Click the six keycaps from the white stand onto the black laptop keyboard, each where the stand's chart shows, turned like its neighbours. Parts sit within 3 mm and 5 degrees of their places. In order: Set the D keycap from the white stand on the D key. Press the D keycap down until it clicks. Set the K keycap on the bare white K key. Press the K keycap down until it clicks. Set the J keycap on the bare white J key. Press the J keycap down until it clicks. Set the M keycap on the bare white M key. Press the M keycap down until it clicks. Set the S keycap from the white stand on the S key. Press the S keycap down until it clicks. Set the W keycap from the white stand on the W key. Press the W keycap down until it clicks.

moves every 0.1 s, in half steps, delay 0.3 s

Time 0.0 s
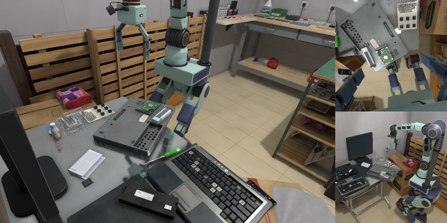C533 R465569456500600501420500560138e506481531

hold
B500501500
B500505500
B500510500
B501514500
B501519500
B501523500
B501527500
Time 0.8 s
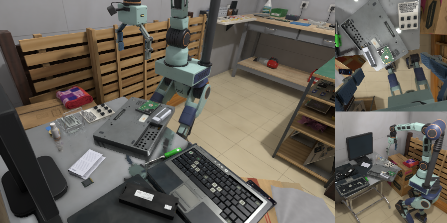C533 R467569454501600501420500560138e509481529

B501529500
B501532500
B501535500
B502536500
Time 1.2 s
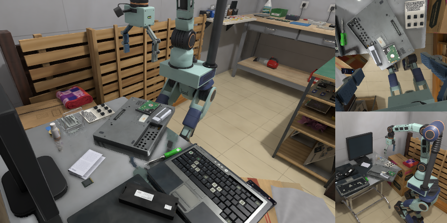C533 R474569449501600501420500560138e516481524

B502536500
B501537500
B501537500
B501536500
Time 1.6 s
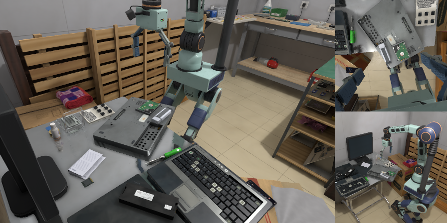C533 R487569438500600501420500560138e530481512

B502534500
B502532500
B501529500
B501526500
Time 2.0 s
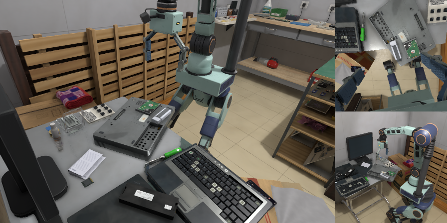C533 R498569429500600501420500560138e540481504

B501523500
B501519500
B500515500
B500510500
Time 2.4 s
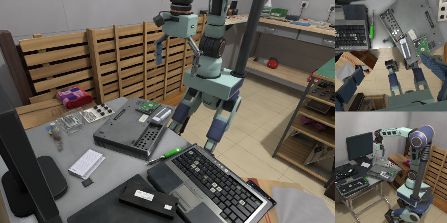C533 R509569421500600501420500560138e550481496

B500505500
hold
hold
hold
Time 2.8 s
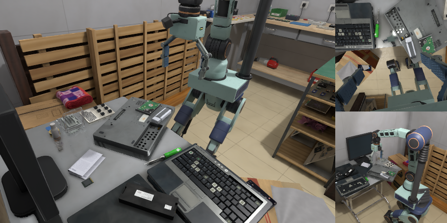C533 R514569416500600501420500560138e555481492

hold
R489506506500500500460
R473514512500502500460
R454522519500504500460
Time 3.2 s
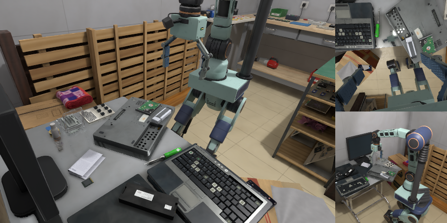C533 R514569416500600501420500560138e555481492

R443530522500504500460
R429538528500504500460
R420544534500504500460
R416548534500504502460
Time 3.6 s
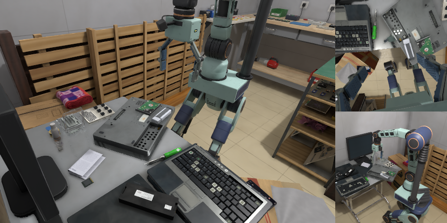C533 R507573419501600501421500561111e553481490

R418546534500504502460
R418546534500504502464
R416546534500504502500
R416546534498506502500
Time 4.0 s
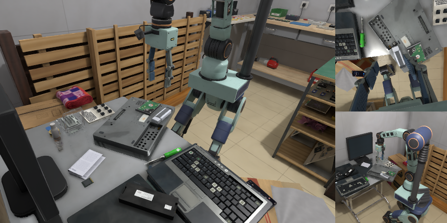C533 R492582425501600501423500563060e547483486

R418546534
R418544534500504502500
R416546534500504502500
R418546534500504502500
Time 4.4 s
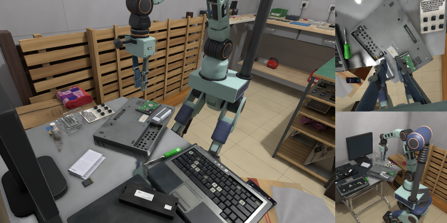C533 R473592433501600500425500566024e537487481

R416546534500506502500
R418546532
R416546534500504502500
R420544534498504502500
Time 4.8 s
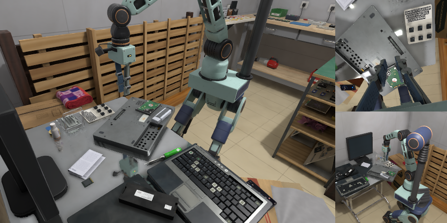C533 R453603441501600501427500569024e521495476

R428540531498504502500
R439534525500504502500
R450528519500504502500
R465520513
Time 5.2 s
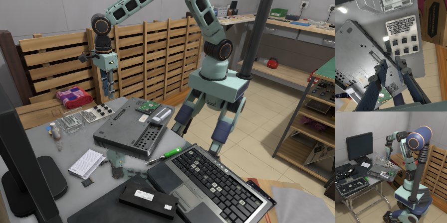C533 R437612447501600500429501571024e510503475

R479512509500502502500
R490506503
R496502501
R498500500
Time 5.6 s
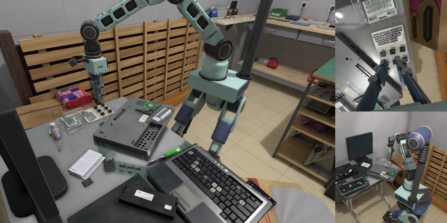C533 R426619452501600500431501572024e501510476

hold
hold
R500512498500504500500
R497526496498508500500
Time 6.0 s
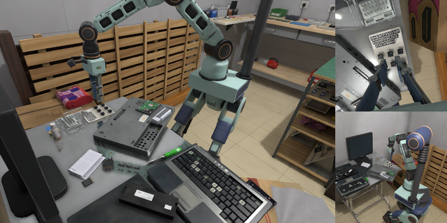C533 R424619452500600500431500573024e500511475

R497538496498508500500
R497542496500508502500
R497542496500508502500
R498538498
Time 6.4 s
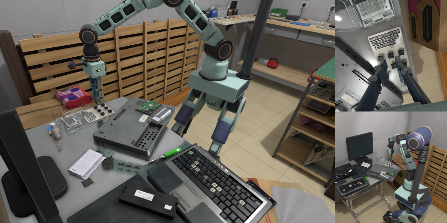C533 R424624452500600500435500576024e499513475

R500528502500502500500
R502518500
R500508498
hold
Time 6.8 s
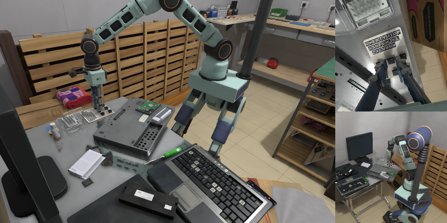C533 R424633451500600500438500578024e497517473

R500502500
R500500500500500500489
hold
hold
hold
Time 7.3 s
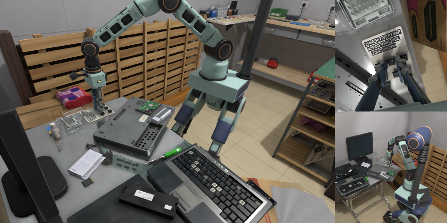C533 R424634451500600500438500578024e496518473

hold
hold
hold
hold
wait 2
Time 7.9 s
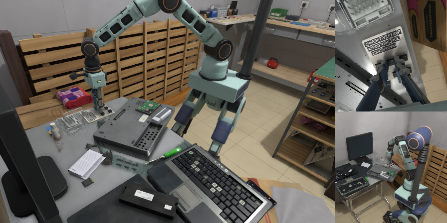C533 R424634451500600500438500578017e496518473

R500486502
R502468500
R511450492500508500500
R524444482500516500500
R538446470500524500500
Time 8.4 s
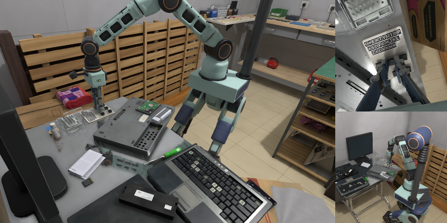C533 R424632451500600500438500578017e497517473

R555454458500530498500
R569464446500532498500
R578474438500532498500
R584486435500532498500
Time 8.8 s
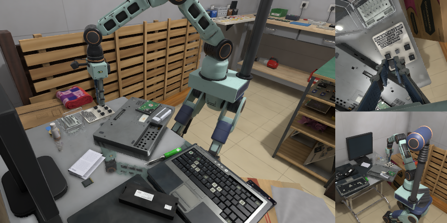C533 R430620446499600500450500586017e503510472

R582496438500532498500
R582500436500532498500
R582500436500532498500
R584500435500532498500
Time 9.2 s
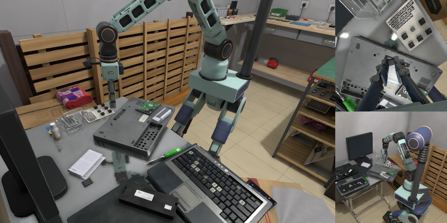C533 R448615433500600500472500596017e516502467

R582500436500532498500
R582500436500532500500
R584500435500532500500
R586500435500532498500
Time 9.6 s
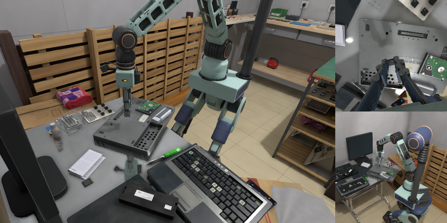C533 R466615419500600500497500600017e527499462

R582500436498532498500
R584500435498532498500
R584500435500532498500
R582502436500532498500
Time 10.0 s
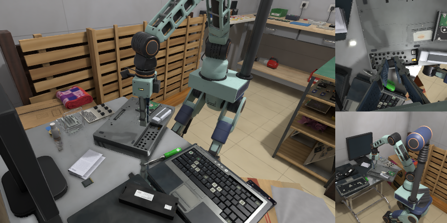C533 R484615405500600500521500598017e537497457

R582506436500532500500
R582508438498532500500
R582510436498532498500
R580512438498532498500
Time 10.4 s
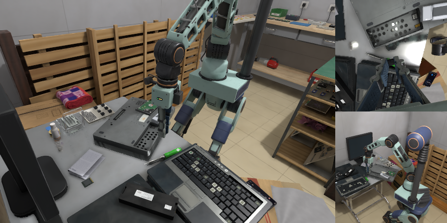C533 R503616391500600500544500590017e547498452

R573512443500532498500
R562510453500528498500
R549510463498524500500
R535506475498518500500
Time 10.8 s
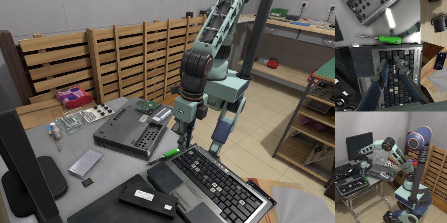C533 R521618378500600500565500576017e556502445

R522504483500512500500
R511502490500506498500
hold
R500500500
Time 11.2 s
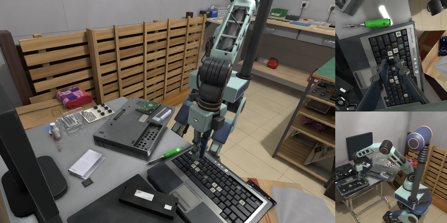C533 R530620371500600500577500564017e562506441

hold
hold
hold
R500510500500502502500
R500520498
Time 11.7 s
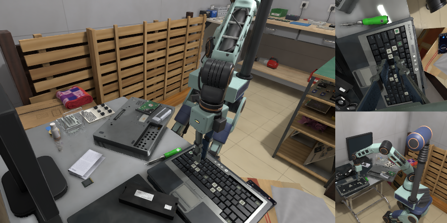C533 R531620370501600500578500563017e563506440

R499530496
R499534496
R500534498
R500530500
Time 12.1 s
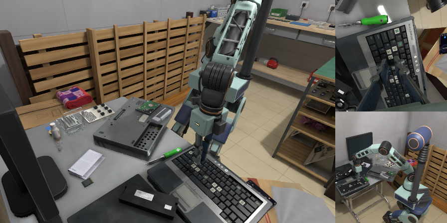C533 R531624370500600500578500562017e563508438

R500522500
R500514500
R500508500
R500504500500500500510
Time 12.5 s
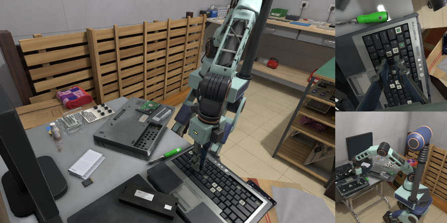C533 R531630369500600500578500562017e562511436

R500502500500500500506
hold
hold
R500498500
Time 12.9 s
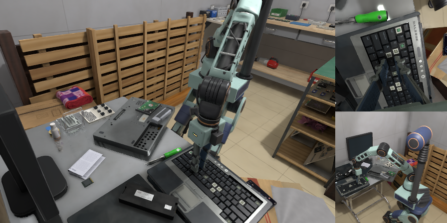C533 R531631369500600500578500562025e562511435

R500494500496494501500
R500490502490486501509
R499488504482470501500
R497488505474456500500
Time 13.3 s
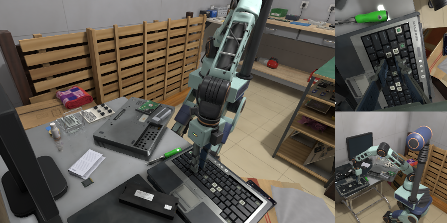C533 R531631369500600500578500563023e562511435

R495490507469446496500
R497492507469444492500
R495494505471450492500
R494496503477458491500
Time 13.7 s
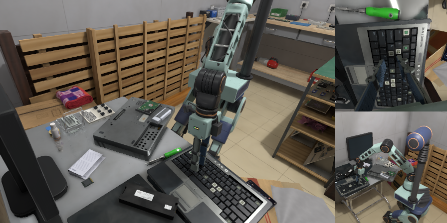C533 R531629370504598481555514583032e555502445

R496498503485468492500
R496500503489480493500
R500500500493488495500
hold
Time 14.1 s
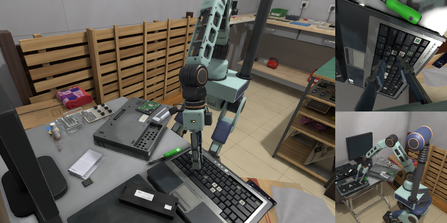C533 R530628371516593468530526592032e542500451

R500500500
hold
hold
hold
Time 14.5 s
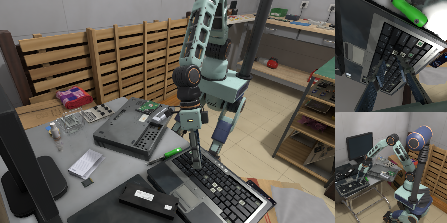C533 R530628371522591466523529593032e535501453

R502500488
R507500477500498498500
R508502473
R506502473
R505504481
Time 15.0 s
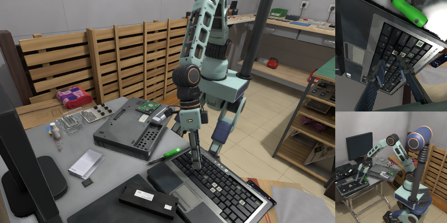C533 R530627370522591466523529593032e535501453

R503506492
R500508498
R500510498
R500510500
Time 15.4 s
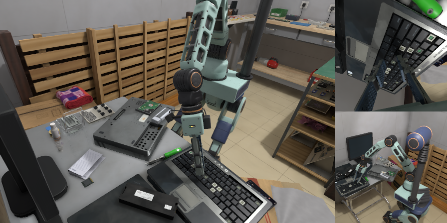C533 R532628365523591466523529593032e536503450

R500508500
R500508500
R500508500
R500508498
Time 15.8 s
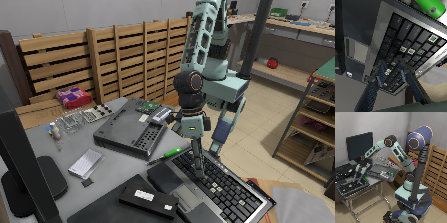C533 R532630365523591466523529593032e535504449

R500510498
hold
hold
R500510498
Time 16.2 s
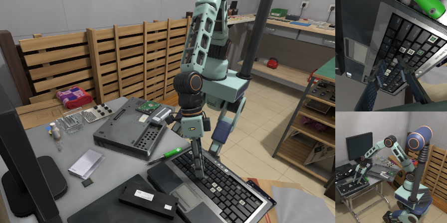C533 R532630365523591466523529593032e535504448

hold
hold
R500496498
R498482500
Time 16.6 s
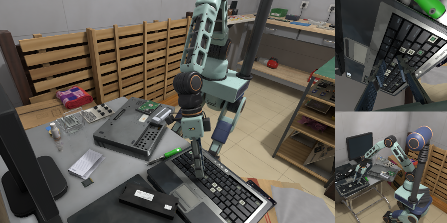C533 R532630365523591466523529593032e535505448

R491462507500496502500
R478450517503492504491
R464454529507486503500
R449462542507482503500
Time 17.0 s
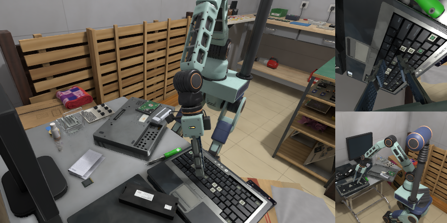C533 R531627365523591466523529593032e536504449

R435468552507482505500
R426476561507482507500
R422488564507482507500
R420498564507482505500
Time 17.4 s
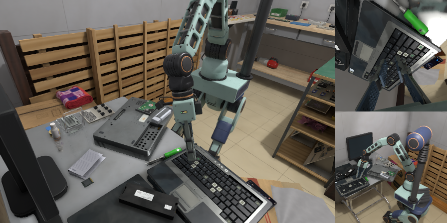C533 R522618372523593472511526596023e536499455

R422502562507482505500
R422502564507482507500
R422502564507482507500
R420502562507482507500
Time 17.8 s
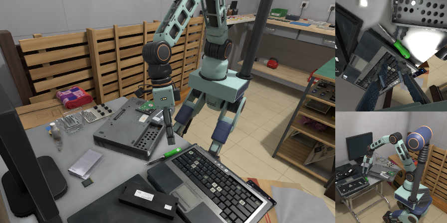C533 R505615386522595480497522598023e531498460

R420500562507482509500
R422500564505482509500
R420500564505482507500
R420502564505482507500
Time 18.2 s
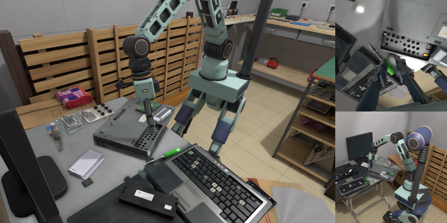C533 R487615399520597487482517597023e525499463

R420502562505482509500
R422502564505482509500
R422506564505482509500
R422510562503482510500
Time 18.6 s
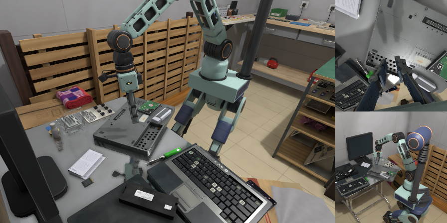C533 R468616415515599493466512593023e517502467

R420516564503482508500
R420522564503482508500
R426526559503482510500
R431528554501482510500
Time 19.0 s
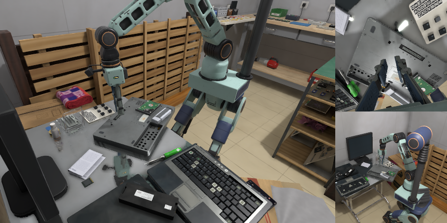C533 R452617427510599497455507589023e512504469

R442526545501484510500
R453522537501488510500
R469514525501490506500
R478508517501494504500
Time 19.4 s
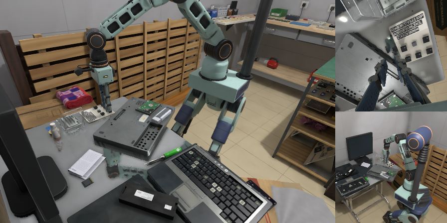C533 R436623439504600499442503582023e504509472

R489506508
R494502503
R498500500
hold
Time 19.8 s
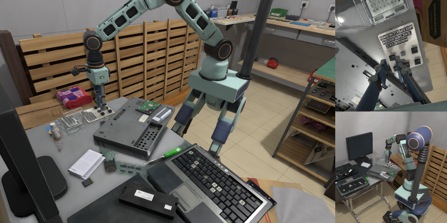C533 R430626445501600500437501578023e500512475

hold
hold
R500512500502498500500
R502522502
R502528502
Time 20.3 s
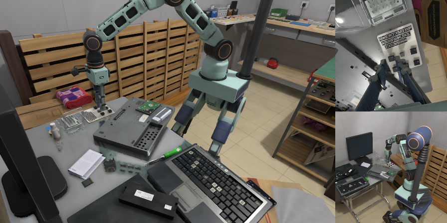C533 R429626445500600500437500578023e500512475

R502528502500500502500
R500524500
R500514500
R500506500
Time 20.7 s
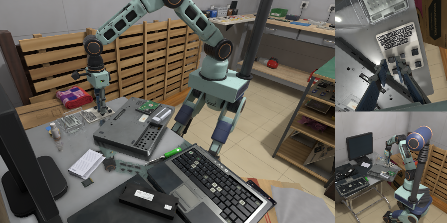C533 R430632445500600501437500577023e499514473

R500502500
R500502500500500500490
hold
hold
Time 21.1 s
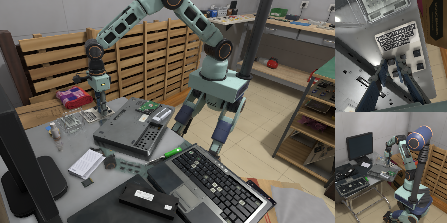C533 R430634445500600501437499577023e498515473

hold
hold
hold
hold
hold
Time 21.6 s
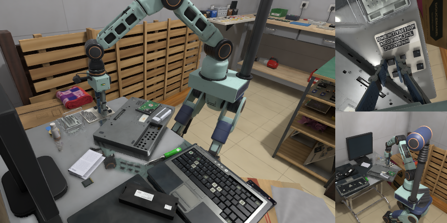C533 R430634445500600501437499577023e498515473

hold
R500500500500500500495
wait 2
R500484500
R502466498
R511450490500508500500
R524446482500516500500
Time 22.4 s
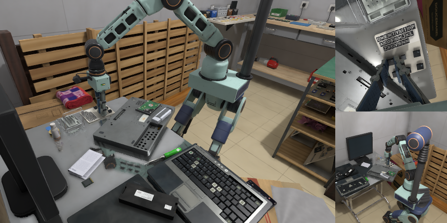C533 R430634445500600501437499577017e498515473

R540448468500522500500
R554454456500526498500
R569462444500530498500
R577472434500532498500
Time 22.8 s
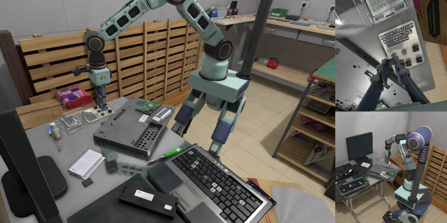C533 R433623442499600500443499582017e505508473

R581486432500530498500
R583496432500530498500
R581500432500530500500
R583500432500530500500
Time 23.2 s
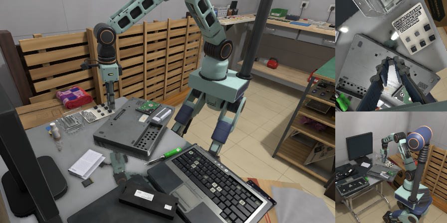C533 R449615429500600500463500593017e517502467

R583500432500530498500
R581500432498530498500
R583502432498530498500
R583500430500530498500
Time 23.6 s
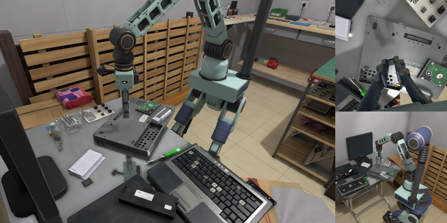C533 R465615416499600501483499598017e525499463

R583500430500530498500
R583500430498530500500
R583500434498530500500
R583500432500530498500
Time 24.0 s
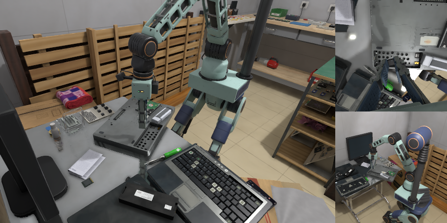C533 R483615402500600501506499600017e534499457

R581500432500530498500
R583500432498530498500
R583504432498530500500
R583508432500530500500
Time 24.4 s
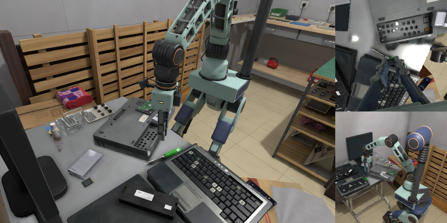C533 R502615387500600501528499596017e543500450

R583512432500530500500
R581516432498530498500
R579520434498530498500
R574522439498530500500
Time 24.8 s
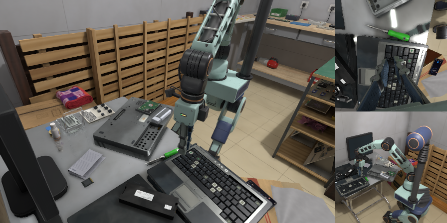C533 R520616372500600501550499587017e552505443

R561520449498526500500
R549516459498522498500
R534510471498518498500
R522506483500512500500
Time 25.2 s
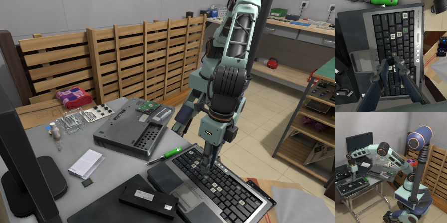C533 R537620358500600501568500573017e561513434

R511504490
R504504497
hold
R500498500
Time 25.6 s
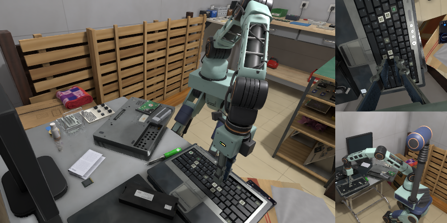C533 R546623351500600500578500563017e565518430

hold
hold
R500512500
R500524498500502500500
R500530498
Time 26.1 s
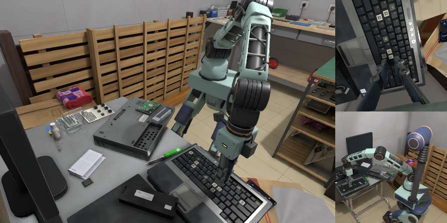C533 R546623351500600500578500563017e565519430

R500530500
R500524500498500500500
R500514500
R502506500
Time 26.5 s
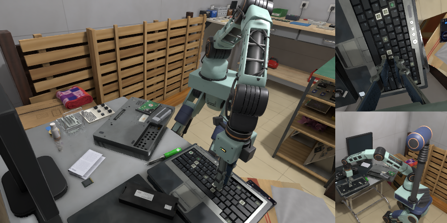C533 R546627351500600500578500562017e565521428

R500504500500500500510
R500502500500500500506
hold
hold
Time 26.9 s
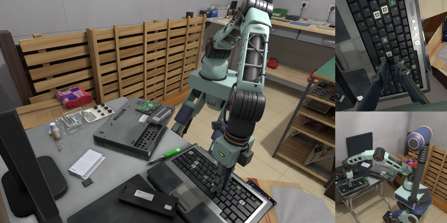C533 R546631351500600499578500562017e565522428

hold
R500494500496494501500
R500490502492484501509
R499486504482470501500
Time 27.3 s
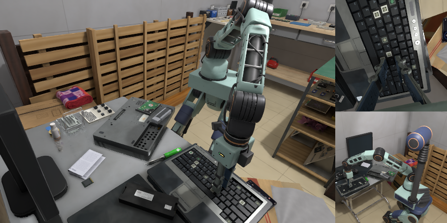C533 R546631351500600499578500562023e565522428

R497488507474456500500
R495488507469446496500
R497492507467444493500
R495496505471450492500
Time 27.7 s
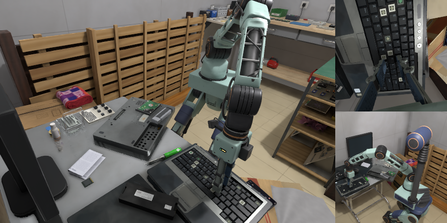C533 R546629351501599487563509577032e563513434

R495496505477458491500
R496500503485468492500
R496500503489480493500
R500500500495488495500
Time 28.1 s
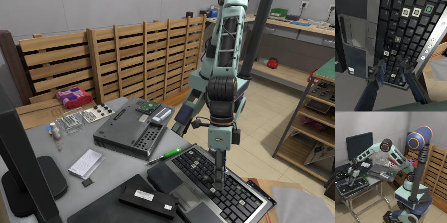C533 R545628352514594470535524590032e551507441

hold
hold
R500500500500500500500
R498500500
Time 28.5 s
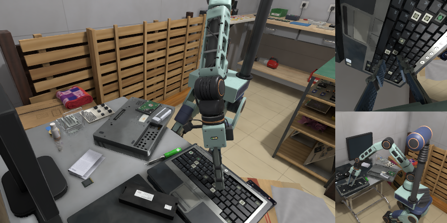C533 R545627353522591466524529593032e540507443

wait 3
R505502489
R507502479
R508502475
R508500475
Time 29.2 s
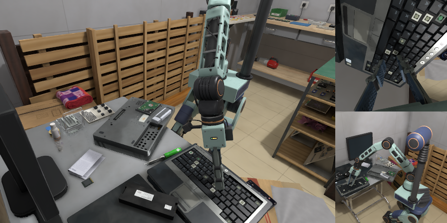C533 R545627353522591466524529593032e540507443

R505504481
R503508492
R502508498
R500508500
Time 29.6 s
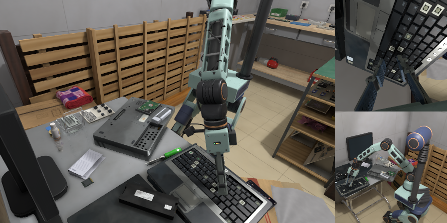C533 R546628348522591466524529593032e542510440

R500510500
R500508500
R500508500
R500510500
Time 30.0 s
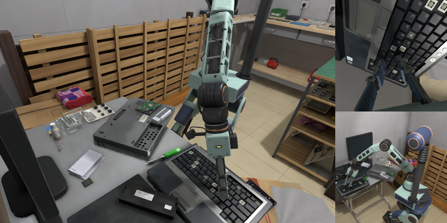C533 R547629346522591466524529593032e542511439

hold
hold
R500510498
hold
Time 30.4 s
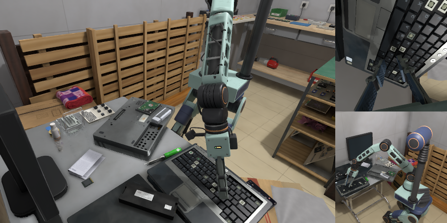C533 R547630347522591466524529593032e542511439

hold
R500496500
R498480500
R491462509500496500500
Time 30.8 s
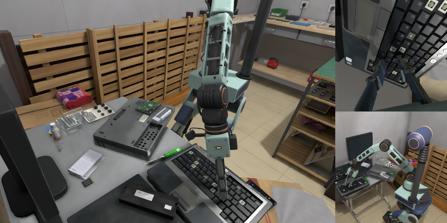C533 R547630346522591466524529593032e542512439

R479450519502492502491
R462452534505488503500
R448460546505486503500
R434468558505486503500
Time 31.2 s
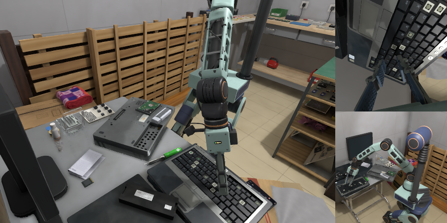C533 R544623349523592467521528594032e542508442

R425476565507484505500
R423488568507484505500
R421498570507486505500
R419502572507486505500
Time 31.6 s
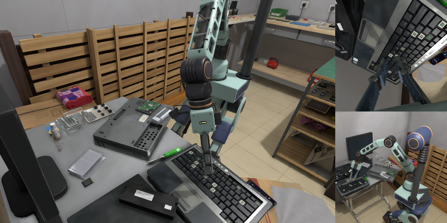C533 R531615360523593473509526596023e537502450

R421502570507484505500
R421502570507484505500
R421500570505486505500
R421500570505486507500
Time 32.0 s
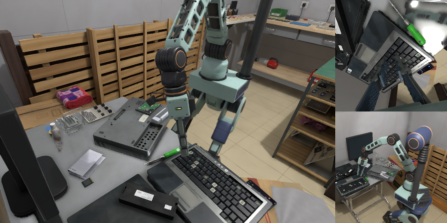C533 R515615374522595479499522597023e532501455

R421500570505486507500
R421502568505486505500
R421502570507486505500
R421502570507484507500
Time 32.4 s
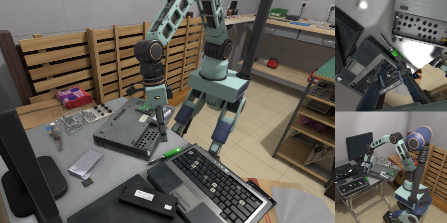C533 R498615389520597484487519597023e526500461

R421500570505484507500
R421500568503486508500
R421500568503486508500
R419502572505486507500
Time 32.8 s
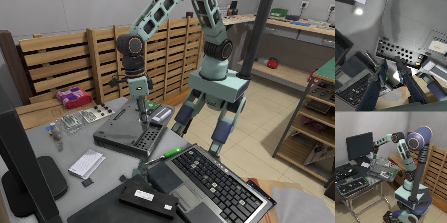C533 R478615406517598490474514595023e519501466

R421502570505486507500
R421502570503486508500
R419500570503484508500
R421504570503484506500
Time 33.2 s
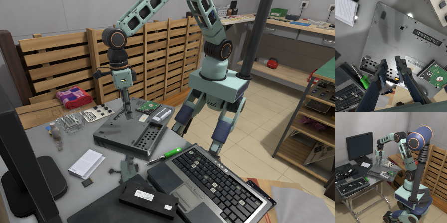C533 R463616419513599493464511593023e515502470

R421510570503486508500
R421518570503486508500
R421524568503486508500
R425528565503486508500
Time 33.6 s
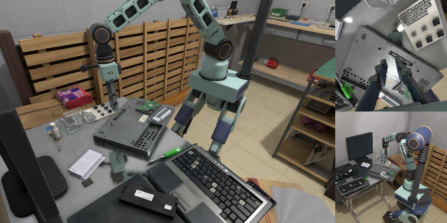C533 R445616434510599496453508588023e508505474

R430528563501486508500
R441524551501486508500
R451522541501488508500
R467516527501492506500
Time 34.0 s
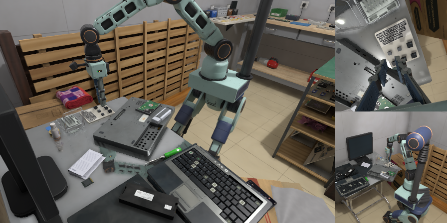C533 R428622449505600499444504583023e499511479

R480510517501496504500
R489504510
R495500505
R498500500
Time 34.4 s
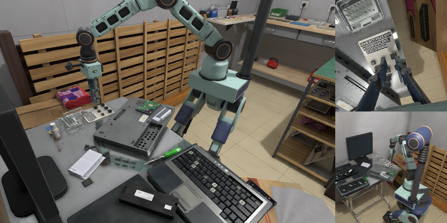C533 R419626457501600499437501578023e494516482

hold
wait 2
R500510500
R500522500502500502500
R500528500
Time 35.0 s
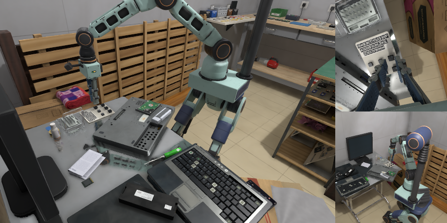C533 R418626457500600499437501578023e493517483

R500528498
R500522500
R500514500
R500506500
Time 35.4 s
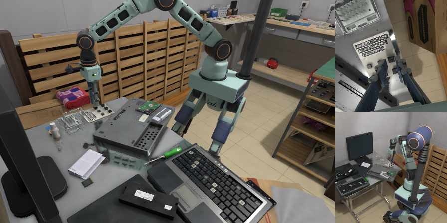C533 R418631457500600500437500578023e492519481

R500504500
hold
R500500500500500500490
hold
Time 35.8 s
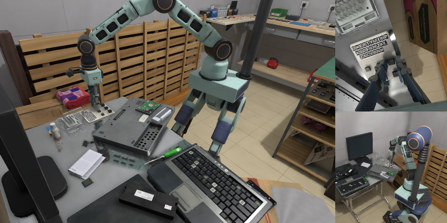C533 R418633457500600500437500578023e491520481

hold
hold
hold
R500500500500500500495
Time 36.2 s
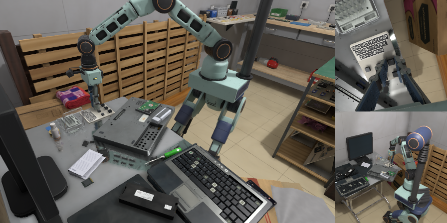C533 R418634457500600500437499578018e491520481

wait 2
R500484500
R502468500
R511452492500506500500
R523446480500514500500e526466500
R540446466500522500500
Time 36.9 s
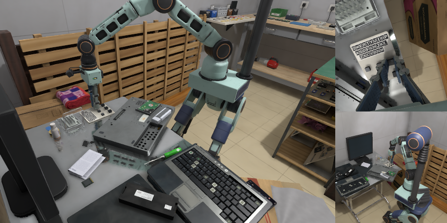C533 R418633457500600500437499578017e492519481

R554454456500526498500
R568464442500528498500
R577472434500528498500
R583484430500528498500
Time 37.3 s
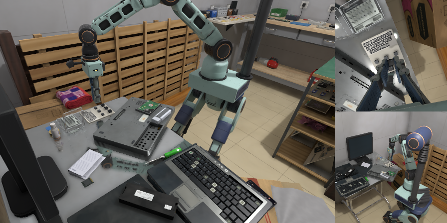C533 R423621453499600500445499584017e498512481

R581496432500528498500
R581502430500528498500
R583500430500528500500
R583500430500528500500
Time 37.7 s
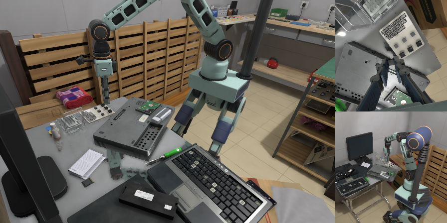C533 R440615440499600500464500593017e509504475

R581500432500528498500
R583500430498528498500
R583500430498528500500
R583500430500528500500
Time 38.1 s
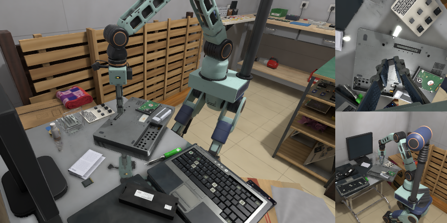C533 R458615425499600501485499599017e519499468

R583502430500528498500
R581500432500528498500
R585500431498528498500
R583500432498528498500
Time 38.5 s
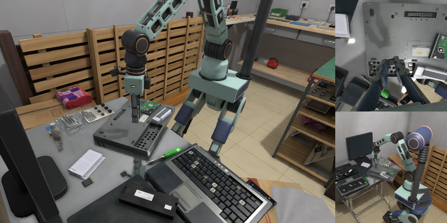C533 R478615408499600501509499600017e531498460

R581500432500528498500
R581500430500528500500
R583500428498528500500
R585504431498528498500
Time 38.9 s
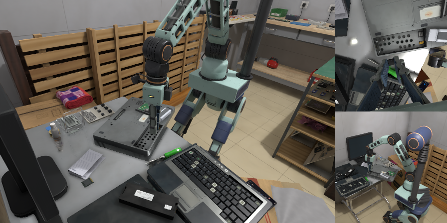C533 R494615395500600500528500596017e537498456

R583508432498528498500
R581514430498528500500
R581518430500528500500
R578520436500528498500
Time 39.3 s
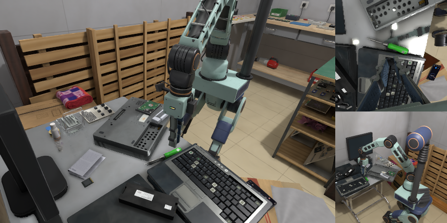C533 R512616380500600501547499588017e546501448

R572522439498528498500
R563520449498524500500
R549516459498520500500
R534510471498516500500
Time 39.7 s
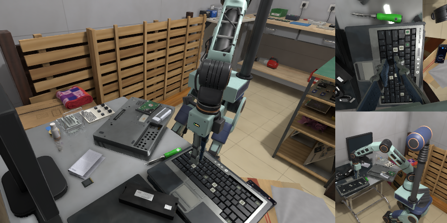C533 R530619365500600501565499576017e554508439

R522506483498510500500
R513504490
R503502495500502498500
hold
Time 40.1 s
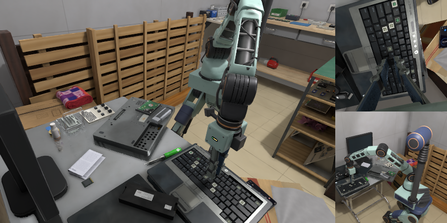C533 R541623356500600501577500564017e560515433

hold
hold
R500512500500500502500
R500522500
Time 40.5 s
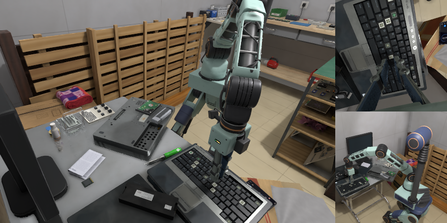C533 R543623354501600500578500562017e561516432

R500528500
R500526500
R500522500
R500516500
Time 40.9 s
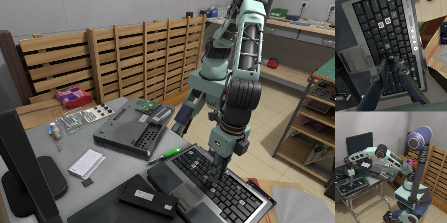C533 R543626355500600500578500562017e561517431

R500508500
R500504500500500500510
R500500500500500500506
hold
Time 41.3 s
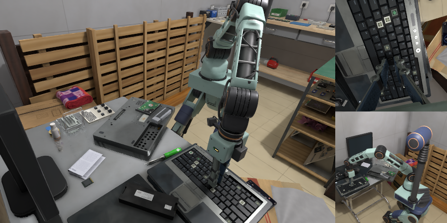C533 R543631355500600500578500562017e561519430

hold
R500498500498498500500
R500494500496494501500
R500490502492486501509
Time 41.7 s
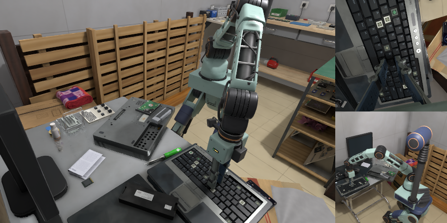C533 R543631355500600500578500562023e561519430

R499488504482470501500
R499488506474456500500
R497488507469446496500
R497492505469444492500
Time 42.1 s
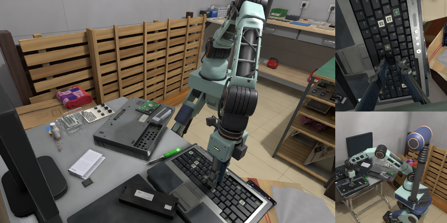C533 R543630355499600495573504568030e560514434

R493496505472450490500e409478541
R495498505477458491500
R496498503483468492500
R498498500489480493500
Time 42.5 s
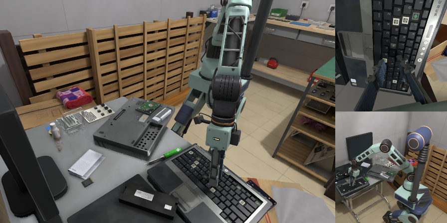C533 R542628356510596474542520589032e546505443

R498502500495490495500
R500502500499496496500
R500500500500498498500
hold
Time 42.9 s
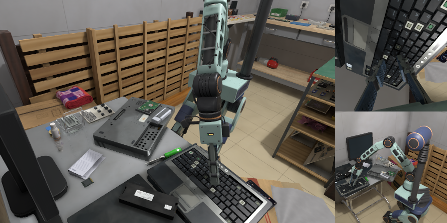C533 R542627356521592466524529593032e535506447

hold
hold
R503500490
R507500479
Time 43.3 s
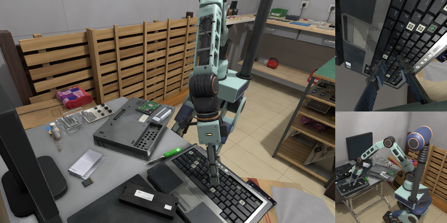C533 R542627356522591466523529593032e534506447

R510502472
R508502473
R505504481
R503506492
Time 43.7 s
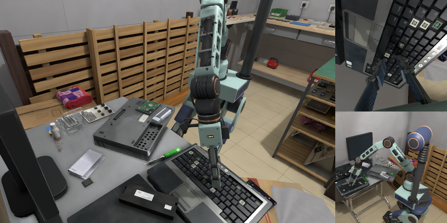C533 R543627353522591466523529593032e535507445

R500508498
R498510500
R500510500
R500508500
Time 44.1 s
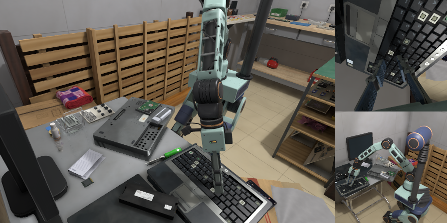C533 R544629350522591466523529593032e536510443

R500508500
R500508500
R500510500
hold
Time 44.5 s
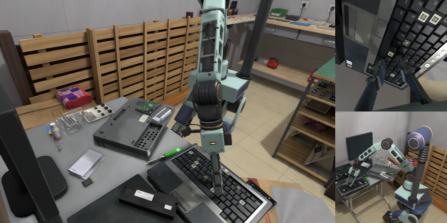C533 R544630350522591466523529593032e536510442

hold
R500510498
hold
hold
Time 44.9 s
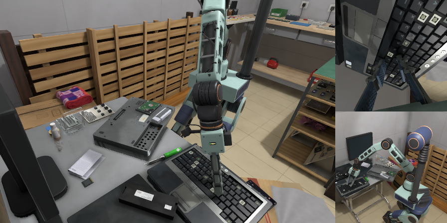C533 R544630350522591466523529593032e536510442

R500496500
R498480500
R491462509500496500500
R479450519502492502491
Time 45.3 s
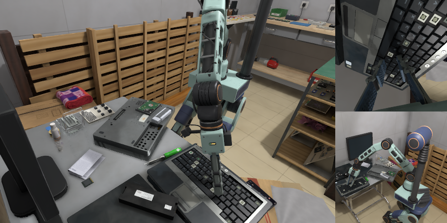C533 R544630350522592466523528593032e536511442

R464452533505488503500
R452460547507486505500
R438468561507484505500
R429476569507484505500
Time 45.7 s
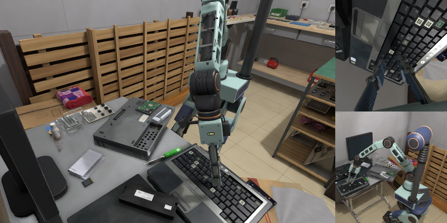C533 R539620354523592469518527595025e536505447

R427490571507484505500
R427498571507484505500
R426500573507484505500
R428500573507484505500
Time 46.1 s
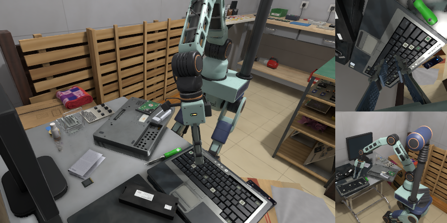C533 R527615366522594475507524597023e532501454

R426502573507484505500
R425502571507486505500
R424500574505486507500e474498532
R426500573505484507500
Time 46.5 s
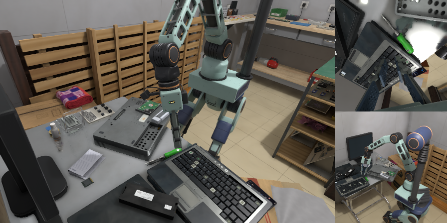C533 R508615384521596482493520598023e526499463

R426500573507484507500
R425500569505484507500
R425500571505484507500
R424500574505486507500
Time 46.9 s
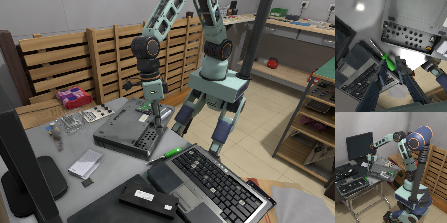C533 R494615398519597487482517597023e522498468

R426502573505484507500
R428500573505484505500
R425500571505486507500
R425500571503486508500
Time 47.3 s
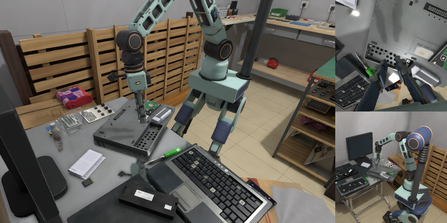C533 R477615414515599492470513595023e518498473

R427504571503484508500
R425510571503484508500
R426518573505484507500
R425522571503484510500
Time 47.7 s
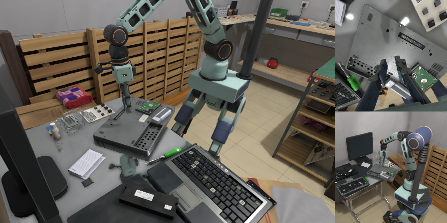C533 R461615429511599495458509590023e513499478

R429528569503484510500
R434528564503486508500
R443526555501486508500
R456520543501488508500e477514522
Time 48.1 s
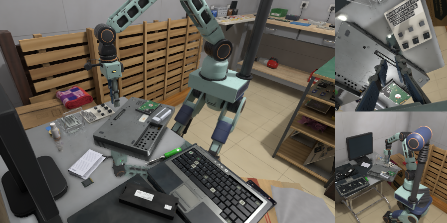C533 R444619445506600498447504585023e507503483

R470514531501492506500
R480510517501496504500
R489504510
R495502505
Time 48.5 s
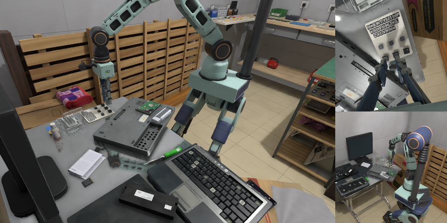C533 R432625456501600500438501579023e499508488

hold
R500500500500498500500
hold
R500500500500500500500
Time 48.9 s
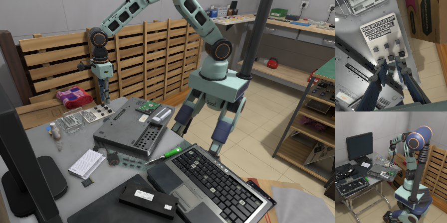C533 R431626458500600500438500578023e499508489

R502502500
R502512500
R500524500
R500530500
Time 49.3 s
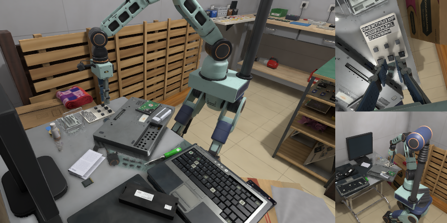C533 R431626458500600500437500578023e499508489

R500530498
R500524498
R500516500
R500508500
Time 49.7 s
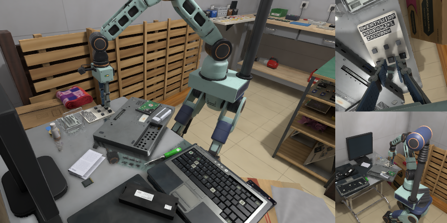C533 R431631458500600500437500578023e497510488

R500504500
hold
R500500500500500500490
hold
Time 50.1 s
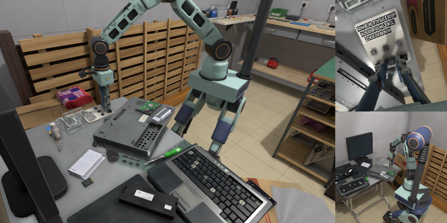C533 R431634458500600500437500578023e496512488

hold
hold
hold
R500500500500500500495
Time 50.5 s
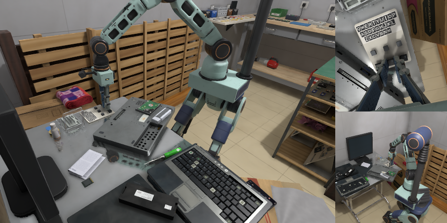C533 R431634458500600500437500578017e496512488

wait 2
R500484500
R502466500
R511450490500506500500
R521446479500514500500
R535446465502520500500
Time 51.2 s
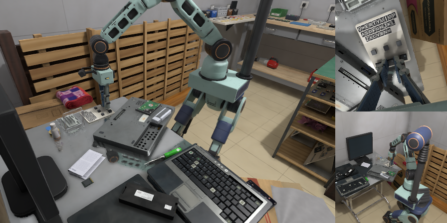C533 R431630457500600500437500578017e497510488

R548454453502524498500
R558464441500528498500
R567474432500528500500
R572486427500528500500
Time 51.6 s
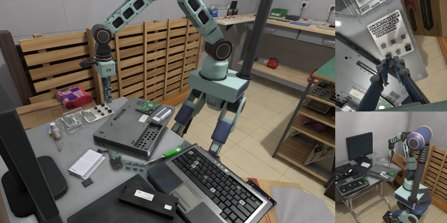C533 R437620452499600500447499585017e503505486

R574496425500528498500
R573500429498528498500
R572500427498528498500
R572500427500528500500
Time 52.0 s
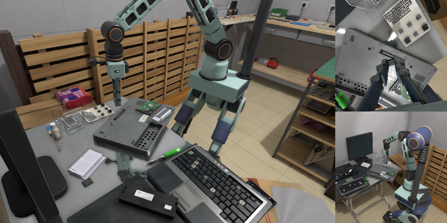C533 R452615437499600501467499594017e513499480

R570502427500528500500
R572500427498528498500
R572500427498528498500
R572500427500528500500
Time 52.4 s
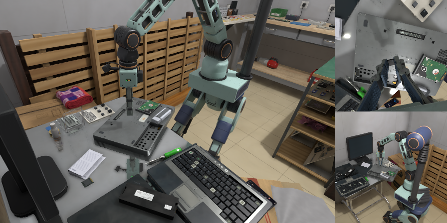C533 R468615422500600501487499599017e521497472

R574500427500528500500e526504468
R574500427498528498500
R572500427498528498500
R572500427500528500500
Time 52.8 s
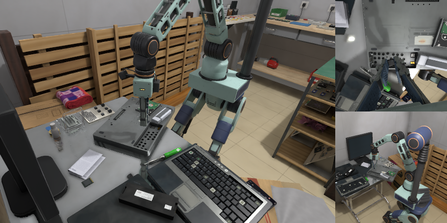C533 R486615404500600501512499599017e529497463

R573500429500528500500
R574500427498528498500
R572502427498528498500
R572504427500528500500
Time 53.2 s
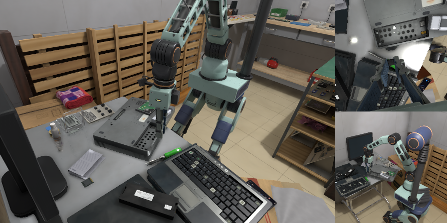C533 R500615390500600501530499595017e534498457

R573508429498528500500
R574514427498528500500
R572518427498528500500
R569520432500528500500
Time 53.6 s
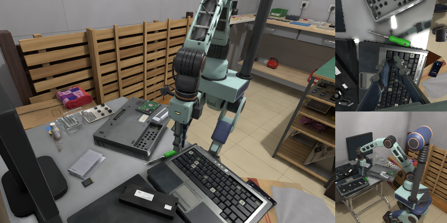C533 R516616374500600501550499587017e541503448

R564520436498528500500
R555520446498524498500
R544516457498520498500
R530512469498516500500
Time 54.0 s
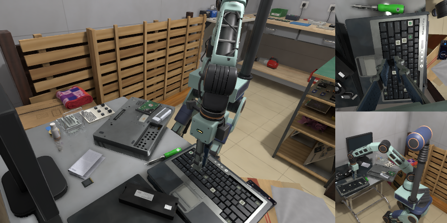C533 R533620357500600501569499572017e551513435

R520508481498510500500
R510504488
R501500496500502500500
hold
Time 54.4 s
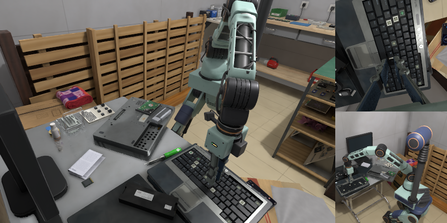C533 R540623351500600500577500564017e554518431

R500500500
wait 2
R500512500
R498522498
R498530498
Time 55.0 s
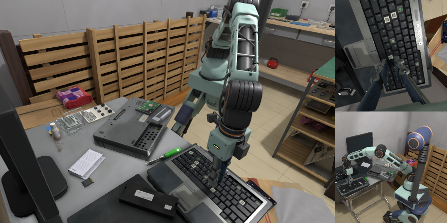C533 R541624350500600500578500563017e555519430

R498528498
R500522500498500500500
R500514500
hold
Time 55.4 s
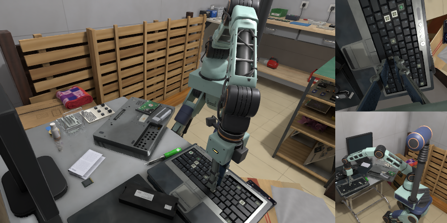C533 R541628350500600501578500563017e555521428

R500504500500500500510
R500502500500500500506
hold
hold
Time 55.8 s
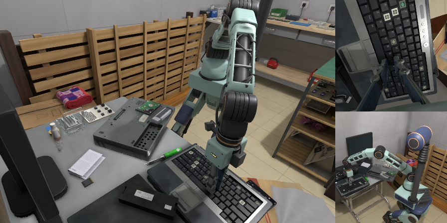C533 R541631350500600500578500563017e555522428

hold
R500494502498494500500
R500488502492486501509
R498486502482470501500
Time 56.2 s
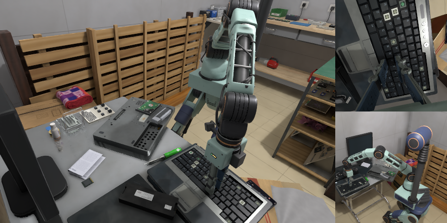C533 R541631350500600500578500563023e555522428

R497488505473456498500e464446546
R495490507467446495500e443448553
R495492507467444493500e429462553
R497496507471450492500e419482544
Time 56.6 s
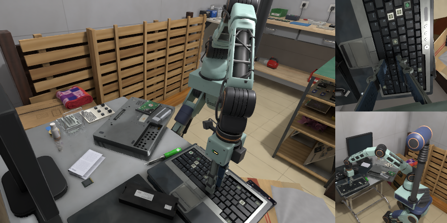C533 R541629350501600490567507574032e551514434

R496498503477458491500
R496498503485468492500
R496500501491480493500
R500500500495490495500
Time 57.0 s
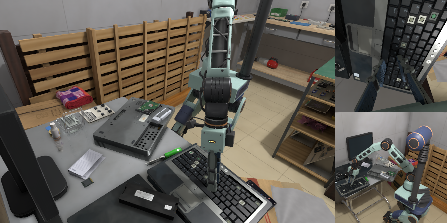C533 R540628351512595471538522590032e540509442

R500500500497496496500
hold
hold
R500502500
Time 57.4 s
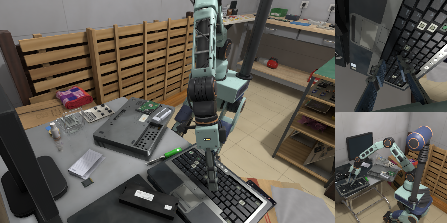C533 R539627351522592466524529593032e529510445

hold
hold
hold
R503498490
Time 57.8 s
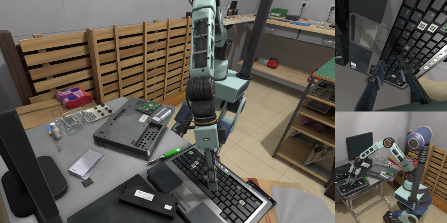C533 R540628351523591466524529593032e529510446

R507498479500498500500
R508500473
R506500473
R506502483
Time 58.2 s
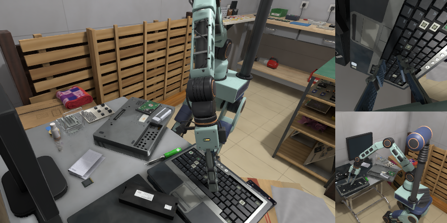C533 R540627350523591466523529593032e529511445

R503506492
R499510496
R500510500
R500508500
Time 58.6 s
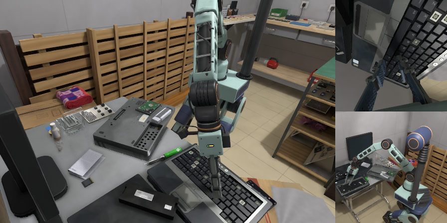C533 R541628345523591466523529593032e530514442

R500508500
hold
R500506500
R500508500
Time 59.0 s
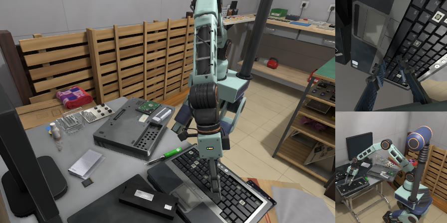C533 R541629345523591466523529593032e530515441

hold
R500510500
hold
hold
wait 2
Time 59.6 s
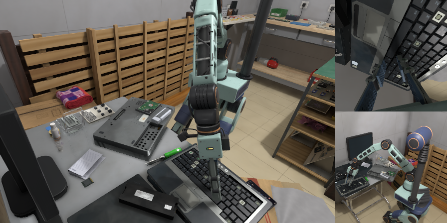C533 R541630345523591466523529593032e530515441

R500494500
R498480502
R492462511502496502500
R481450521503492504491
R465452535505488503500
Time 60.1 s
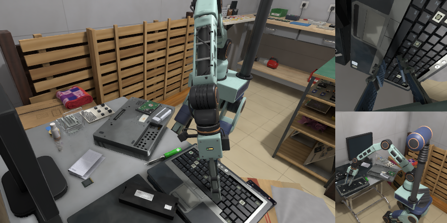C533 R541629345523591466523529593032e530514441

R451460551507486505500
R438468563507484505500
R432476572507482505500
R426490577507482505500
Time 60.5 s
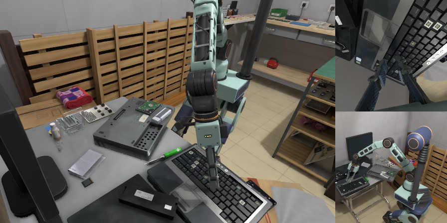C533 R537620350523592469517527595023e530509446

R424498578507484505500
R424502578509484505500
R426500575507484507500
R426502575507484507500e473494536
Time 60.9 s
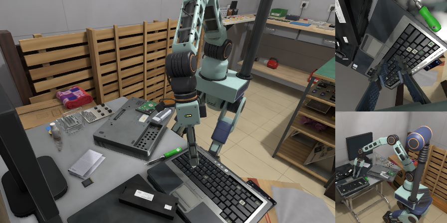C533 R522615365522594476504524597023e525504456

R424500578507484507500
R422500578507482507500
R426500577507482507500
R426500577505484507500
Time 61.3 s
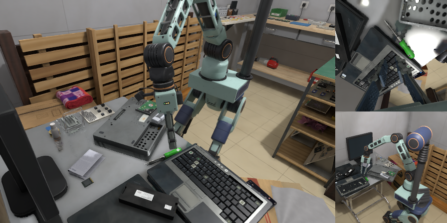C533 R506615381520596483491520598023e519502464

R426500577505484507500
R426500575505484507500
R422500578505484507500
R424500578505484507500
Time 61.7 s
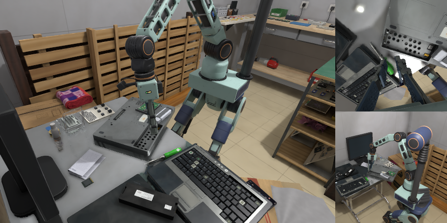C533 R489615398517598489477515596023e515501471

R424502578505484507500
R426506575505484507500
R426510577505484507500e476508530
R426516577503484510500e472512532
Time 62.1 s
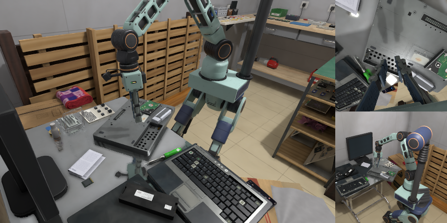C533 R472615415513599493465511593023e512500478

R424524578503484510500
R428528573503484508500
R433528568503484508500
R443524557503486508500
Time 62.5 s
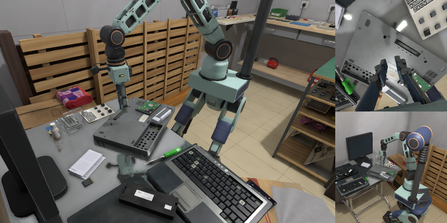C533 R456617432508600497453506588023e506502484

R458520544501488508500
R470516531501490506500
R481510521501494504500
R489506510
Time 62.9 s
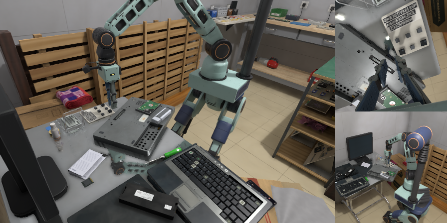C533 R441623446503600500443502582023e501506489

R495502505
R498500502502500502500
hold
hold
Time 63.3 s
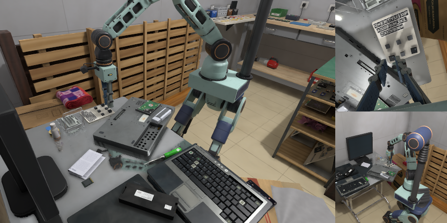C533 R436626451500600500439501579023e499508491

hold
R500512500500498500500
R502524500498496500500
R502532500
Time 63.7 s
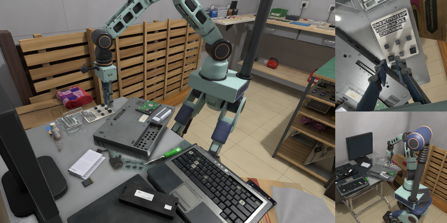C533 R436625451500600500439499579023e499508491

R502530502500498500500
R500524502
R500516500
R500508498
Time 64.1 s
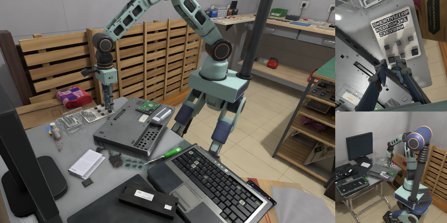C533 R436630451500600500437500578023e497509491

hold
R500502500
R500500500500500500490
hold
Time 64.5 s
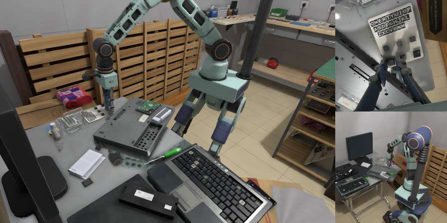C533 R437634451500600500437500577023e496511490

R500500500
hold
hold
hold
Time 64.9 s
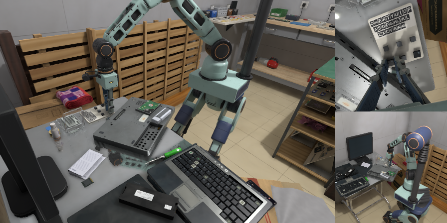C533 R436634451500600500437500577017e496511490

R500484500
R502466498
R511450490500508500500
R522446483500518498500
R536446469500526498500
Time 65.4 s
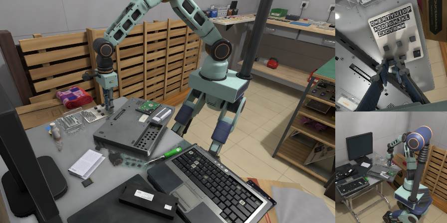C533 R436633451500600500437500577017e496510490

R548452457500532500500
R565462444500534500500
R574472435500536498500e543472476
R577486432500536498500e536480473
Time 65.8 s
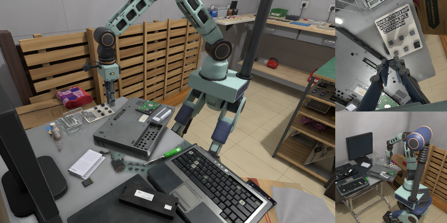C533 R442620446500600500449500586017e506502488

R577496432500536498500e536484469
R577500432500536498500e534488467
R579500430500536498500e534490467
R577500430498536500500
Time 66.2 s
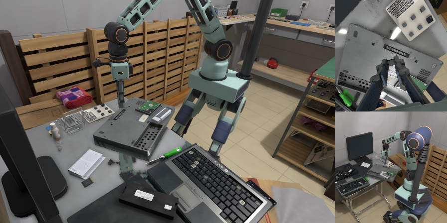C533 R456615434500600500471500596017e513498483

R577500432498536500500
R577500434500534498500
R577498432500534498500
R577498432498536498500
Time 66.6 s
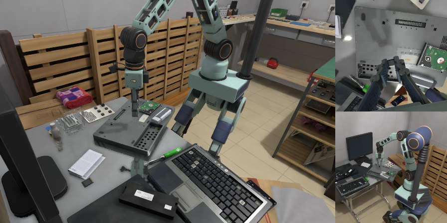C533 R476615418500600500502500600017e523495474

R577500432498536500500
R577504430500536500500
R579508430500534498500
R579512432498536498500
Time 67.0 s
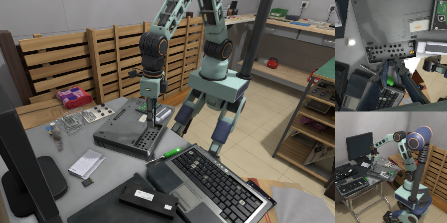C533 R491615405500600500525500597017e528495468

R577516434498536498500e524518458
R574520435498536500500e524522456
R568522440500534500500
R557518449498532500500
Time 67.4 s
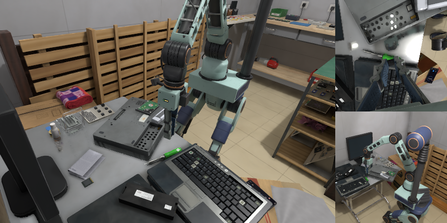C533 R510617389501600500553500585017e536498456

R547514459498528498500
R532510471498520498500
R520508481500512500500
R511504490500506500500
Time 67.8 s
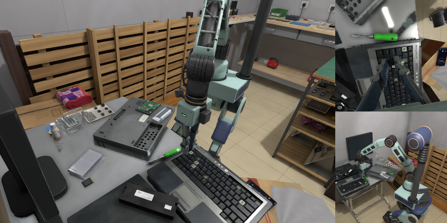C533 R523621377500600500571500571017e541502449

hold
R500500500
hold
hold
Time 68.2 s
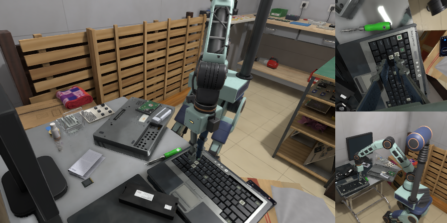C533 R528623373500600500578500563017e543504445

hold
R500512500
R500526500500502502500
R500532500
R500530502
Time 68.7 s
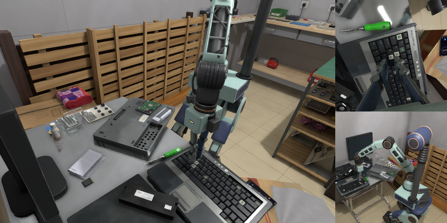C533 R528623373501600500578500563017e543505445

R500524500
R500516500
R500508500
R500504500500500500510
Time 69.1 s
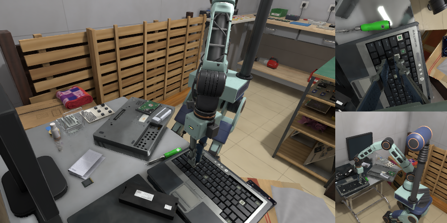C533 R528629373500600500578500562017e543507442

R500502500500500500506
hold
hold
hold
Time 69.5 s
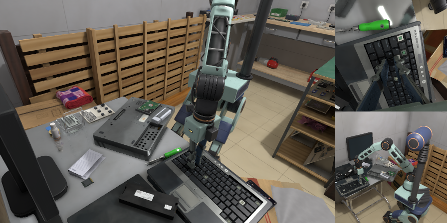C533 R528631373500600500578500562020e543508442

R500494500496494501500
R500488502490484501509
R499488506482470501500
R499488506473456498500
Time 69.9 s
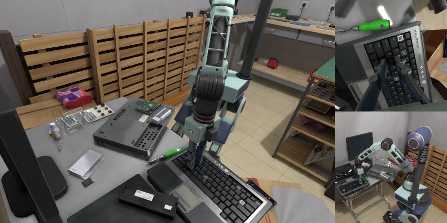C533 R528631373500600500578501562023e543507443

R497490507469448496500
R495494507469444492500e424486559
R495498505472450490500
R492496503476458489500
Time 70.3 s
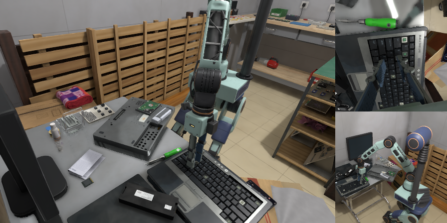C533 R528628374503599484559512580032e537501452

R498498500483468492500
R498500500489480493500
R500500500495490495500
R498500502498496498500
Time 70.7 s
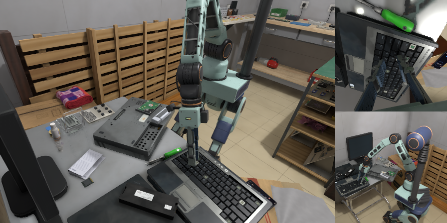C533 R527628375516594469532525591032e524501460

R500502500500498500500
hold
R500500500
hold
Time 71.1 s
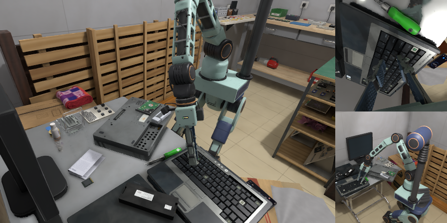C533 R527627375522591466524529593032e517504464

hold
hold
R502500488
R505500477500500498500
R506502471
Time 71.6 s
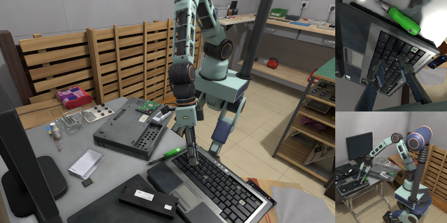C533 R527627375522591466523529593032e517504463

R506502473
R505502481
R503504492
R501508496
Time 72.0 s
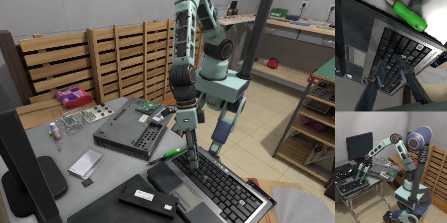C533 R528628371523591466524529593032e517505461

R500512498
R500510500
R498508500
R498508500
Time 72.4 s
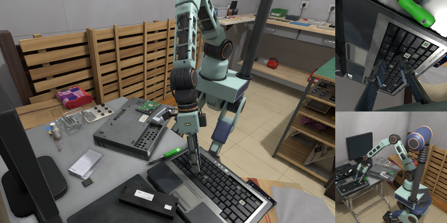C533 R529629368523591466524529593032e517507458

R498508500
R498508500
R498508500
R498510500
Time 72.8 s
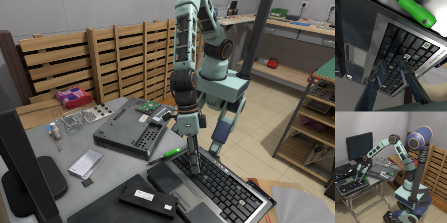C533 R529630368523591466524529593032e517507458

hold
hold
R498496500e495498507
R496480501e498492514
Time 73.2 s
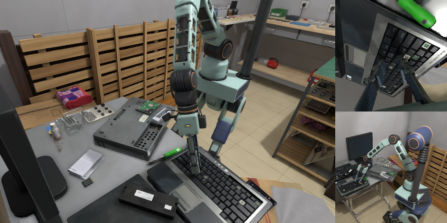C533 R529630368523591466524528593032e517508458

R489462510500496502500
R480452519503490504491
R463454536505486503500
R449460550507482505500
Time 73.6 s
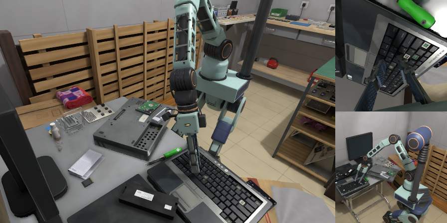C533 R528628368523591466524528593032e517507459

R434468562507482505500
R425478571507482505500
R418490576507482505500
R420498576509482507500e473500538
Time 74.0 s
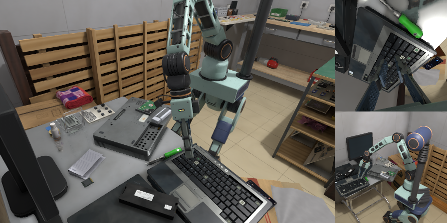C533 R521618376523593471513526596023e517502467

R420502576509482507500e475504536
R420502576507482507500
R420502576507482507500
R420500576507482507500
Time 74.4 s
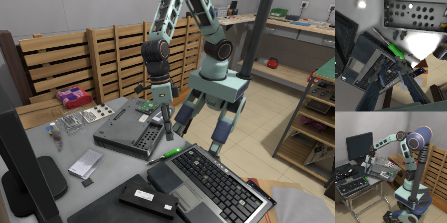C533 R504615391522595479499522598023e512500476

R420502576507482507500
R420502574505482507500
R422502574505482507500e480508531
R420500574505482507500e480510531
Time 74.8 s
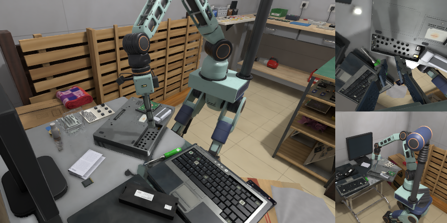C533 R486615408520597486485518597023e509501484

R420500576505482509500e482510529
R420502576505482509500e482510529
R422506574505484509500e482514527
R420510574505484509500
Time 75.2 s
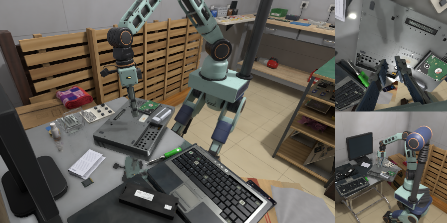C533 R468615424516598491470514595023e504503491

R420518576503482510500
R420524574503482510500
R423528572503482510500
R430528565503482510500
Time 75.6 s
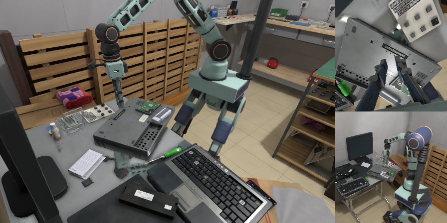C533 R448617443510599496456508589023e499507498

R439526557503484508500
R450522546501486508500
R466514531501490506500
R479508519501494504500e492508513
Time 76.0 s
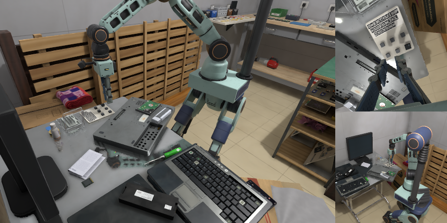C533 R434622456505600499445504583023e494511502

R489506510e495506509
R495504505500500502500e498502502
hold
hold
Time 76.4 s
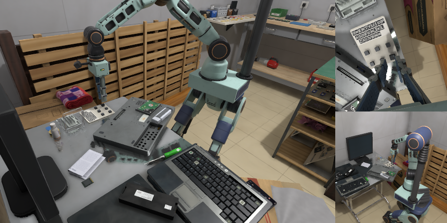C533 R425626464501600499438501579023e491516506

hold
R502510498502498502500
R502520498
R502526498
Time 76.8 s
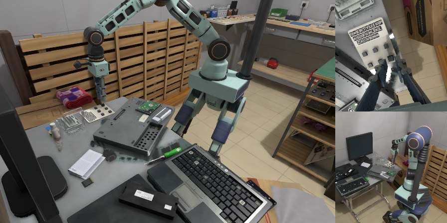C533 R425627464501600499438501579023e491515506

R500526500
R500522500
R500516500
hold
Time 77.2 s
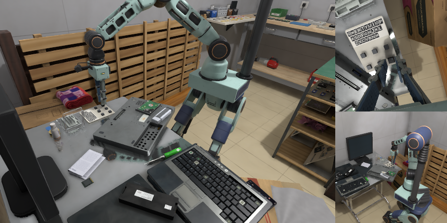C533 R425631463500600500437500578023e490517504

R500502500
R500500500500500500490
hold
hold
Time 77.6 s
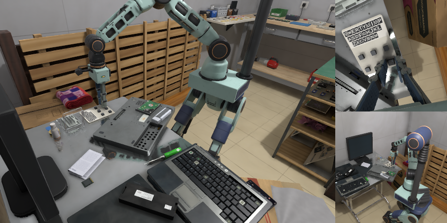C533 R425634463500600500437500578023e489518504

hold
hold
R500500500500500500495
hold
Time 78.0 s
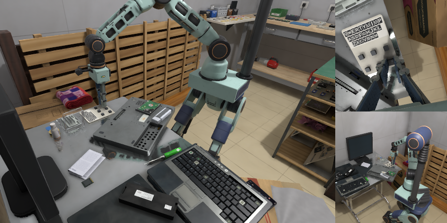C533 R425634463500600500437500578017e489518504

hold
R500484500
R502468498
R511452490500506500500
R524446482500516500500
R540446468500524500500
R554454456500530500500e538460482
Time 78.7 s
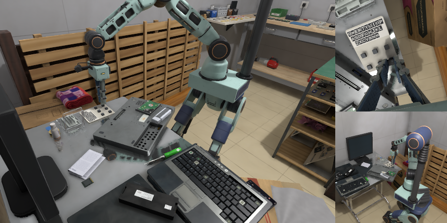C533 R425629463500600500438500578017e490516504

R568464442500532498500
R578474436500532498500
R581486432500532498500
R581496432500532498500
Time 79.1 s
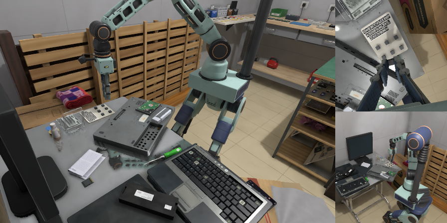C533 R435618455499600501454499589017e498508501

R583500430498534498500
R581500432498532500500
R581500432500532500500e530484467
R583500432500532498500
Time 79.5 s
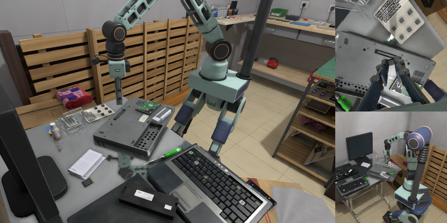C533 R455615439500600501481499598017e509499491

R583500432498532498500
R581500432498532500500
R581500432500534500500
R583500432500534498500
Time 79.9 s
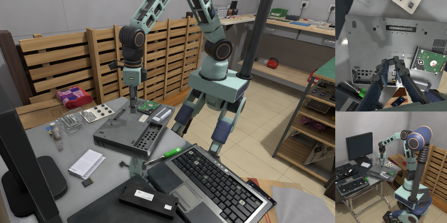C533 R471615426500600501502499600017e514496485

R583500432498532498500
R581500432498532498500
R583504432498532500500e523504460
R583508432500532500500e520508459
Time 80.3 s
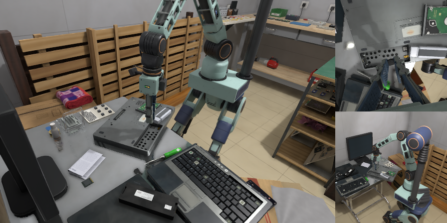C533 R492615409500600501530500595017e523495474

R581512432498532498500
R583516432498534498500
R580520436498532500500
R572522439498532500500
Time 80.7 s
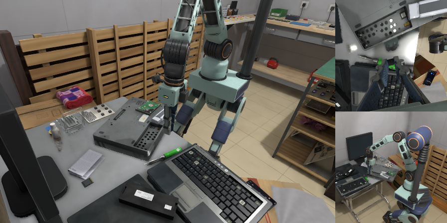C533 R510617395500600500552500585017e529496464

R561520449498530500500
R549516459500526498500
R534510471498518498500
R523508480498512500500
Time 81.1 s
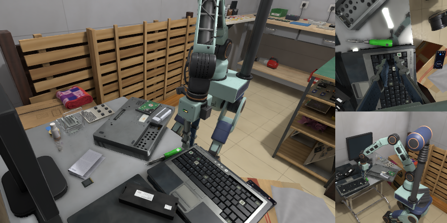C533 R525621383500600500569500572017e534500456

R511502490
R504502497500502500500
R500502500
hold
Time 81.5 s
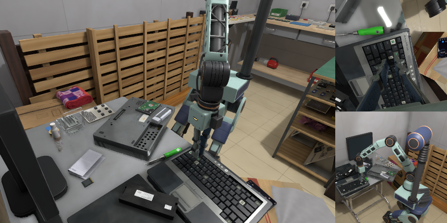C533 R532623377500600500578500563017e538502450

hold
R500510500
R498522498e489512492
R498530498
R498528498500498500500
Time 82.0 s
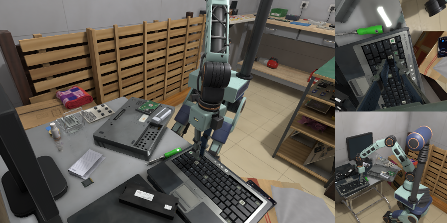C533 R532623377500600500578500562017e538503449

R502520498
R500514500
R500508500
R500504500500500500510
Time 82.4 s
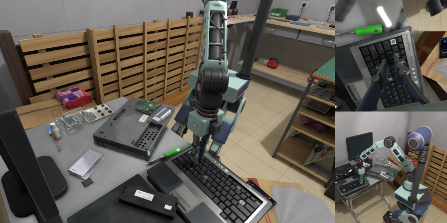C533 R531629377500600500578500563017e536505447

R500500500500500500506
hold
hold
hold
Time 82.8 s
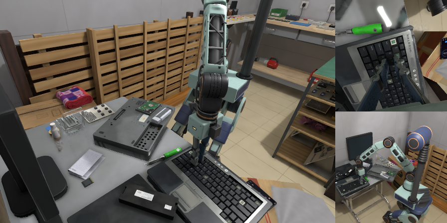C533 R531631377500600500578500563021e536506446

R500496500496494501500
R500490502492486501509
R499486504482470501500
R499488506473456498500
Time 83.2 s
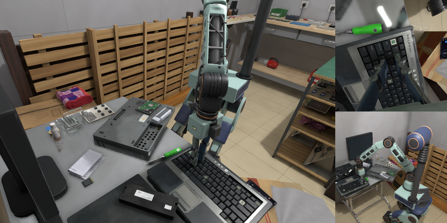C533 R531631377500600500577500564023e536506447

R495490507469448496500
R495494507469444492500
R495498507472448490500e411510559
R495498505476458489500
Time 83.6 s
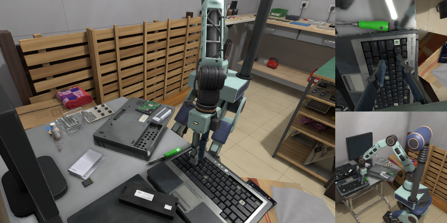C533 R531628378503599484559511580032e531500456

R496498501482470490500
R498500500489480493500
R498500500495490497500
R500502500498496498500
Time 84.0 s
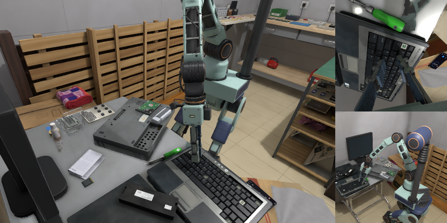C533 R530627379518593468529526592032e514503467

R500500500500498498500
hold
hold
hold
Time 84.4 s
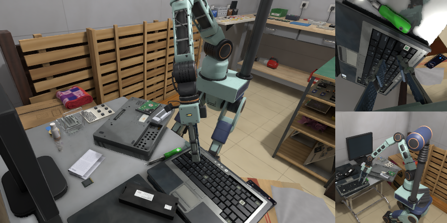C533 R530627379522591466523529593032e511505469

R505502489
R507502477
R508502471500502500500
R506500473
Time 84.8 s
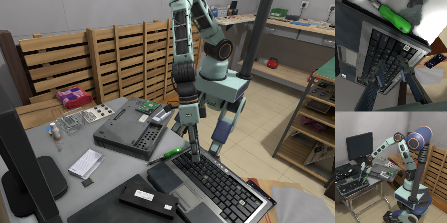C533 R530627379523591466522529593032e510505469

R505502481
R503506492
R502510498
R500510500
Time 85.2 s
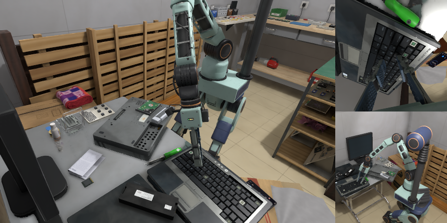C533 R532628373523591466523528593032e512507465

R500508500
R500510500
hold
R500508500
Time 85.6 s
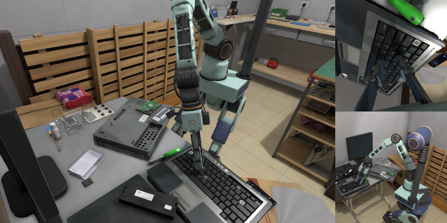C533 R532629372523591466523529593032e512508463

R500508500
R500510500
hold
R500510498
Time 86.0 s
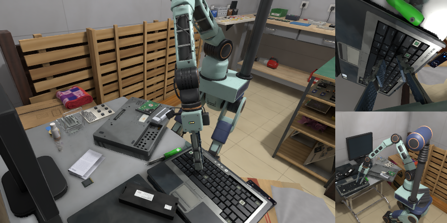C533 R532630372522591466523529593032e512508463

hold
hold
R500488498
R500462498
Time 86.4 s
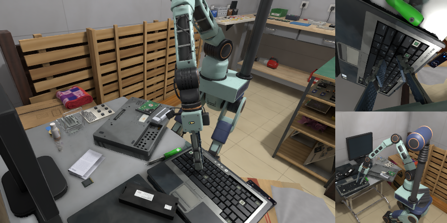C533 R532630372523591466523528593032e512508462

R503432504505498503500
R505418509511498508540e541458520
R512422512518498514540
R513434518522496515540
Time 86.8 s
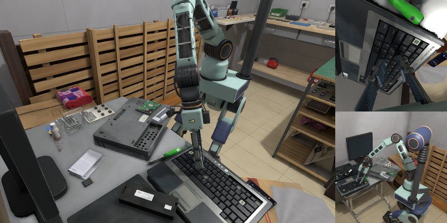C533 R532626372523591466523528593032e513507464

R517446522525496517540
R518462524527498516540
R515478520525498517540
R511492519520498513540
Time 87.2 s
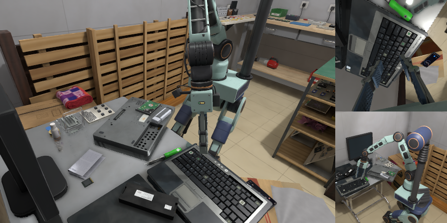C533 R534608376513597480519517597060e526497466

R508500513514498510540
R505502507509498507528
R503502506
R502500502502500502500
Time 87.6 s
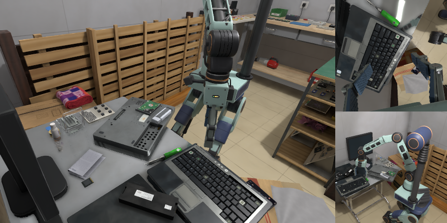C533 R537604380503600495516504599110e532496463

hold
hold
hold
hold
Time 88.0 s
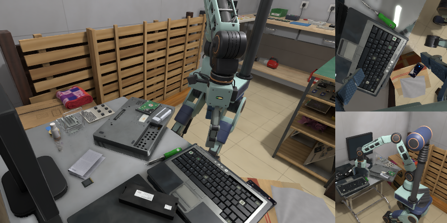C533 R538604381500600500515500599138e533497461

hold
hold
hold
hold
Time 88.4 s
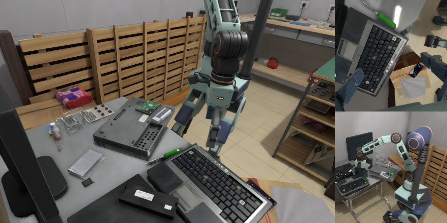C533 R538604381500600500515500599138e533497461

hold
hold
hold
hold
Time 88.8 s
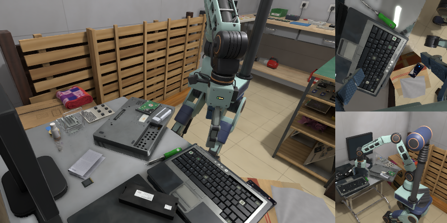C533 R538604381500600500515500599138e533497461

done
